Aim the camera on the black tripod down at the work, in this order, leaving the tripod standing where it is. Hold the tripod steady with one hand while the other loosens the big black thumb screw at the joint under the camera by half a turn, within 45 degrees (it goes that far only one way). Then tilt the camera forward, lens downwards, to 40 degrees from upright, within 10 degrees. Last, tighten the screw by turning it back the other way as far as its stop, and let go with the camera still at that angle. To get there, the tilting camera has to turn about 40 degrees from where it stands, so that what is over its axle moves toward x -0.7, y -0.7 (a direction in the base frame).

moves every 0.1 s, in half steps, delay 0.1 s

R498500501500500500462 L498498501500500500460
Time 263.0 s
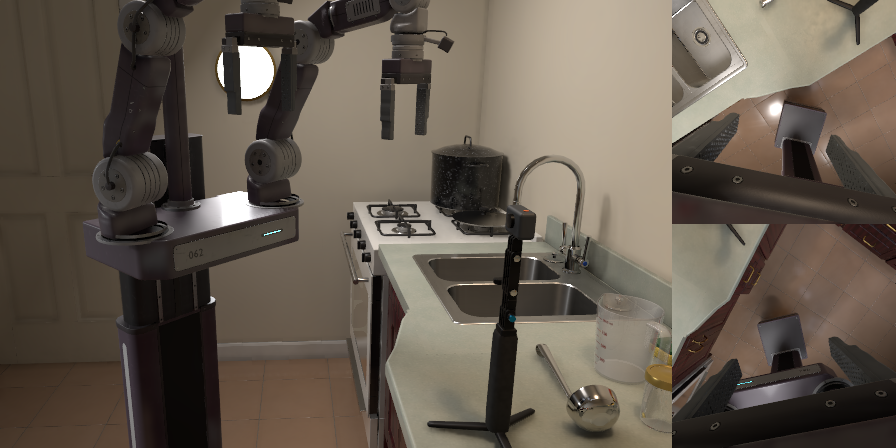C515 R470513493500600500434500425110e419478512 L537529544500600500434500425110e486481575

R507508496498496494500 L499504491492496503460
R523524488495490484500 L505514478478492507460
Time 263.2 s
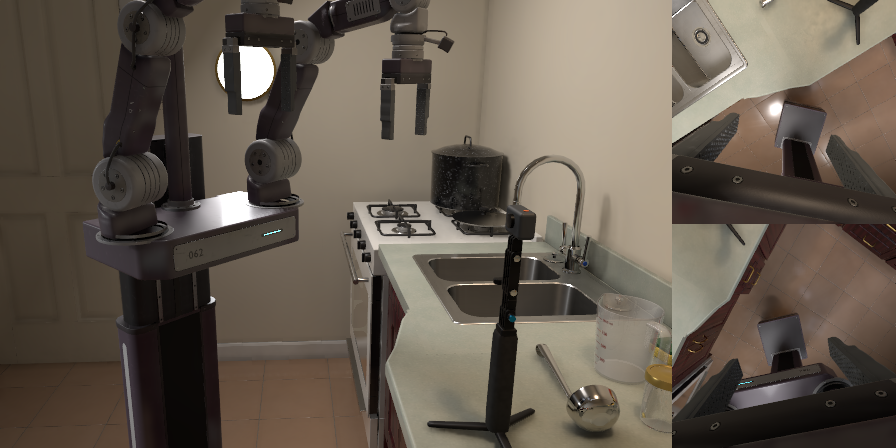C515 R470514493502600499435501424077e418478513 L537529543499600498435498424092e486481576

R544544479494486480500 L512526464470488510460
R563560472493486478500 L518536450469488511470
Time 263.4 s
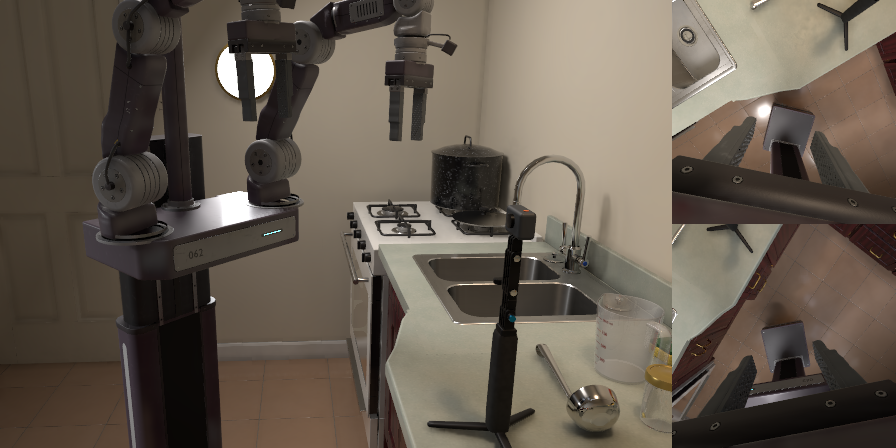C515 R475518491509600498439504421072e416478513 L538532539496599487438487422052e487481577

R573570465492486477500 L521544441469488511500
R575572461491486475500 L525546439468486509500
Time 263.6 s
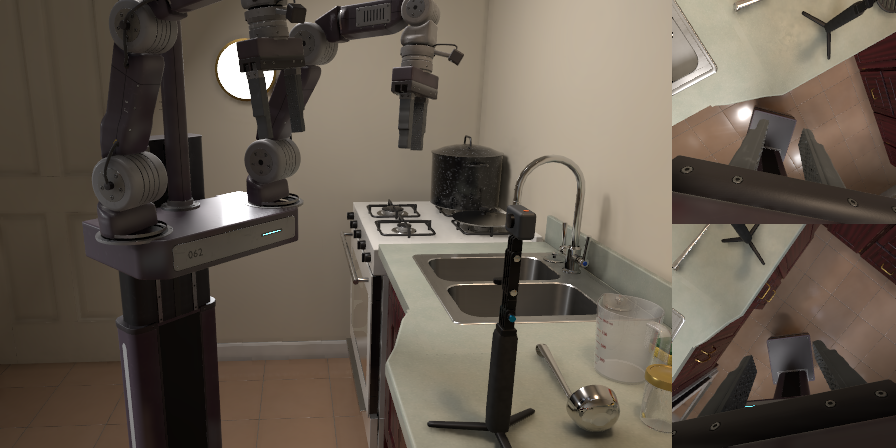C515 R483526487517598496444506418072e415478513 L540537533492597476443476422040e490482577

R573572462491486475500 L525544439468486509500
R573572465492486477500 L523542440468488509500
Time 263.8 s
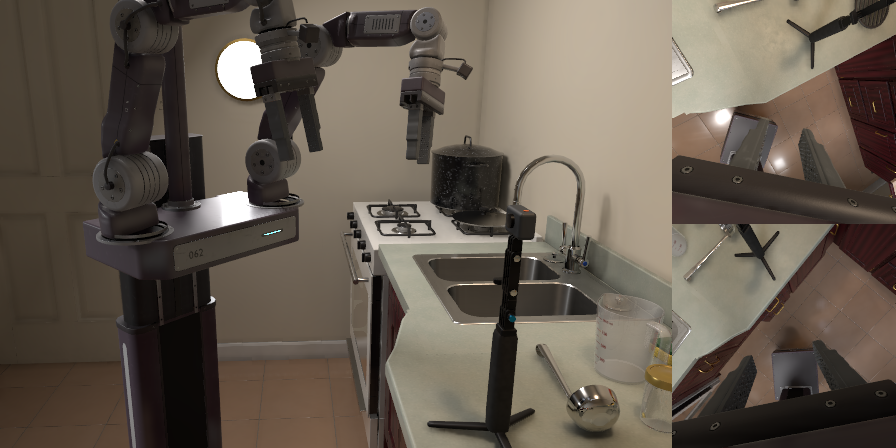C515 R491534483525597494449508415072e416478512 L544542526490593464448465422040e492483577

R573572465492486477500 L523540440468488509500
R573570465491486475500 L524540442468486509500
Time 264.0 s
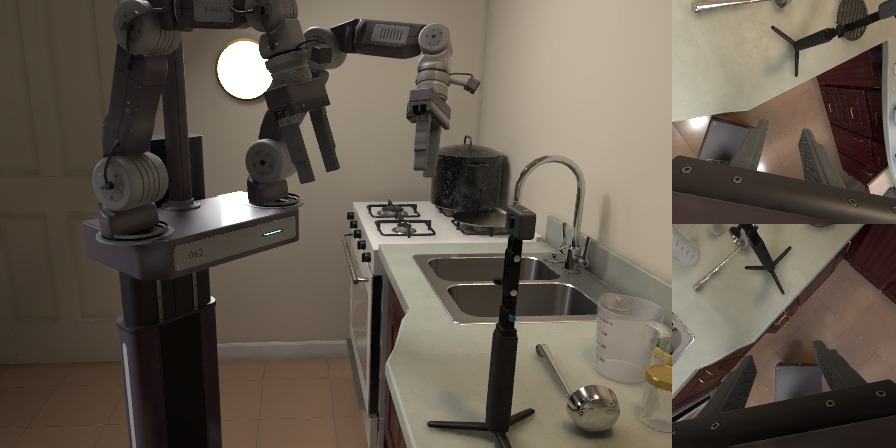C515 R499542479533594493454510412072e419479511 L546546520489588453453454425040e495485576

R573570465491486475500 L524542442468486509500
R573572465491486475500 L524542442468488509500
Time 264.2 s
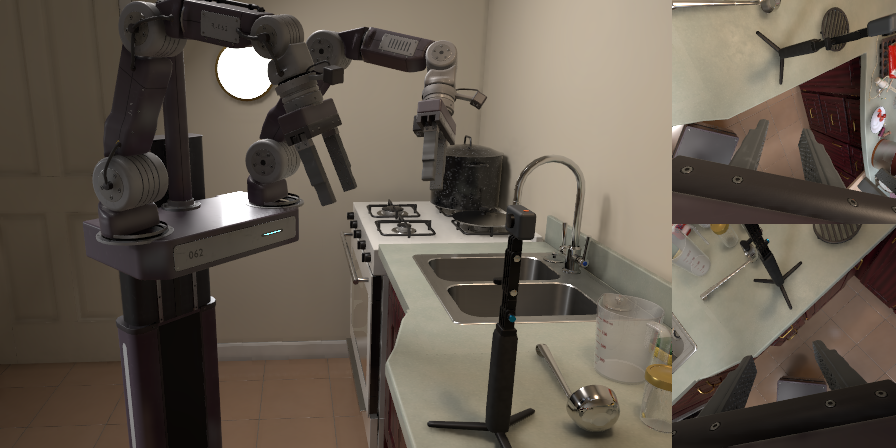C515 R507550475541591493460511409072e422480509 L549551513488581443458444429040e498487576

R573572465491486475500 L524540442468488509500
R571570466492484477500 L524540442467486512500
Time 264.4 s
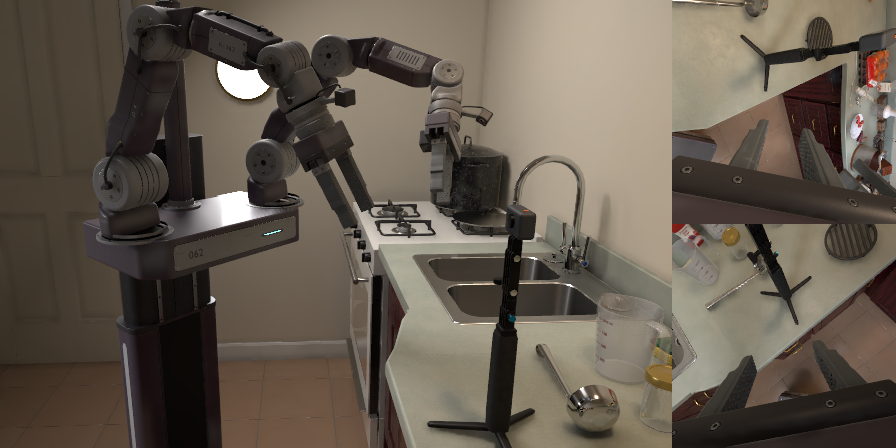C515 R515558472549587493465512407072e427482505 L552556507488574434464434434040e503489574

R571570466492484477500 L524538442467486512500
R573570465491486475500 L523538443468486509500
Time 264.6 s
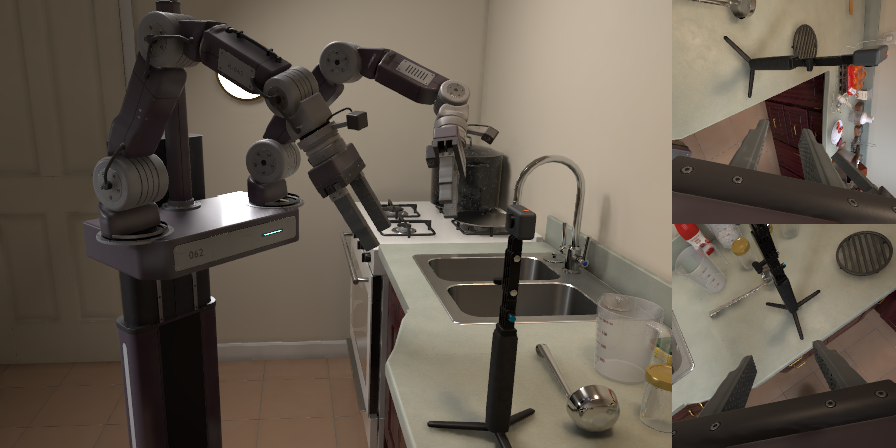C515 R523565468556582494472512405072e433486501 L555560501488565425470425441040e507493573

R571570466491488475500 L524540444468486509500
R570568464491486475500 L524540444468488509500
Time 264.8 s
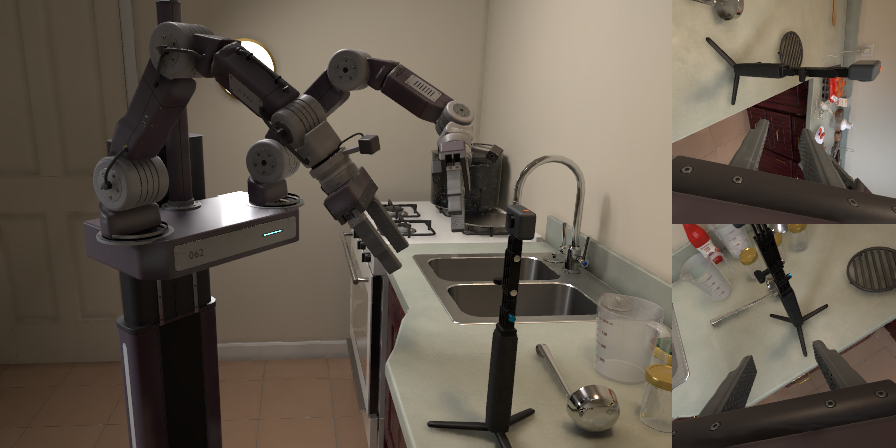C515 R531573465563577494478511403072e439491497 L558565495490555417476418448040e511498571

R570568464491486475500 L525538443468488509500
R572568463492486477500 L525538443468486509500
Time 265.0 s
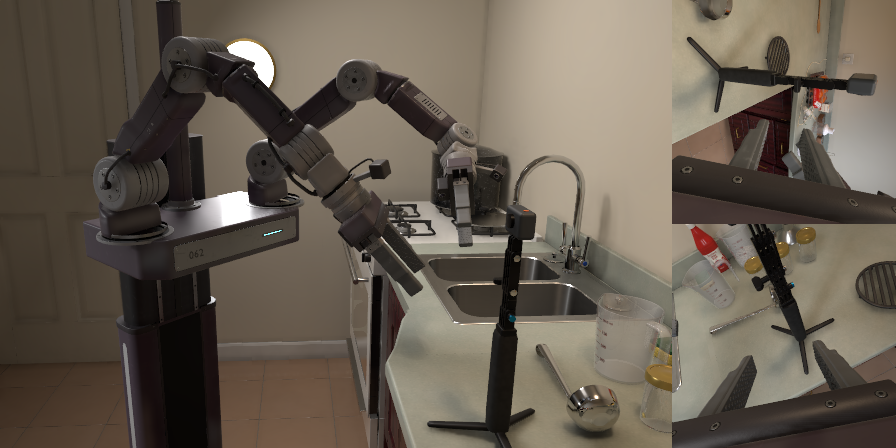C515 R539581461570572496484510402072e445498492 L561569489491545411481412457040e516504569

R568564466492486477500 L523536447468486509500
R560556471491486475500 L520530454468486509500
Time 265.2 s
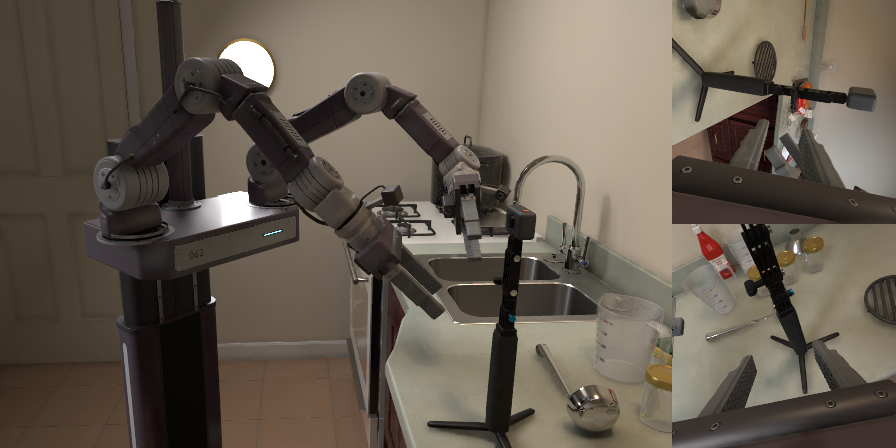C515 R546588457575566498490508401072e451506487 L564573483495534406487407467040e520511566

R550544477491486475500 L516522461468486509500
R540532484491486475500 L511514469466488510500
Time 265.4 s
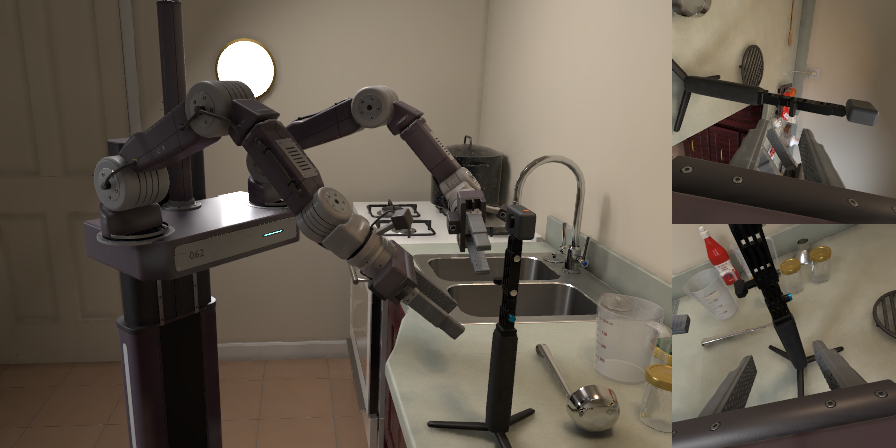C515 R552594455580560500496506400072e454515483 L566576479498523403492403477040e523517564

R528520489491486475500 L508506478466488510500
R519510493491486475500 L506500487468486509500
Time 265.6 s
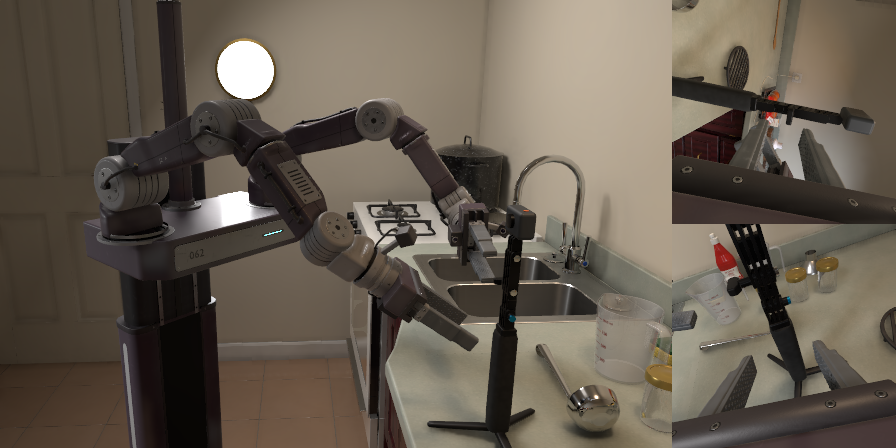C515 R555596453585553503502503400072e456521481 L568577476502510401496401490040e525524562

R509502496495490482500 L503498493477490508500
R502498499498496489500
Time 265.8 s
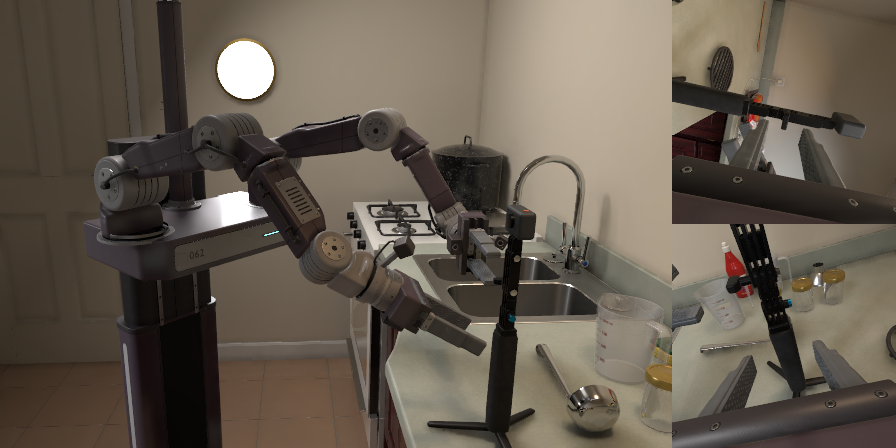C515 R557597453588547506506500400072e456525479 L568577475506501400500400499040e526528561

L497496502497498499500
hold
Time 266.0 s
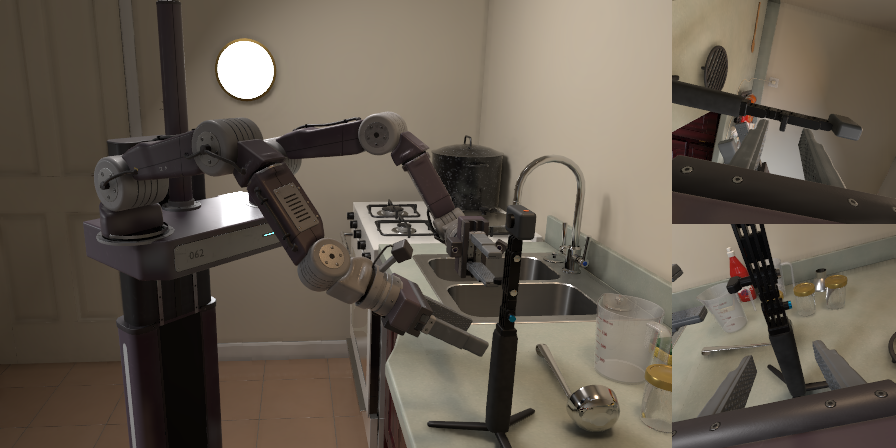C515 R557597453589545506506500400072e456525478 L568577475506500400500400500040e526528561

L496498500
R497498502
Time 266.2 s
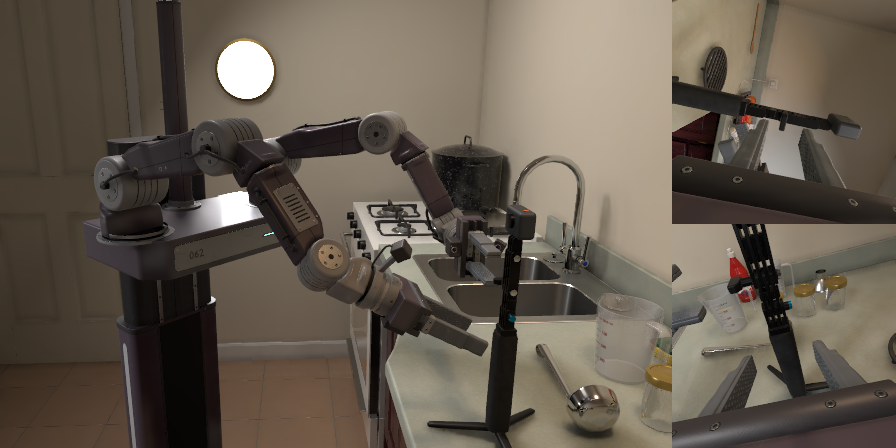C515 R557597453589545506506500400072e456525478 L568577475507500400500400500040e526528561

hold
hold
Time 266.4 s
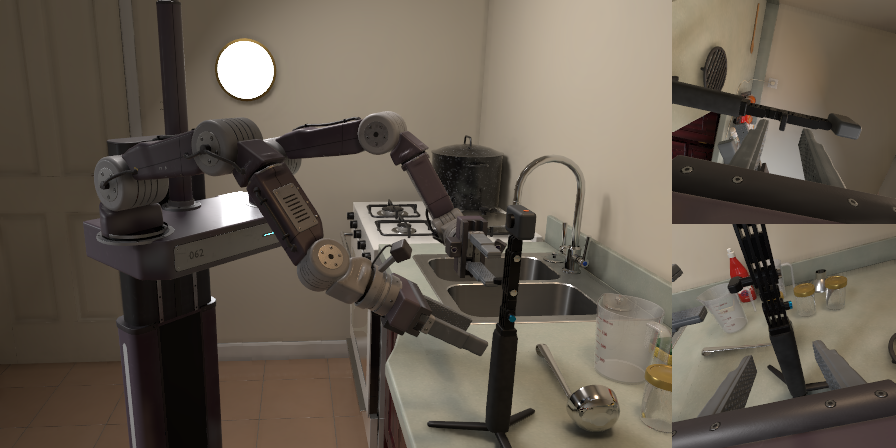C515 R557597453589545506506500400072e456525478 L568577475507500400500400500040e526528561

L496496500
hold
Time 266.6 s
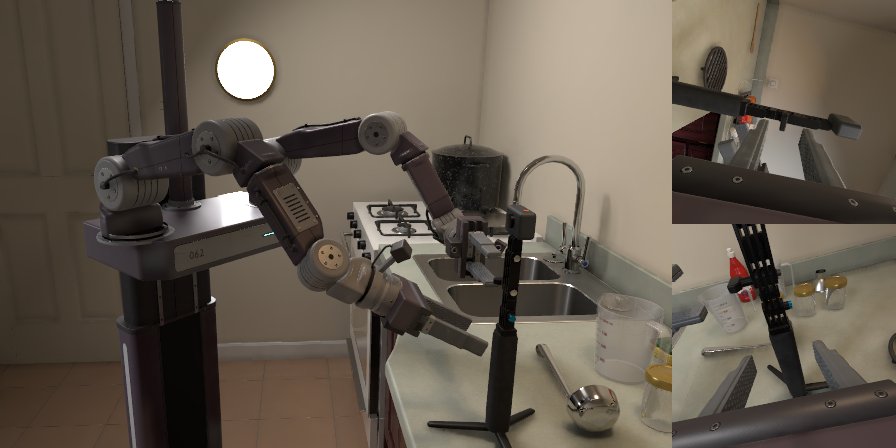C515 R557597453589545506506500400072e456525478 L568577475507500400500400500040e526528561

hold
R504500502 L495498496
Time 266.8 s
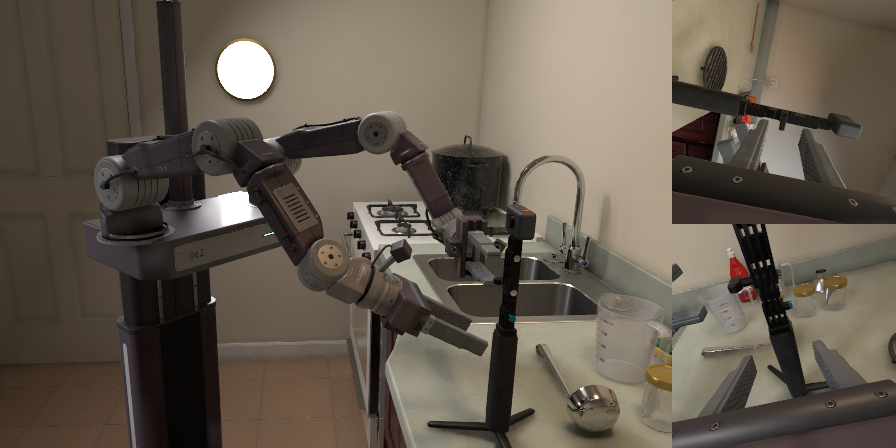C515 R557597453589545506506500400072e456525478 L568577475507500400500400500040e526528561

R530516502 L494498466500502500500
R557532504 L494498435
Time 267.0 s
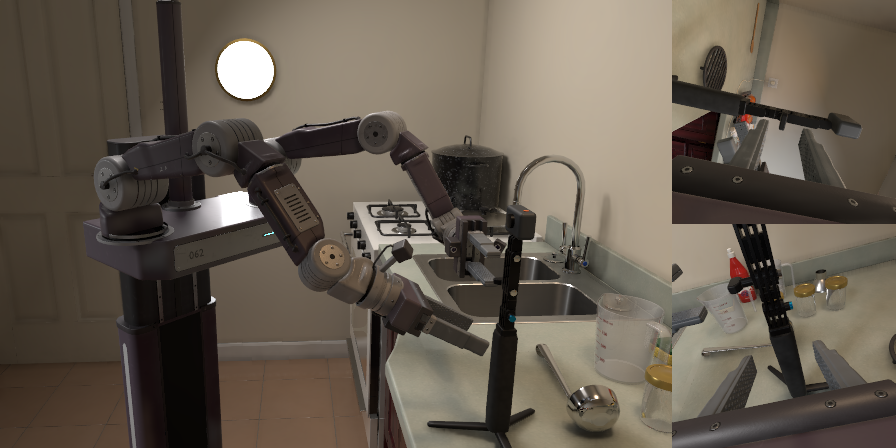C515 R560598453589545506506500400072e458529479 L567577472506500400500400500040e526529559

R559534503 L499500432
R549526502 L500500445
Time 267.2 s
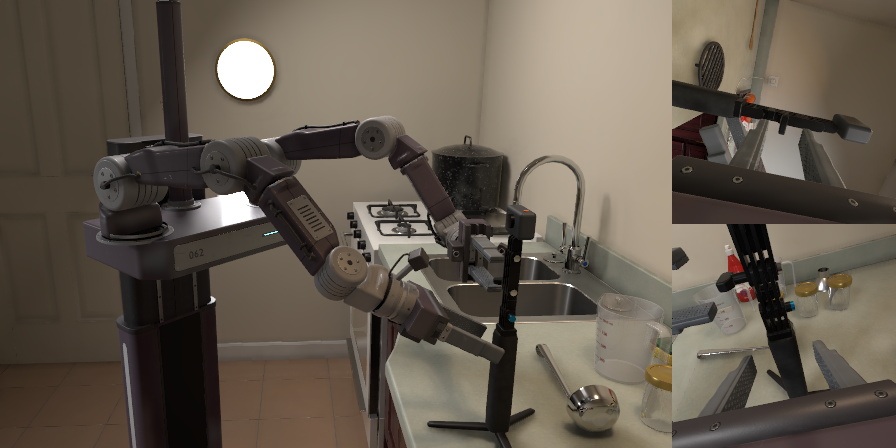C515 R567602453589546506507500400072e461538480 L568577464505500400500400500040e524532555

R533516503 L499498462
R518508503498502501460 L496496476500500500460
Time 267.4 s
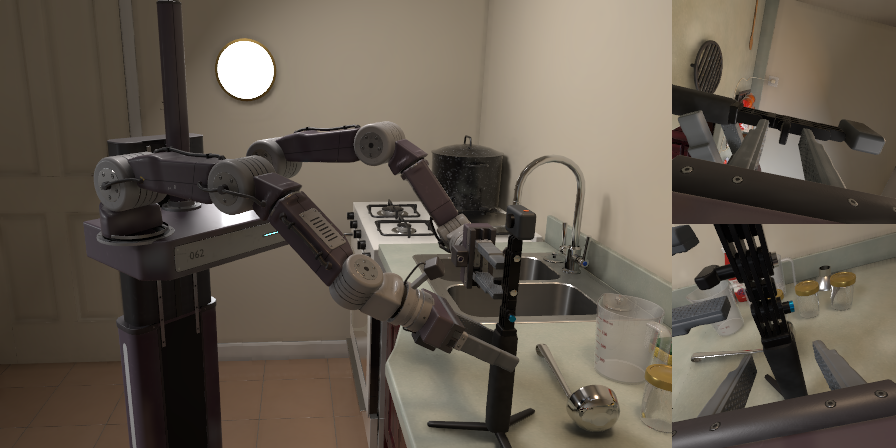C515 R571605453589546506507500400072e462544480 L568577460505500400500400500040e524534553

R507502503498502501460 L496496491
R501498502500500500460 L496498498
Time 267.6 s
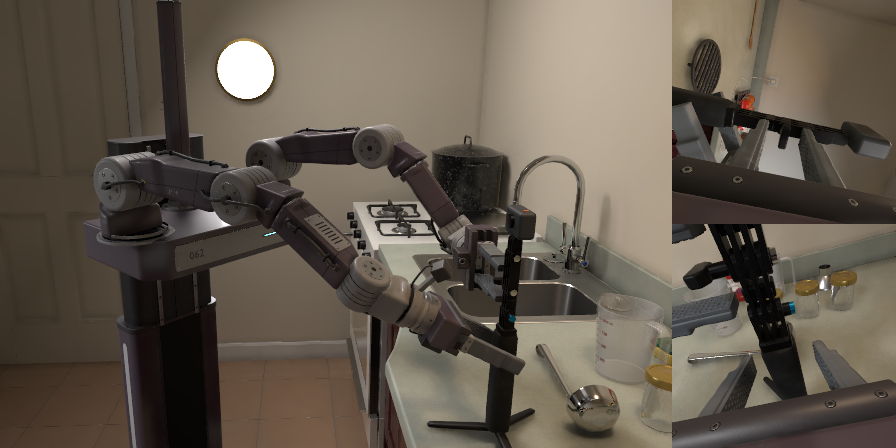C515 R572605454589546505506500400037e462547481 L568577458505500400500400500008e523534552

R498498501502500499460 L497498499
R497498502499500498490
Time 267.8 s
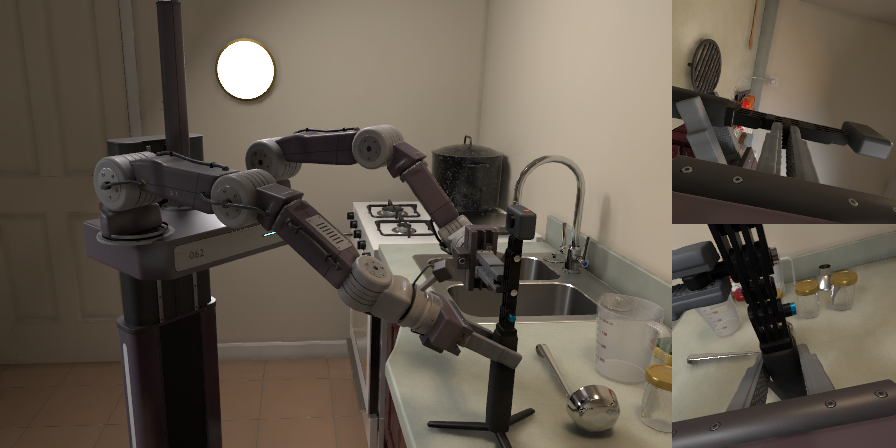C515 R573605453589546506506500400036e462548481 L568577458505500400500400500008e523535552

R497498502500500500490
R497498502500500500490
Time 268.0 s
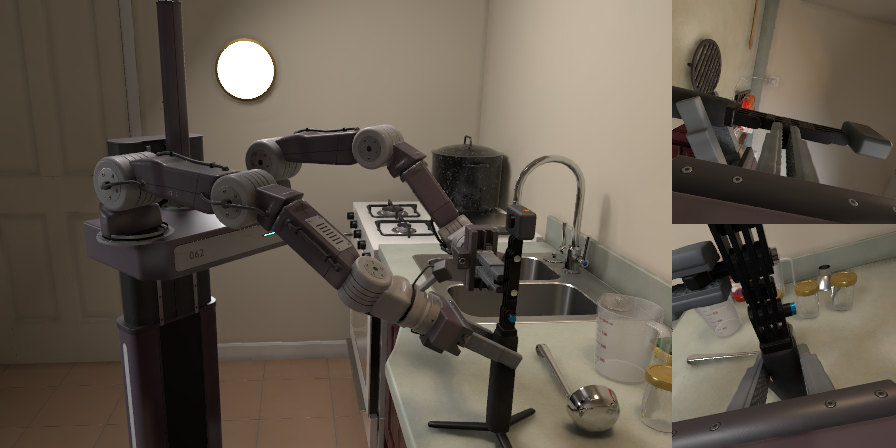C515 R573605453589546506506500400036e462548481 L568577458505500400500400500008e523535552

hold
hold
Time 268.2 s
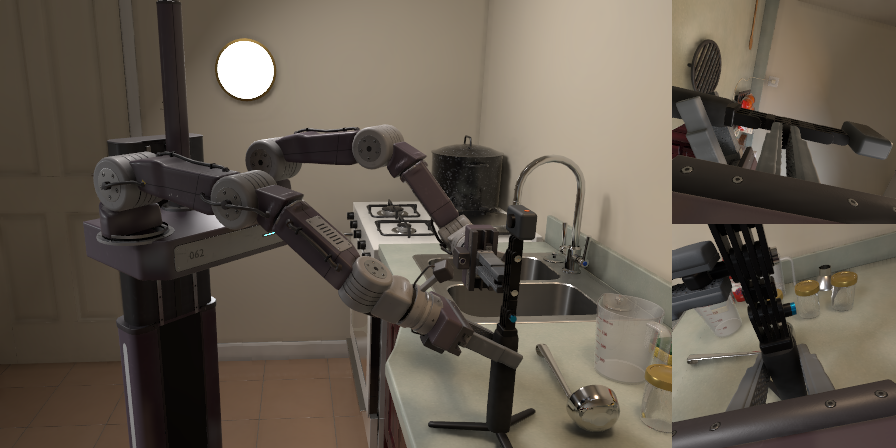C515 R573605453589546506506500400035e462548481 L568577458505500400500400500008e523534552

R495498503
hold
L496496500499500520500
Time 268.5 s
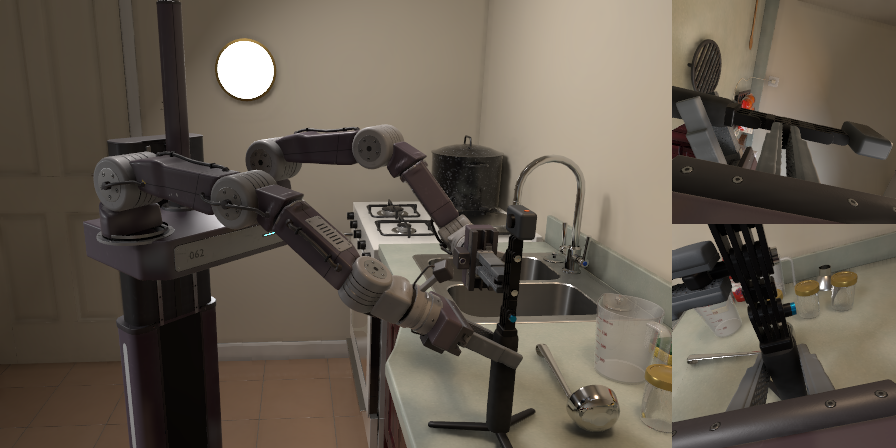C515 R573605453589546506506500400035e462548481 L568577458505501400500400499008e523534552

L497496499496500553500
L497496499494500583500
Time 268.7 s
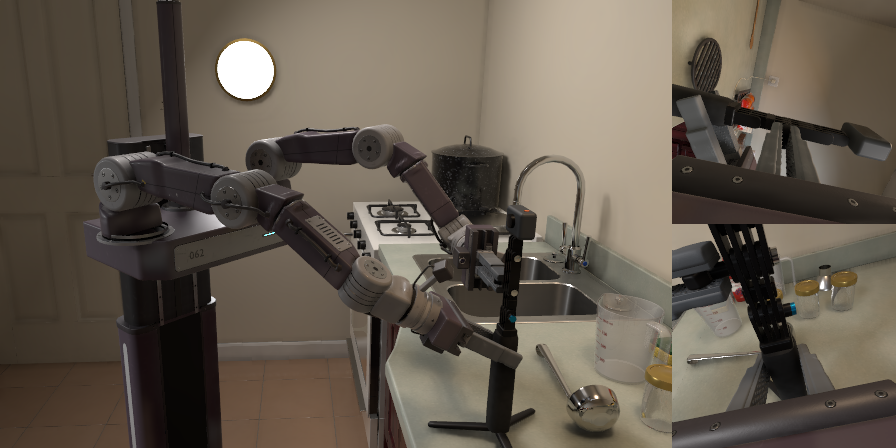C515 R573605453589546506506500400035e462548481 L568577458505500400511401500008e523534552

L498496501494498601500
L498496501494498609500
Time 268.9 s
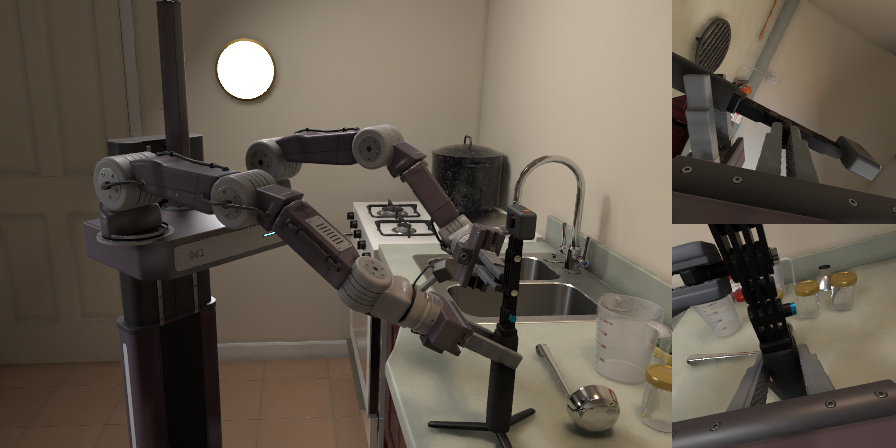C515 R573605453589546506506500400035e462548481 L568577458505500400543410502008e523535552

L498496501493500611500
L498498501494500613500
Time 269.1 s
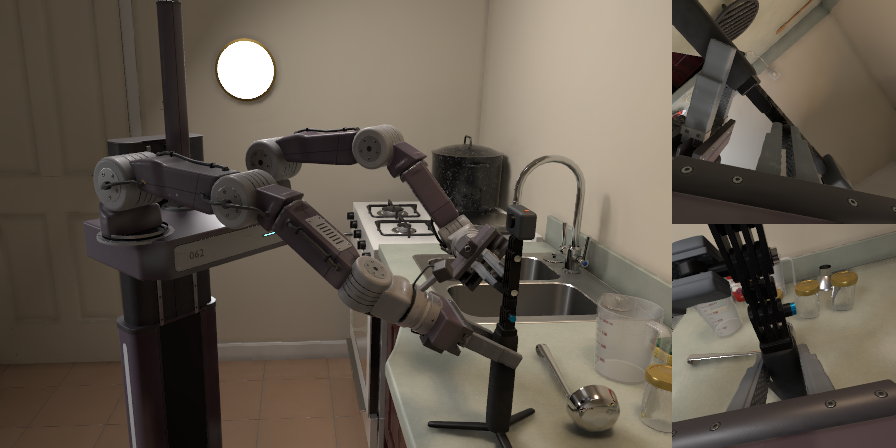C515 R573605453589546506507500400035e462548481 L568577458505500400576435504008e523535552

L498498501496500612500
L497498499496500612500
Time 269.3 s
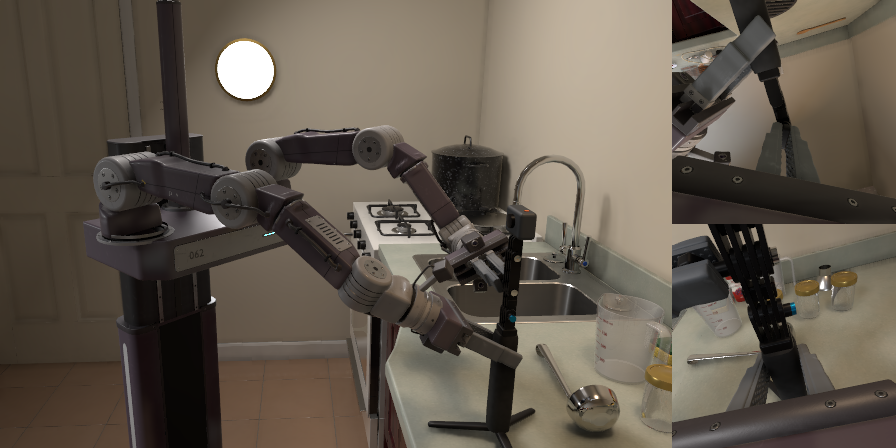C515 R573605454589546505506500400035e462547481 L568577458505499400596471505008e523535552

L497498499496500612500
L498500501496500612500
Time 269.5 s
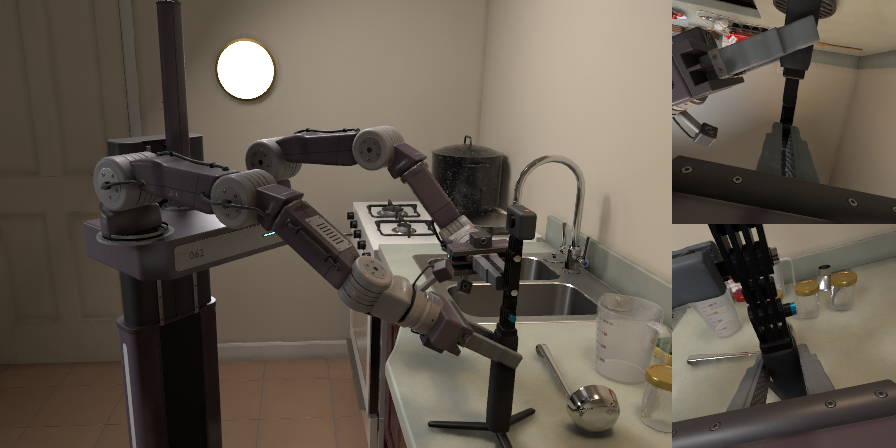C515 R573605453589546505506500400035e462548481 L568576458505499400599513505008e523535552

L498500501496500612500
L498500501496500612500
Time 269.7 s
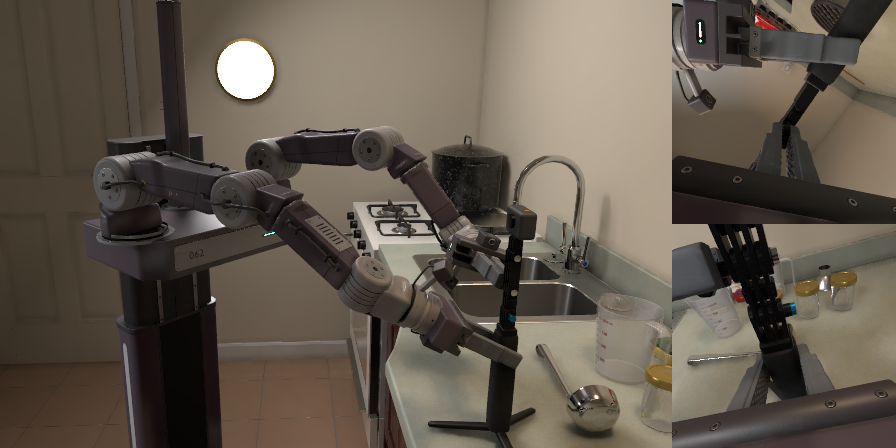C515 R573605453589546505506500400035e462548481 L569577458506499400580560504008e523536552

L497500499496502612500
L496500500497502606500
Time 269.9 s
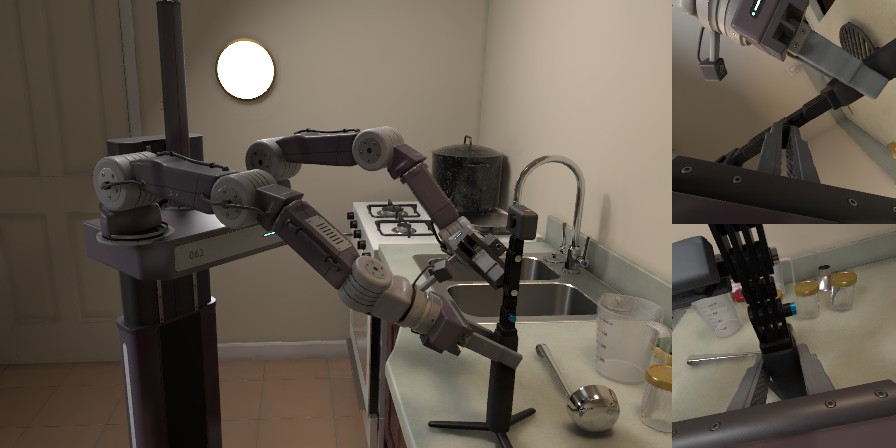C515 R573605454589546505506500400035e462548481 L569577458506499400557582502008e523536552

L496500500498502596500
L496500500499502569500
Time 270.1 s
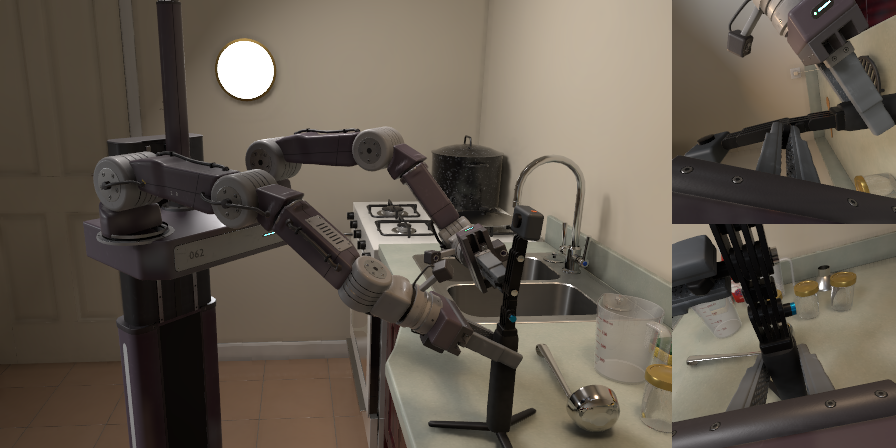C515 R573605453589546505506500400035e462547481 L569577458507499400522598500008e523535552

L496498500500502533500
hold
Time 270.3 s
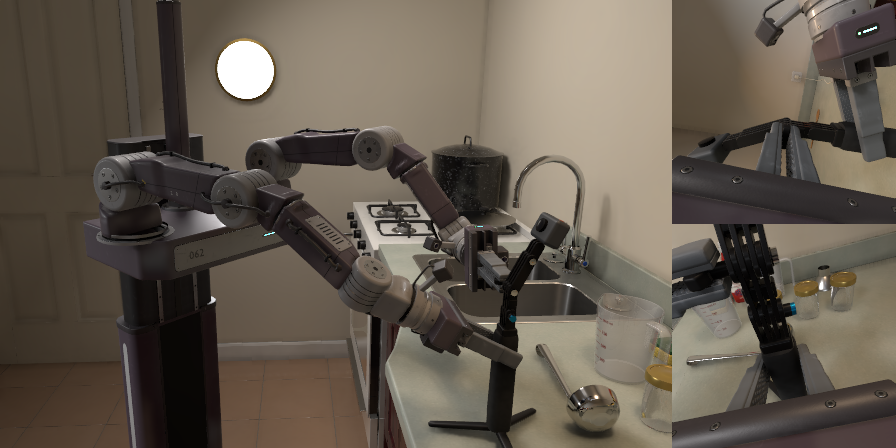C515 R573605453589546505506500400035e462547481 L569577458507499400501600499008e523535552

hold
hold
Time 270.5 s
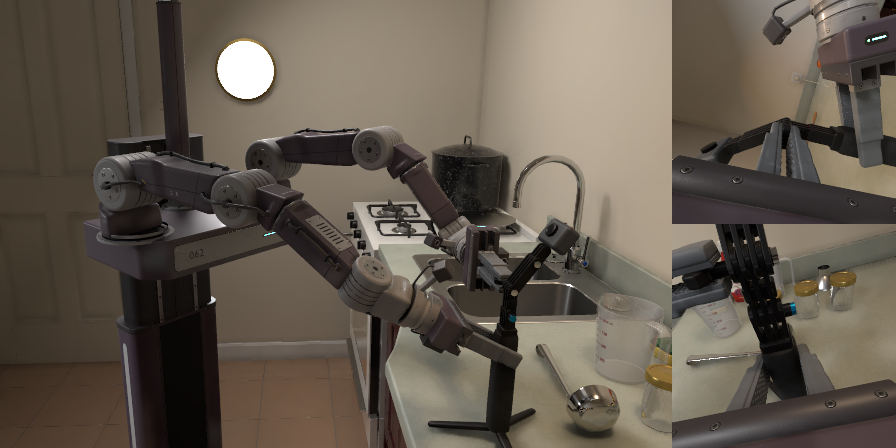C515 R573605453589546505506500400035e462547481 L569577458507499400499600499008e523535552

hold
L494498502
L494496502
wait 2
R495498503500500500521
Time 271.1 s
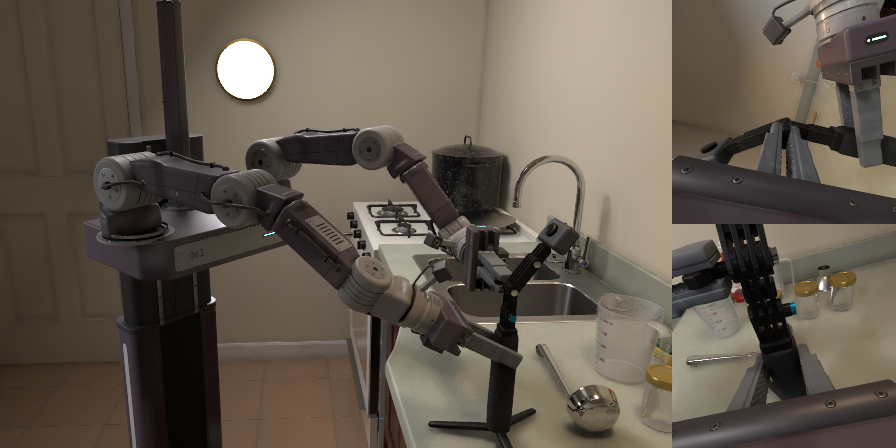C515 R573605453589546505506500400035e462547481 L569577458507500400499600500008e523535552

hold
hold
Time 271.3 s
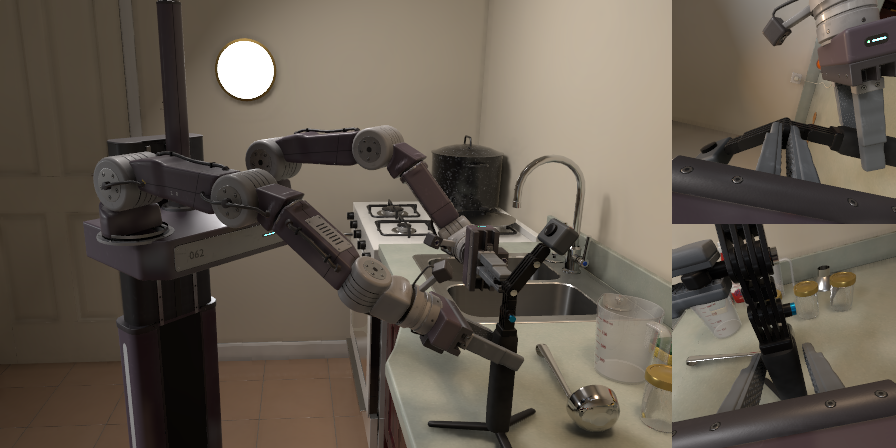C515 R573605453589546505505500400056e462547481 L569577458506500400499600500008e523535552

hold
R483492504500500496532
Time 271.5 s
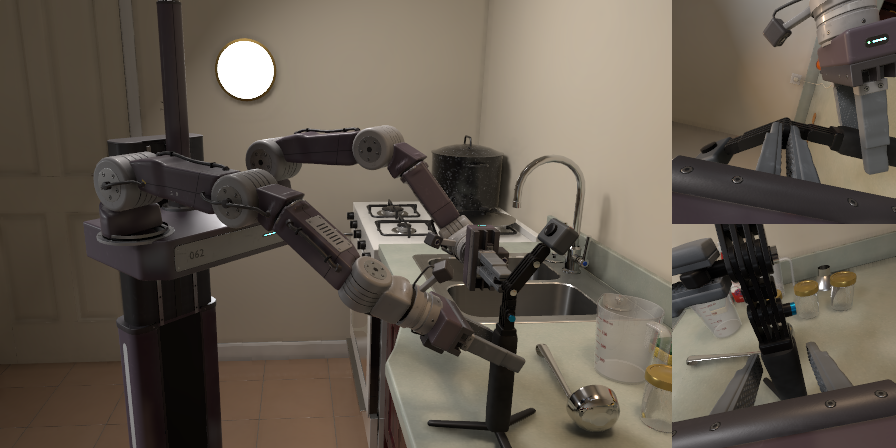C515 R573605453589546505506500400056e462547481 L569577458506500400499600500008e523535552

R462480501499500491500
R441460497497502488500
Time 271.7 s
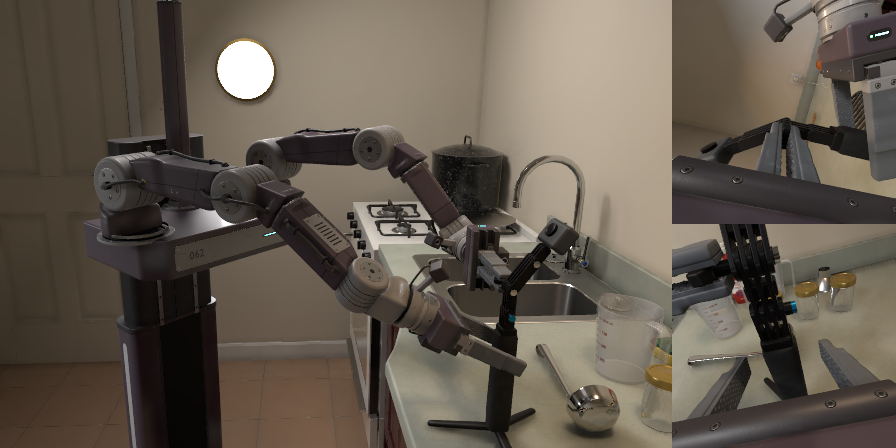C515 R570604453590543505505500400088e462541480 L569577458506500400499600500008e523535552

R428438496497504485500
R428420496497504485500
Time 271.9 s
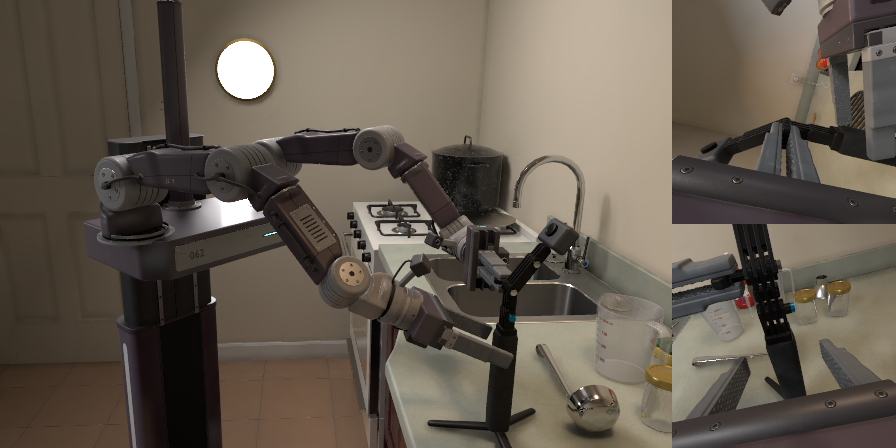C515 R562598453592538503504498400088e459531479 L569577458506500400499600500008e523535552

R444406498497502485500
R468396502497502485500
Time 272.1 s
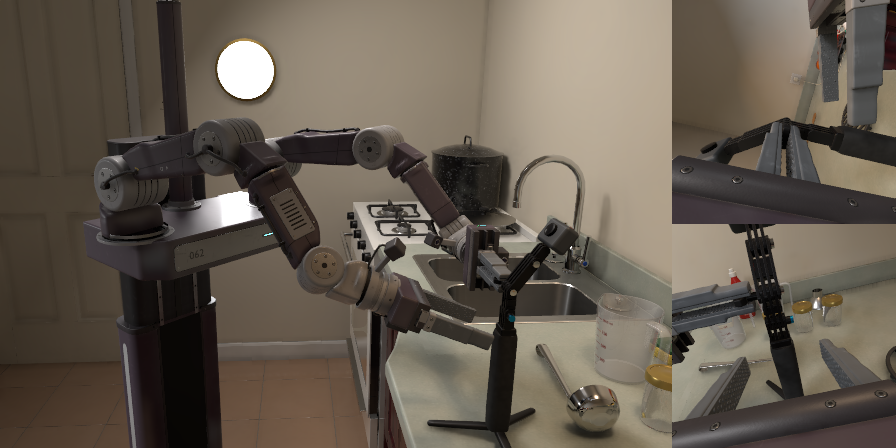C515 R556588452594533501502497400088e455521479 L569577458506500400500600500008e523535552

R493392504497502485500
R520394506497502485500
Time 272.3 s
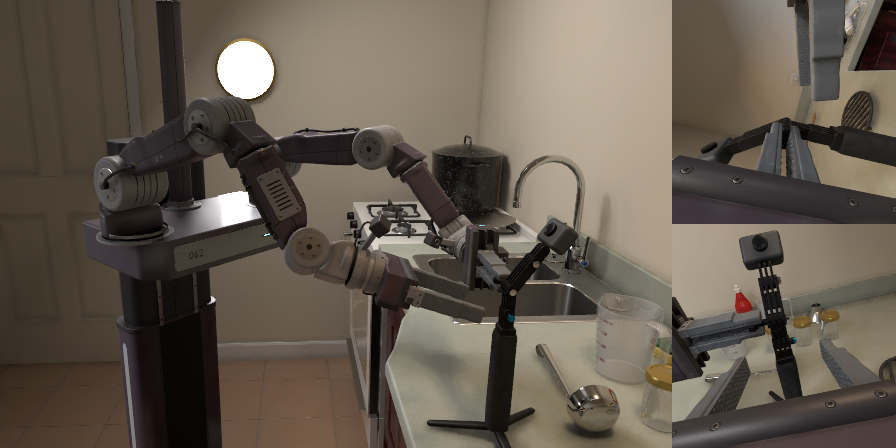C515 R555577452596528499501496400088e452514481 L569577458506500400499600500008e523535552

R548404507497502485500
R569420508497502485500
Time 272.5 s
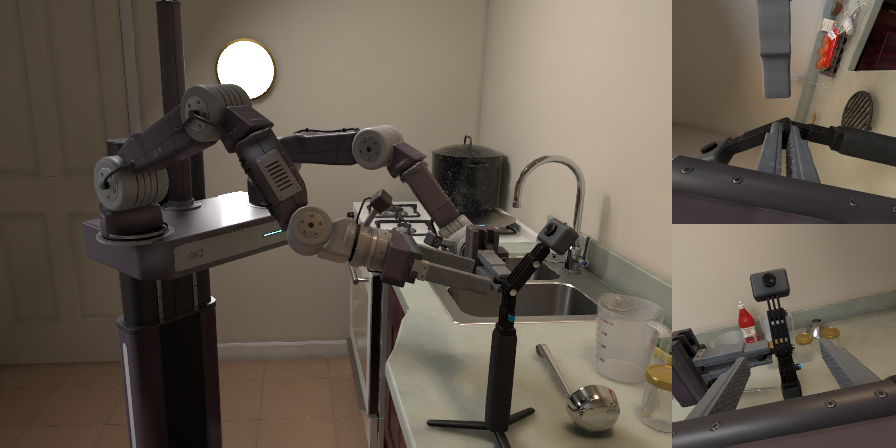C515 R560566453597523498500495400088e452512483 L569577458506500400499600500008e523535552

R584440508497502485500
R592458510497502485500
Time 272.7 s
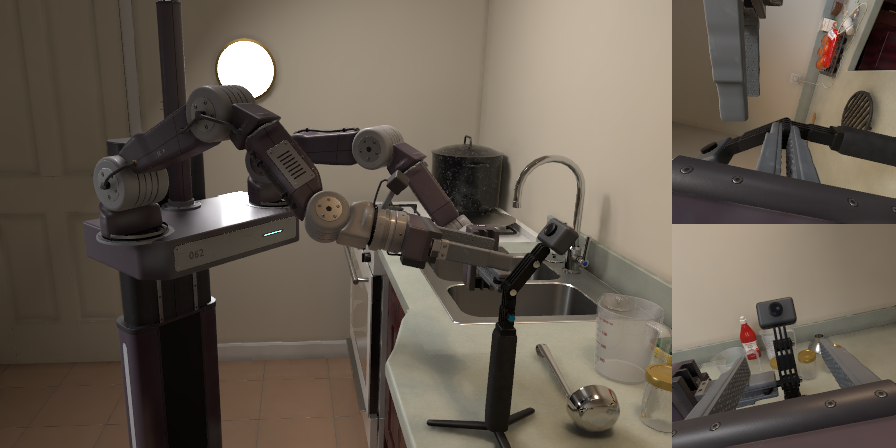C515 R569560454598518498499494400088e455515485 L569577458506500400499600500008e523535552

R593476507497504485500
R583488503497504485500
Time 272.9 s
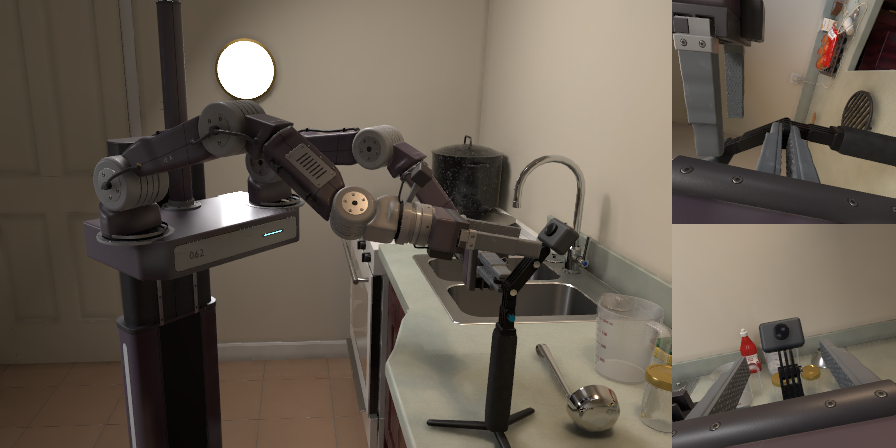C515 R580557454599513497498493400088e460524486 L569577458506500400499600500008e523535552

R558492501497504485500
R532494501497504485500
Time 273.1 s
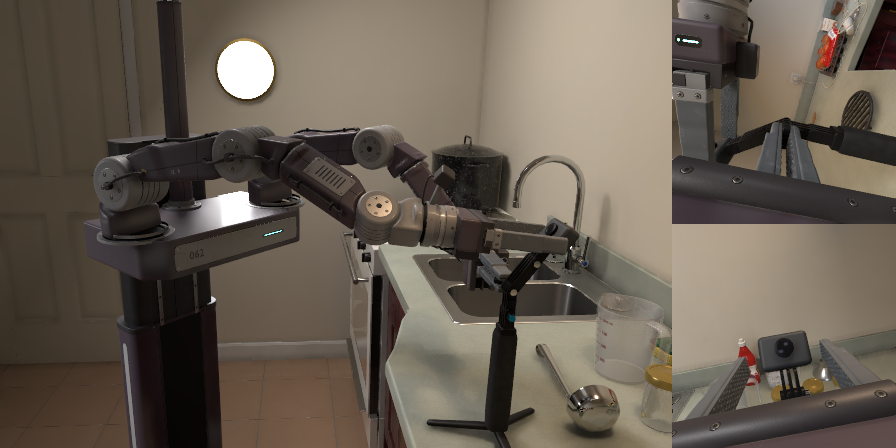C515 R587556455600508496496492400088e464534486 L569577458506500400499600500008e523535552

R510496501
R498498501
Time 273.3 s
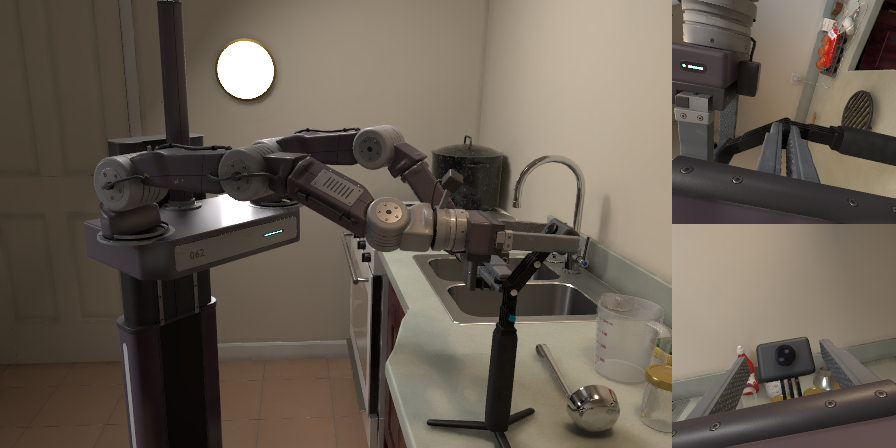C515 R589556454600504495495492400088e465539487 L569577458506500400499600500008e523535552

hold
R494500502500500500471
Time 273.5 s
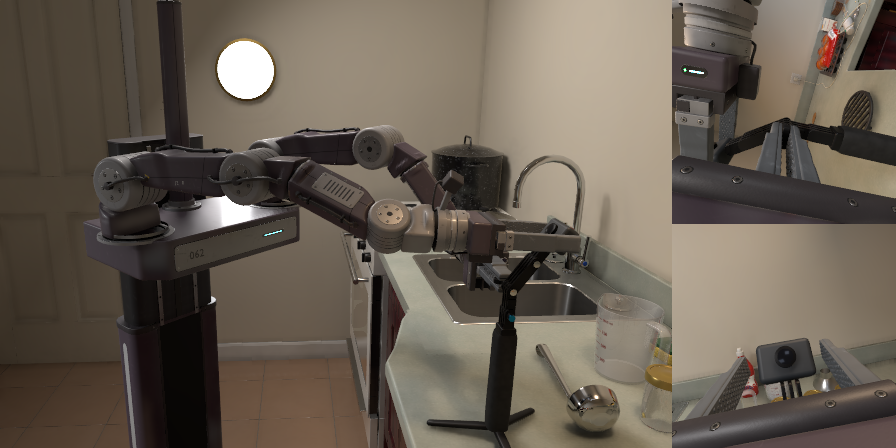C515 R589556454600504494495492400088e465539487 L569577458506500400500600500008e523535552

hold
hold
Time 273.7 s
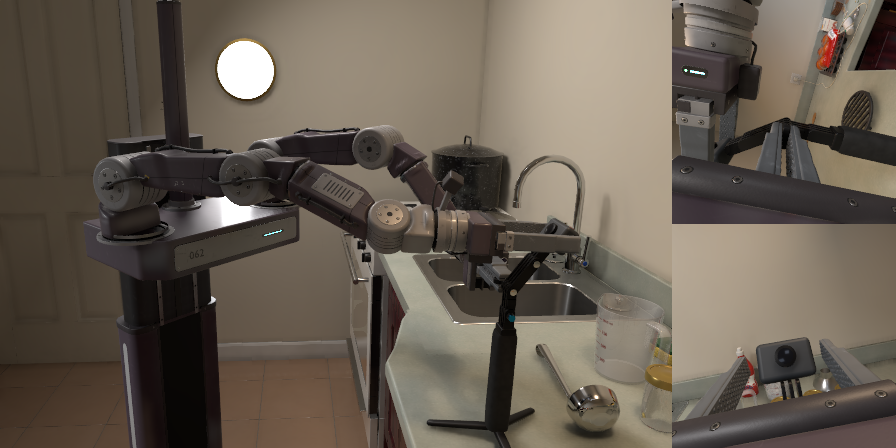C515 R589556454600504494495492400062e465539487 L569577458506500400499600500008e523535552

hold
R495498503
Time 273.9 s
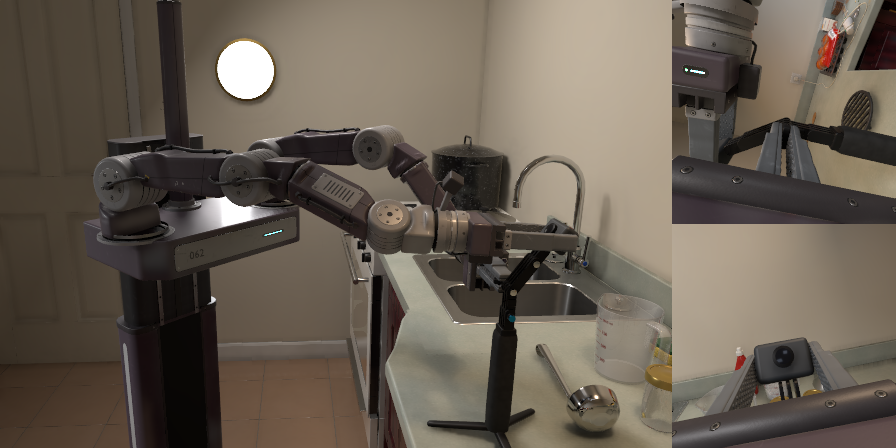C515 R589556454600504495495492400062e465539486 L569577458506500400499600500008e523535552

R495498503499500498497
hold
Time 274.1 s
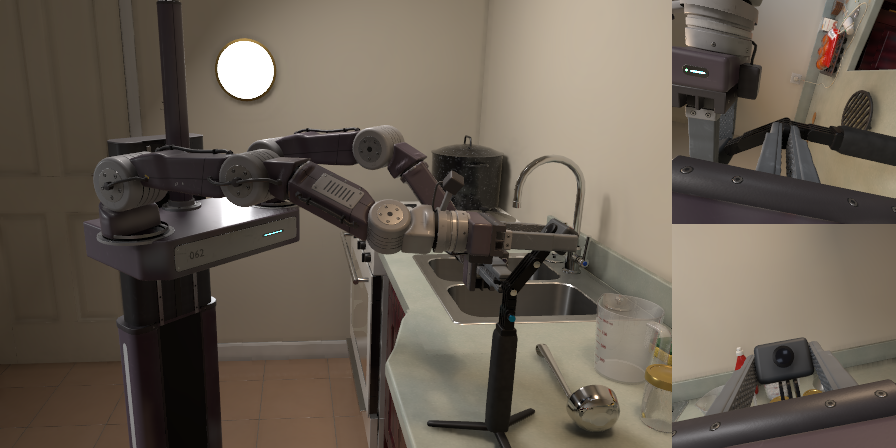C515 R589556454600504495495492400062e465540486 L569577458506500400499600500008e523535552

hold
R476486504502500492500
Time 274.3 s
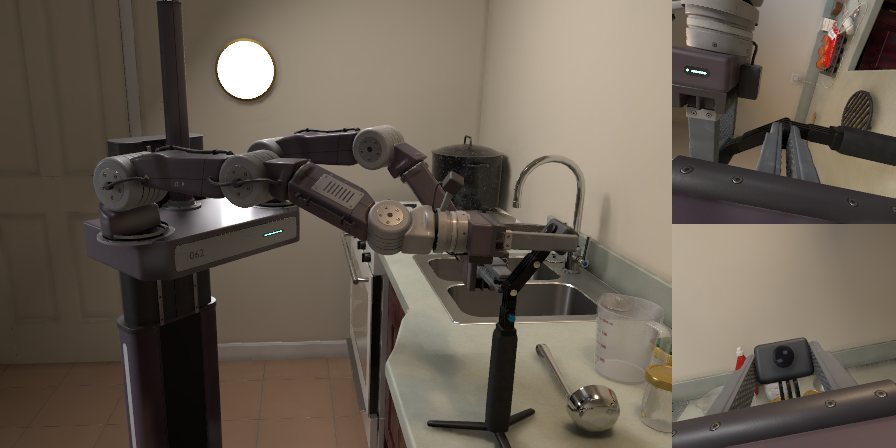C515 R589556454600504495495492400062e465540486 L569577458506500400499600500008e523535552

R456472502505502482500
R438468500506504477500
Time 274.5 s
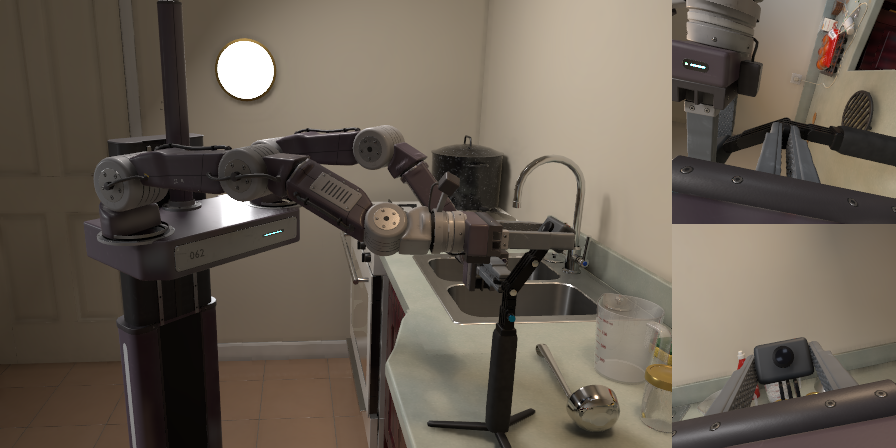C515 R586554454600497495495495400062e464534486 L568577458505499400499600499008e523535552

R427470497507504474500
R420478494508504471500
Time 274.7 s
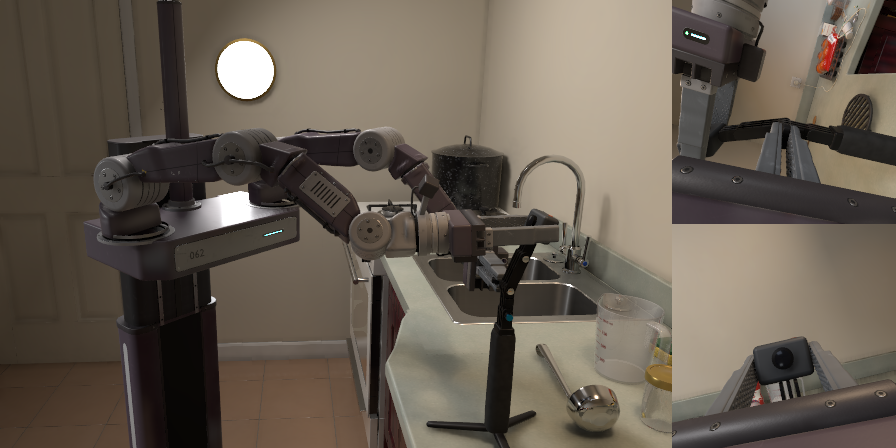C515 R578551454599488494494498400062e462528485 L568577459504499400499600499009e524536552

R417490494509504470500
R417502494509502470500
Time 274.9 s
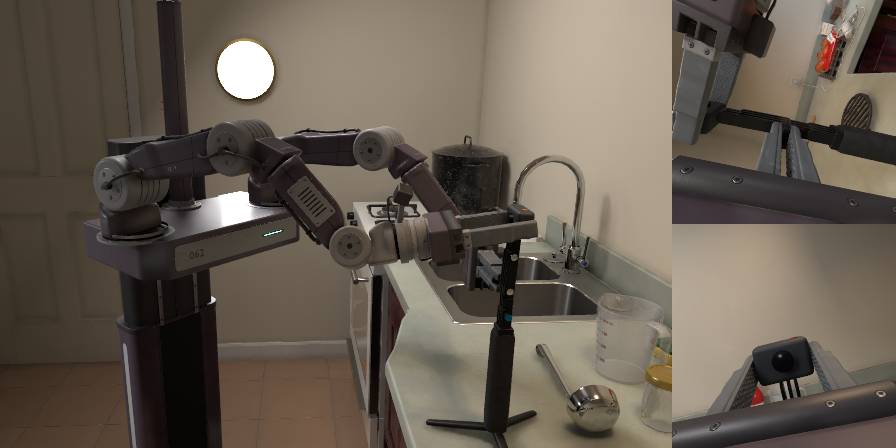C515 R570550453597477493493502400062e460526484 L568577458504500400499600500009e524535552

R423512495509500473500
R435518495506500477500
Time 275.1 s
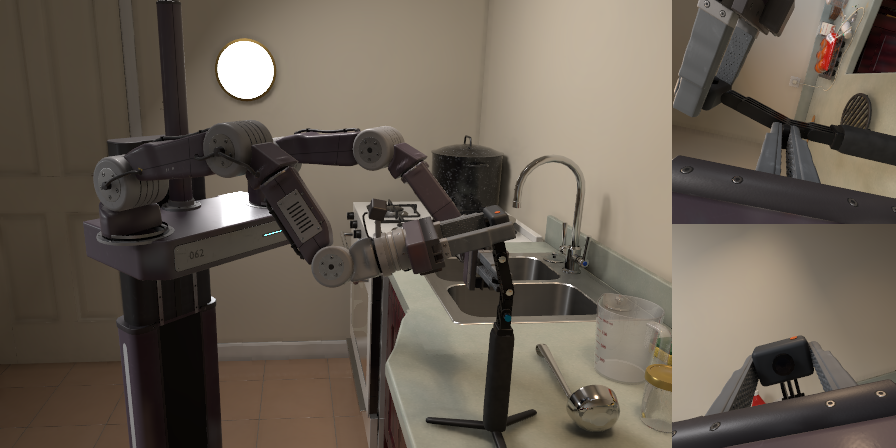C515 R562551453594467494495505400062e460528482 L568577458504500400499600500008e524535552

R452520495505500482500
R472514497505502490500
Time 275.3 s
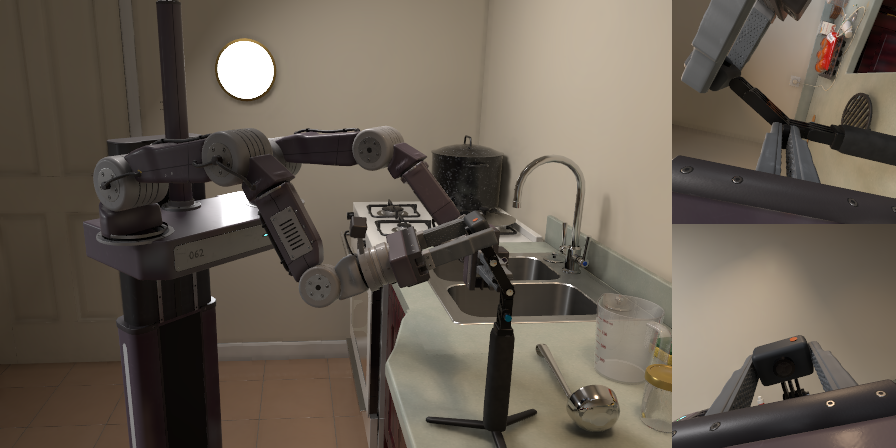C515 R557553453591460494497507400062e460532480 L568577458505500400499600500008e523535552

R488506496503504498500
hold
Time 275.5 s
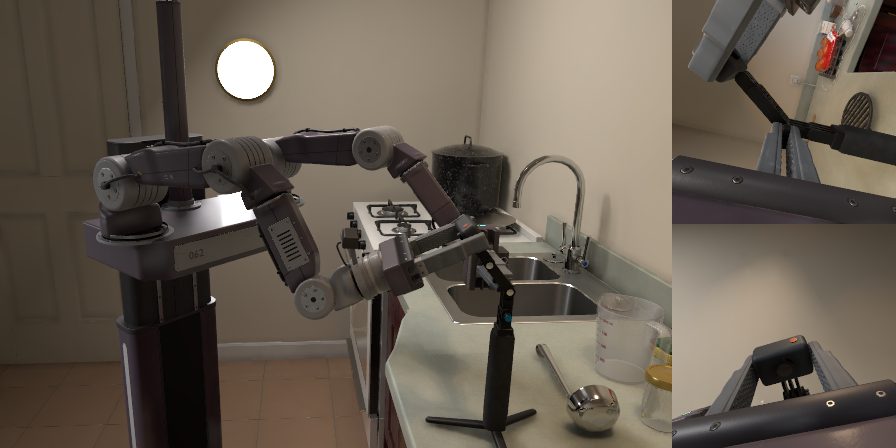C515 R556553453590458494497508400062e460533480 L568577458505500400499600500008e523535552

hold
L498498504503498453500
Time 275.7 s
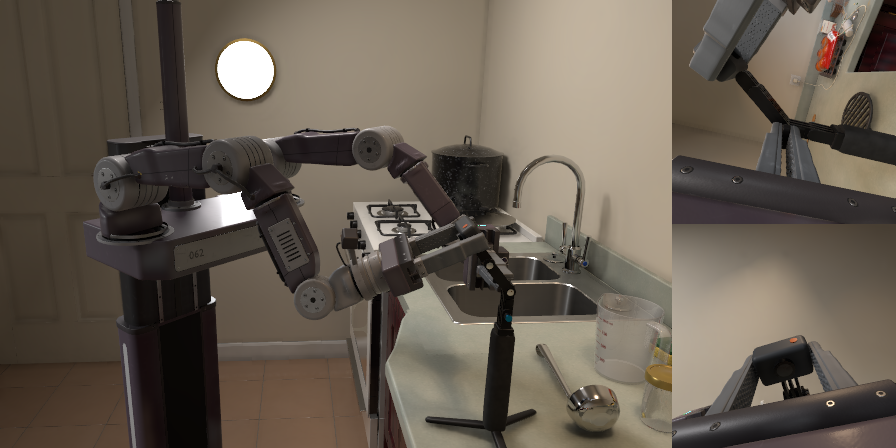C515 R556553453591458494497508400062e460533480 L568577458505500400499600500008e523535552

L497498502504498407500
L497498502507498389500
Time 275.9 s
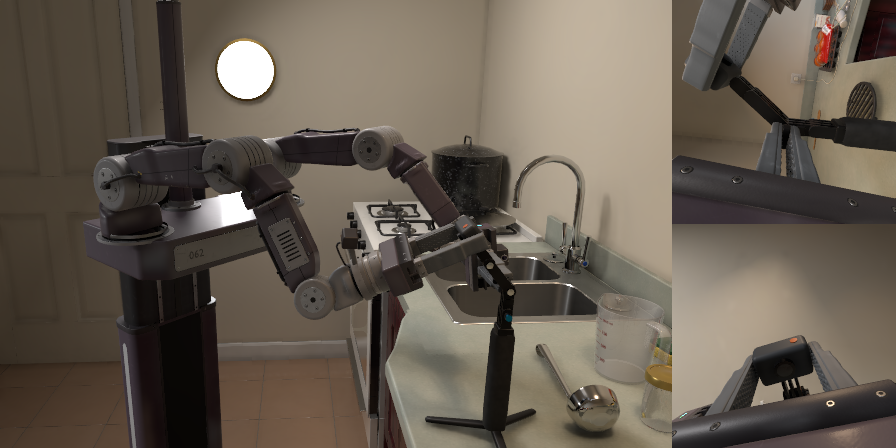C515 R556553453591458494497508400062e460533480 L568576458505499400532595501008e523535552

L497498502508498388500
L497498502510498386500
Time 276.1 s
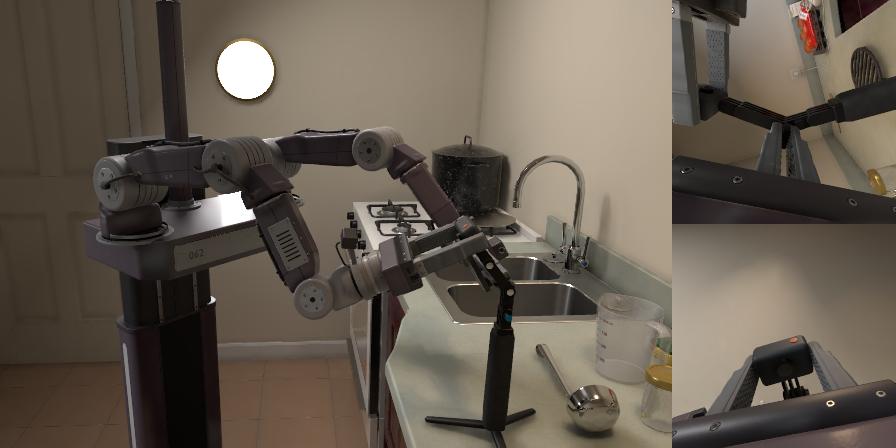C515 R556553453591458494497508400062e460533480 L568576458505498400575566502009e523536552

L497500502510498386500
L497500502511498388500
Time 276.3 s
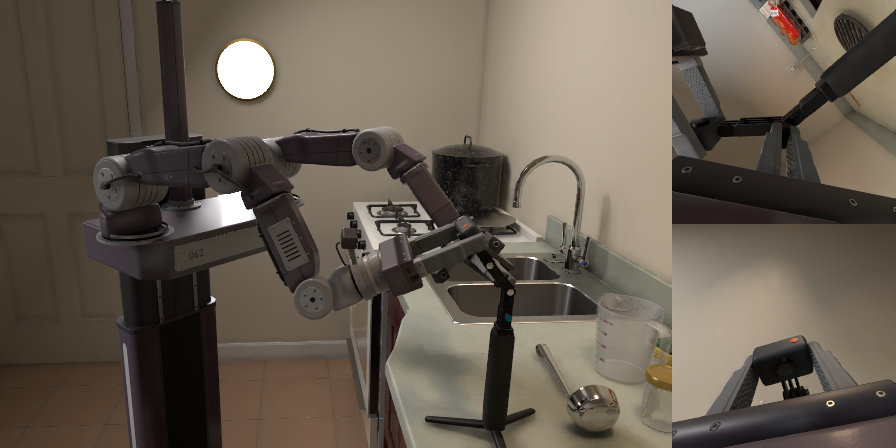C515 R556553453591458494497508400061e460533480 L568576458505498400592539504009e523536552

L497500502511498388500
L498502501511496388500
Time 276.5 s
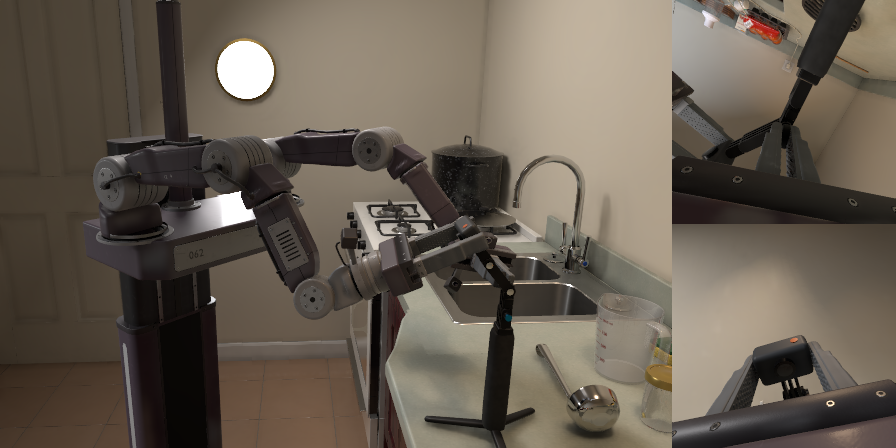C515 R556553453591458494497508400062e460533480 L568576458504498400600499504009e523536552

L498502501509496389500
L498500501509496389500
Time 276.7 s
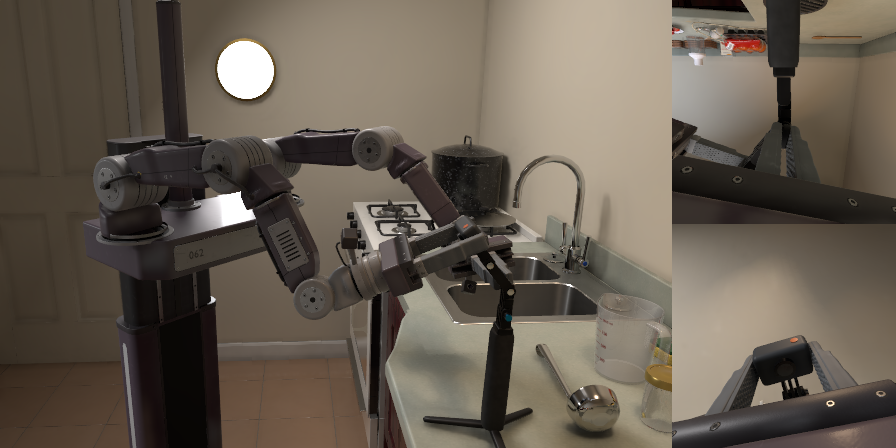C515 R556553453591458494497508400062e460533480 L567576458504499400591459504009e523535552

L500500500508496388500
L500500500507496386500
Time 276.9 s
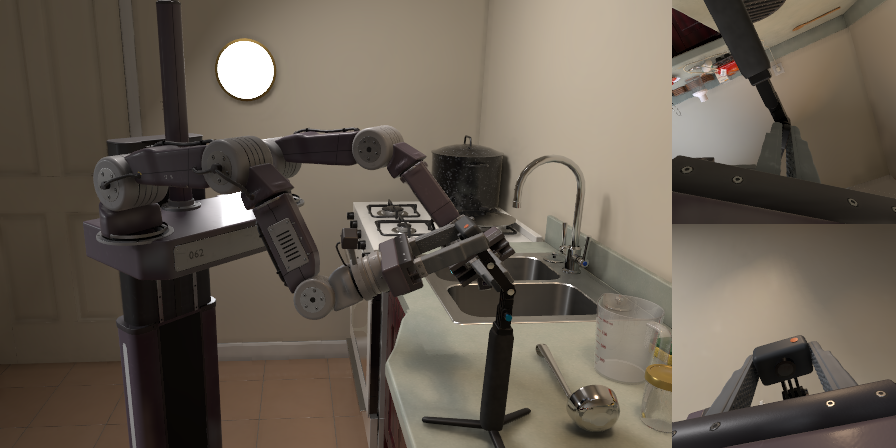C515 R556553453591458494497508400062e460533480 L567576458504499400567426503009e523535552

L500500500506496387500
L500500500507494389500
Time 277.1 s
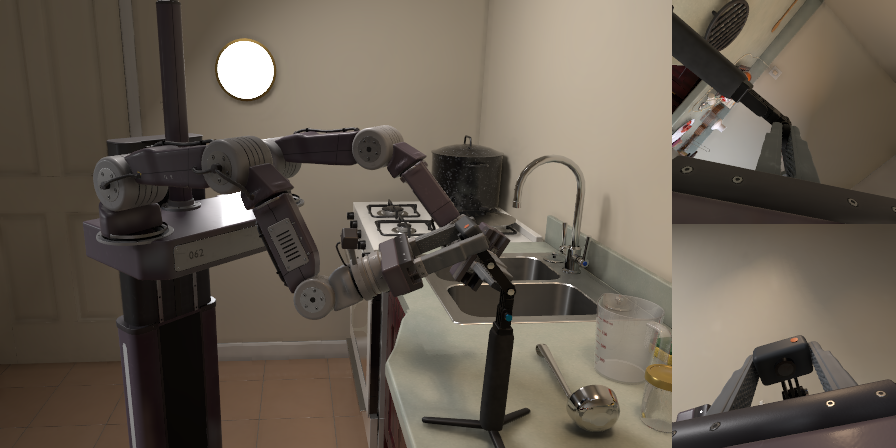C515 R556553453591458494497508400062e460533480 L567576458503500400530405501009e523535552

L502500499507494389500
L502500499504496388500
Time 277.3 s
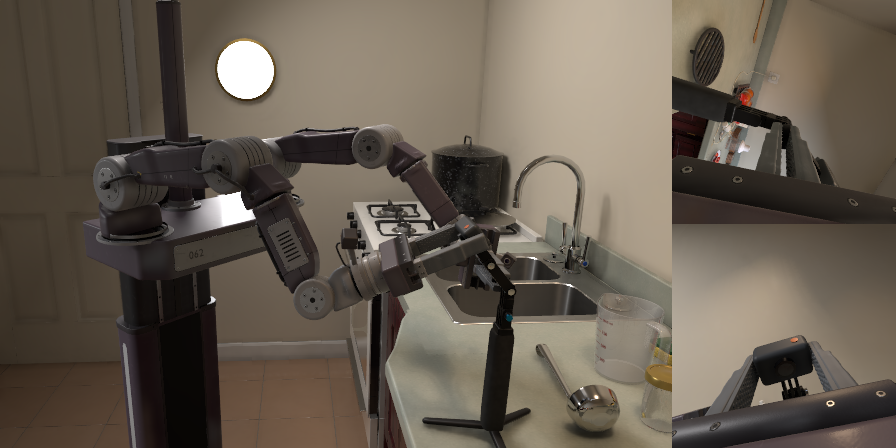C515 R556554452591458494497508400062e460533480 L567577458504501400490401499008e523534552

L502500499504498388500
L502500499504498388500
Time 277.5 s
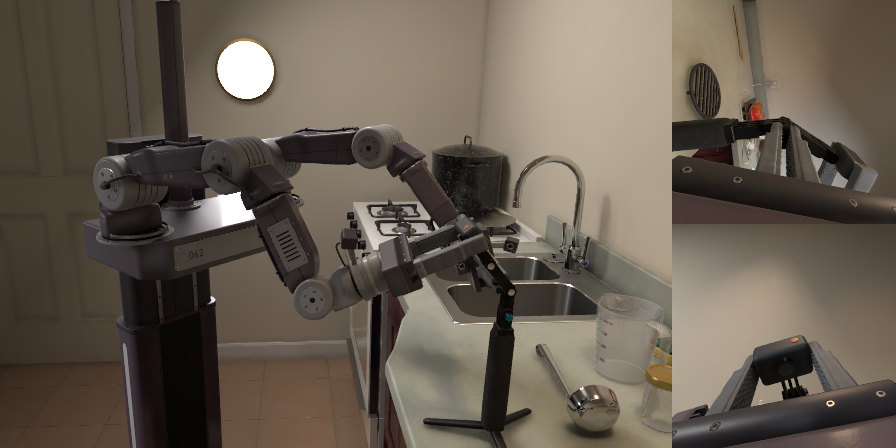C515 R556554452591458494497507400062e460533480 L567577458504501400451413497008e523535552

L500498500503498386500
L498498501505498385500
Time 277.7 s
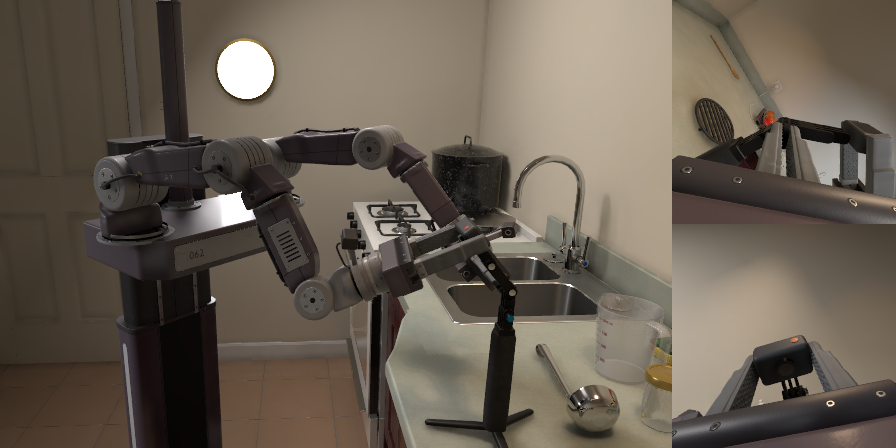C515 R556554452591459494496507400062e460533480 L568577458504501400420440496008e523535552

L498498501503498391500
L498498501503498412500
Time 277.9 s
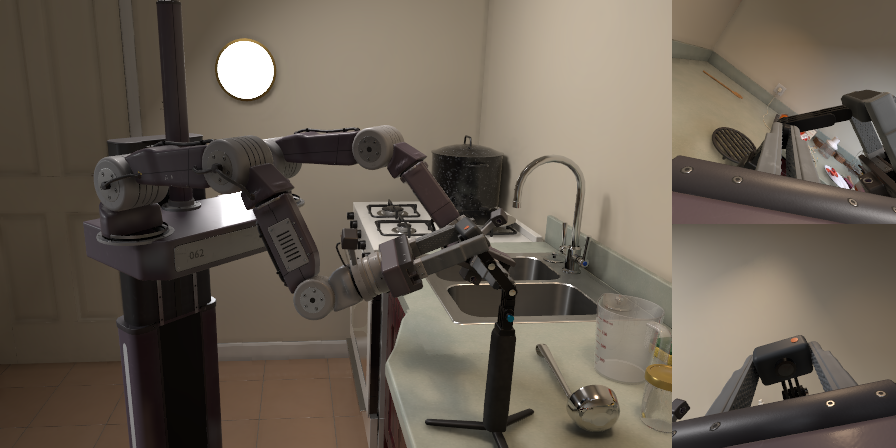C515 R556554452591459493496508400062e460533480 L568577458505501400403477495008e523535552

L498498501502498437500
L498498501501498464500
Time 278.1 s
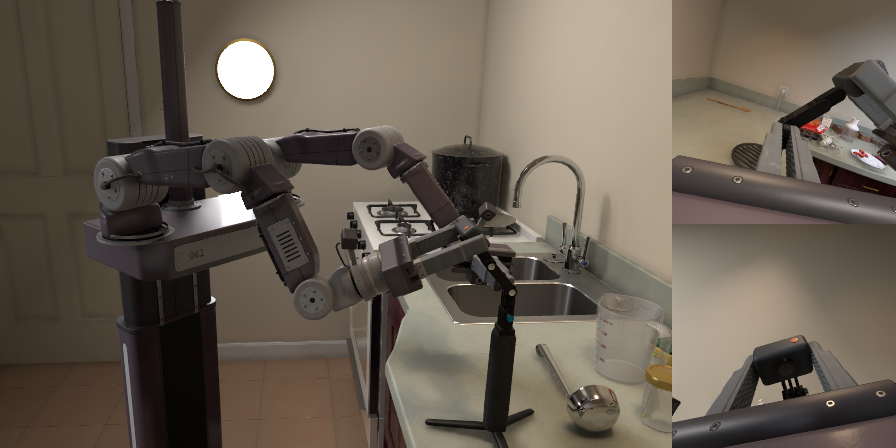C515 R556554452591459493496508400062e460533480 L568577458505500400400501495008e523535552

hold
hold
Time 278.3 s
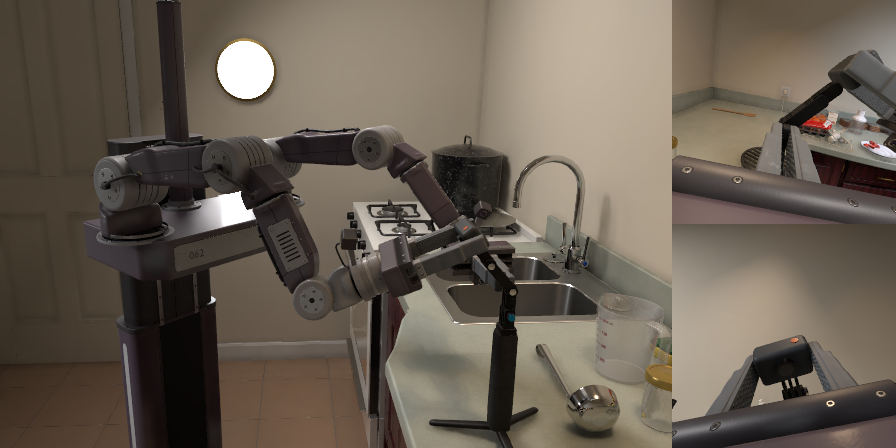C515 R555554452591459493496508400062e460533480 L568577458505500400400504495009e523535552

hold
R500496500503502501518 L497500502501500494522
hold
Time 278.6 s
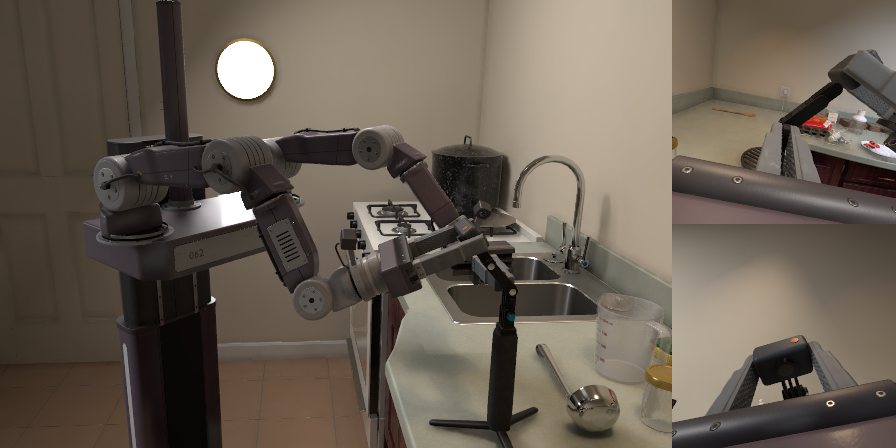C515 R555554452591459493496508400062e460533480 L568577458505500400400504495009e523535552

hold
hold
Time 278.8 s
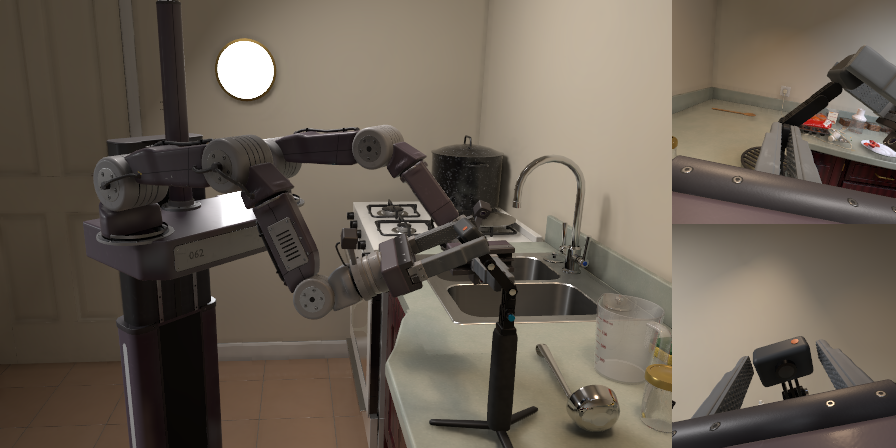C515 R556554452591459492496509400080e460532480 L568577458505501400400505495031e523535552

R488502503500500500515 L498496511498500504520
R469510503 L495496529497500518500
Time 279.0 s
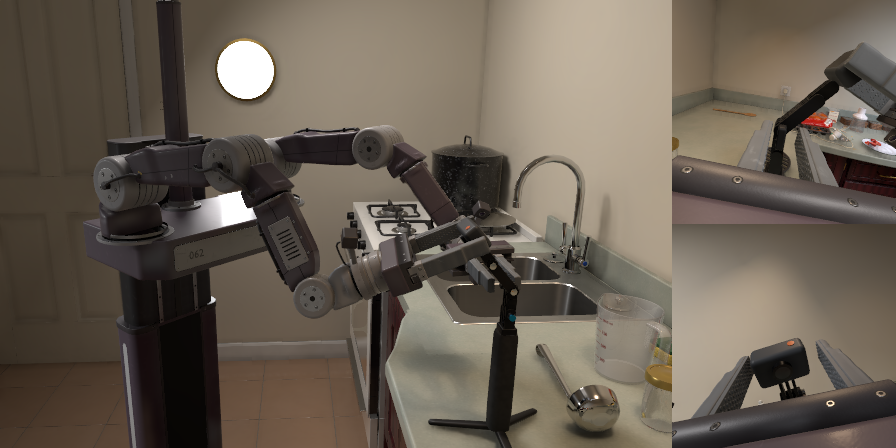C515 R556554452591459492496509401093e460532480 L568577458505500400400506495046e523535552

R448518505 L492496555498500527500
R433526507 L493496574498500530500
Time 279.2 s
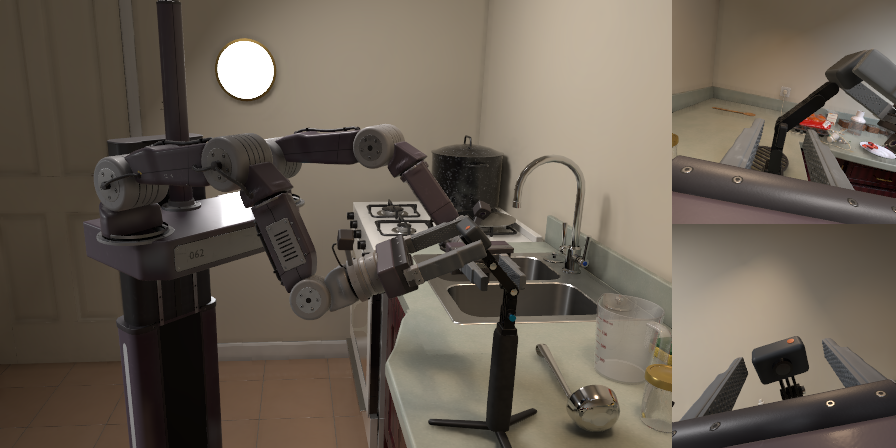C515 R552556453591459492495509401095e459531479 L568577462506500400400497494051e524532555

R429528508 L493496578498500530500
R433526507 L493498571499502532500
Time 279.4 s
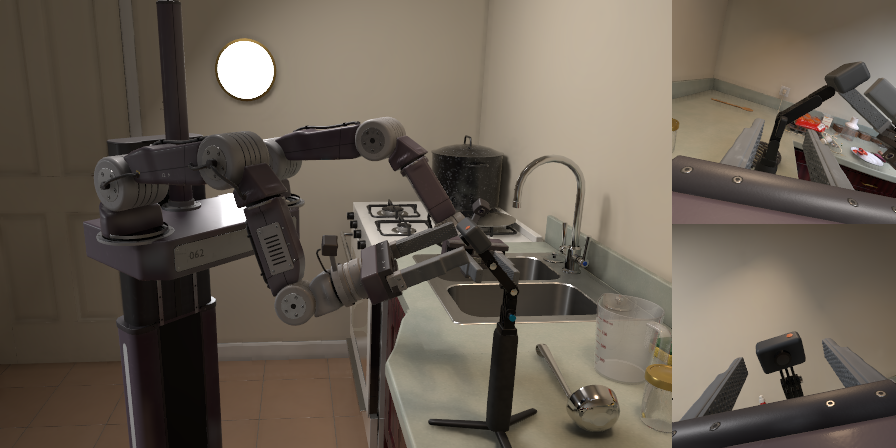C515 R544559453591459492495509401095e457531477 L567577471506500400401486494051e526528559

R450518504 L495498551499502524500
R477510501 L496498524
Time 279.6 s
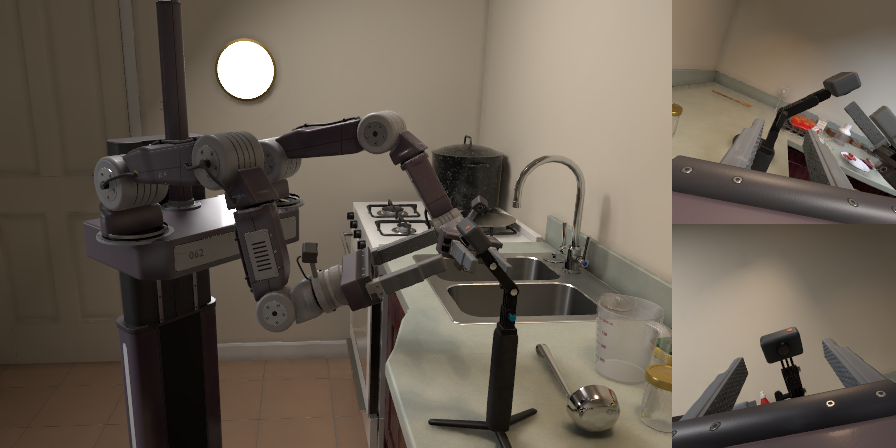C515 R538562454591459492495509401095e456531475 L567577478506500400403475494051e526527562

R493502500 L496500505499500503500
hold
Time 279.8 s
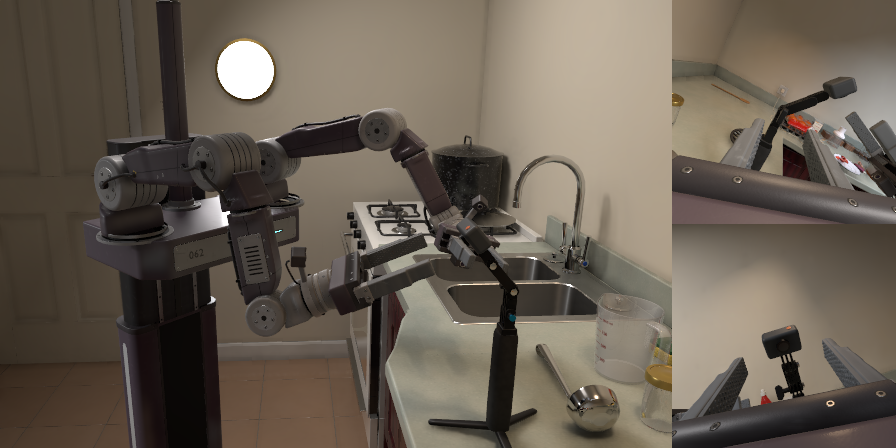C515 R536562454591459492495509401095e456532475 L567577480506500400404473494051e527527563

hold
hold
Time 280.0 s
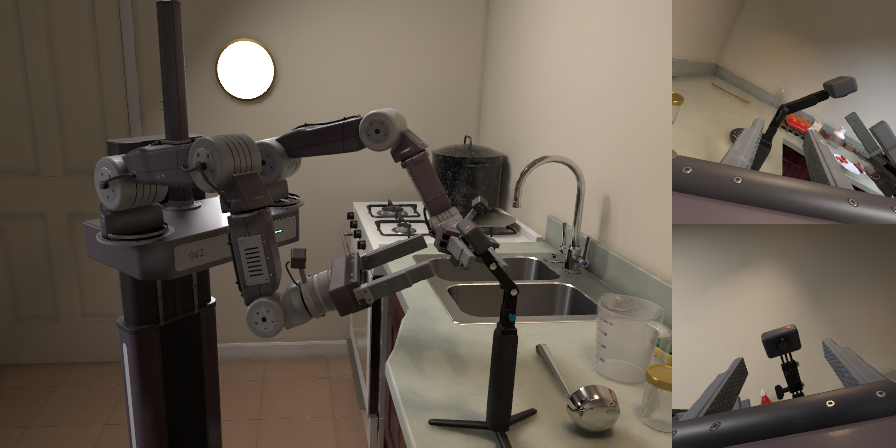C515 R536562454591459492496509400095e456531475 L567577479506500400404472494051e527527563

hold
R495496503
hold
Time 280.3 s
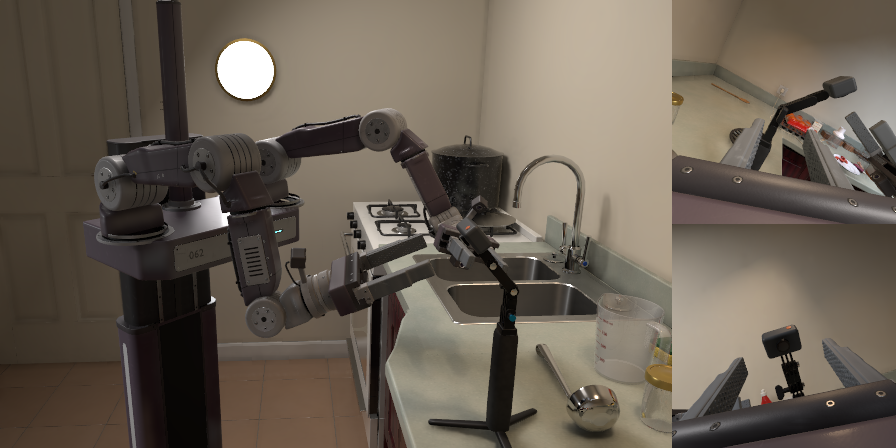C515 R536562454591459492496509400095e455531475 L567577479506500400404472494051e527527563

L498498501
hold
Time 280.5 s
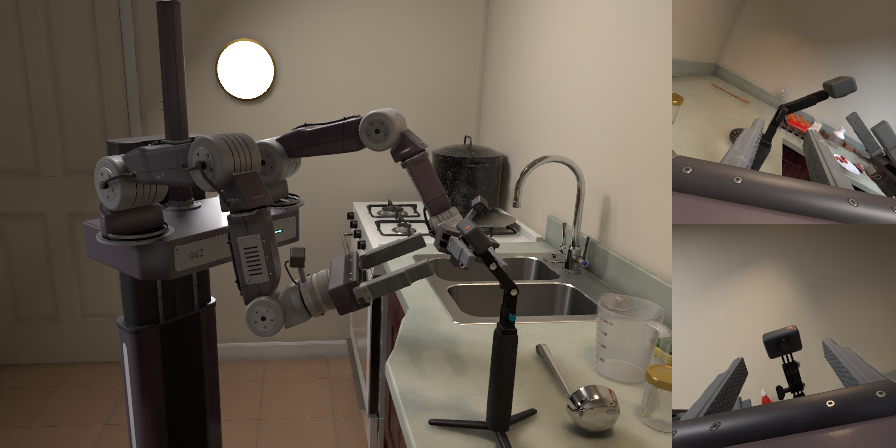C515 R536562454591459492496509400095e455531475 L567577479506500400404472494051e527527563

hold
hold
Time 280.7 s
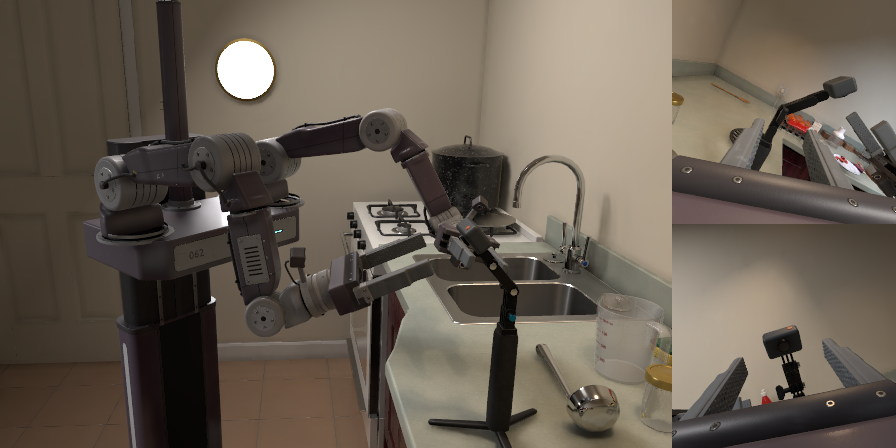C515 R536562454591459492496509400095e455531475 L567577479506500400404472494051e527527563

hold
hold
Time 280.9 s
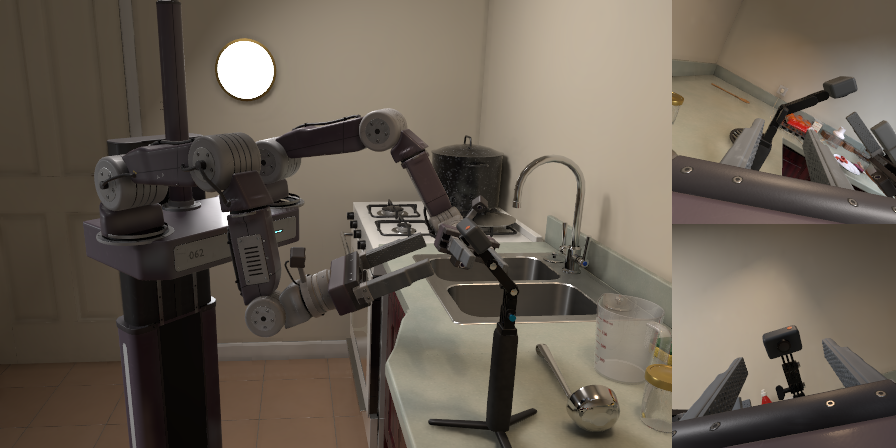C515 R536562454591459492496509400095e455531475 L567577479506500400404472494051e527527563

hold
hold
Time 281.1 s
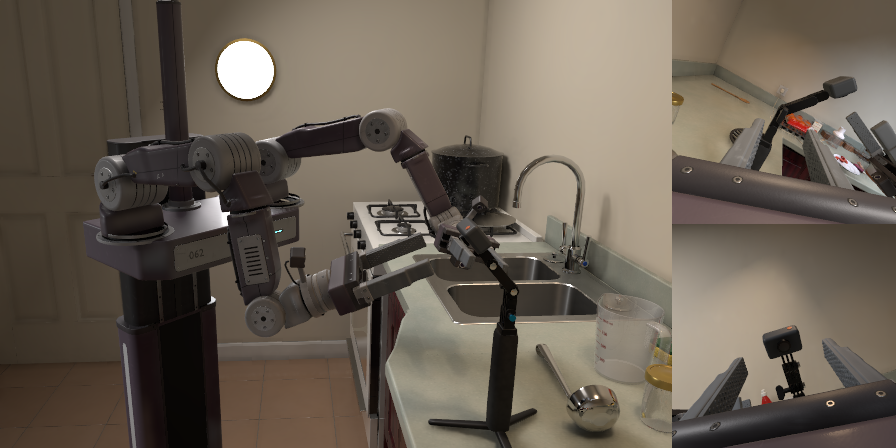C515 R536562454591459492496509400095e455531475 L567577479506500400404472494051e527527563

done
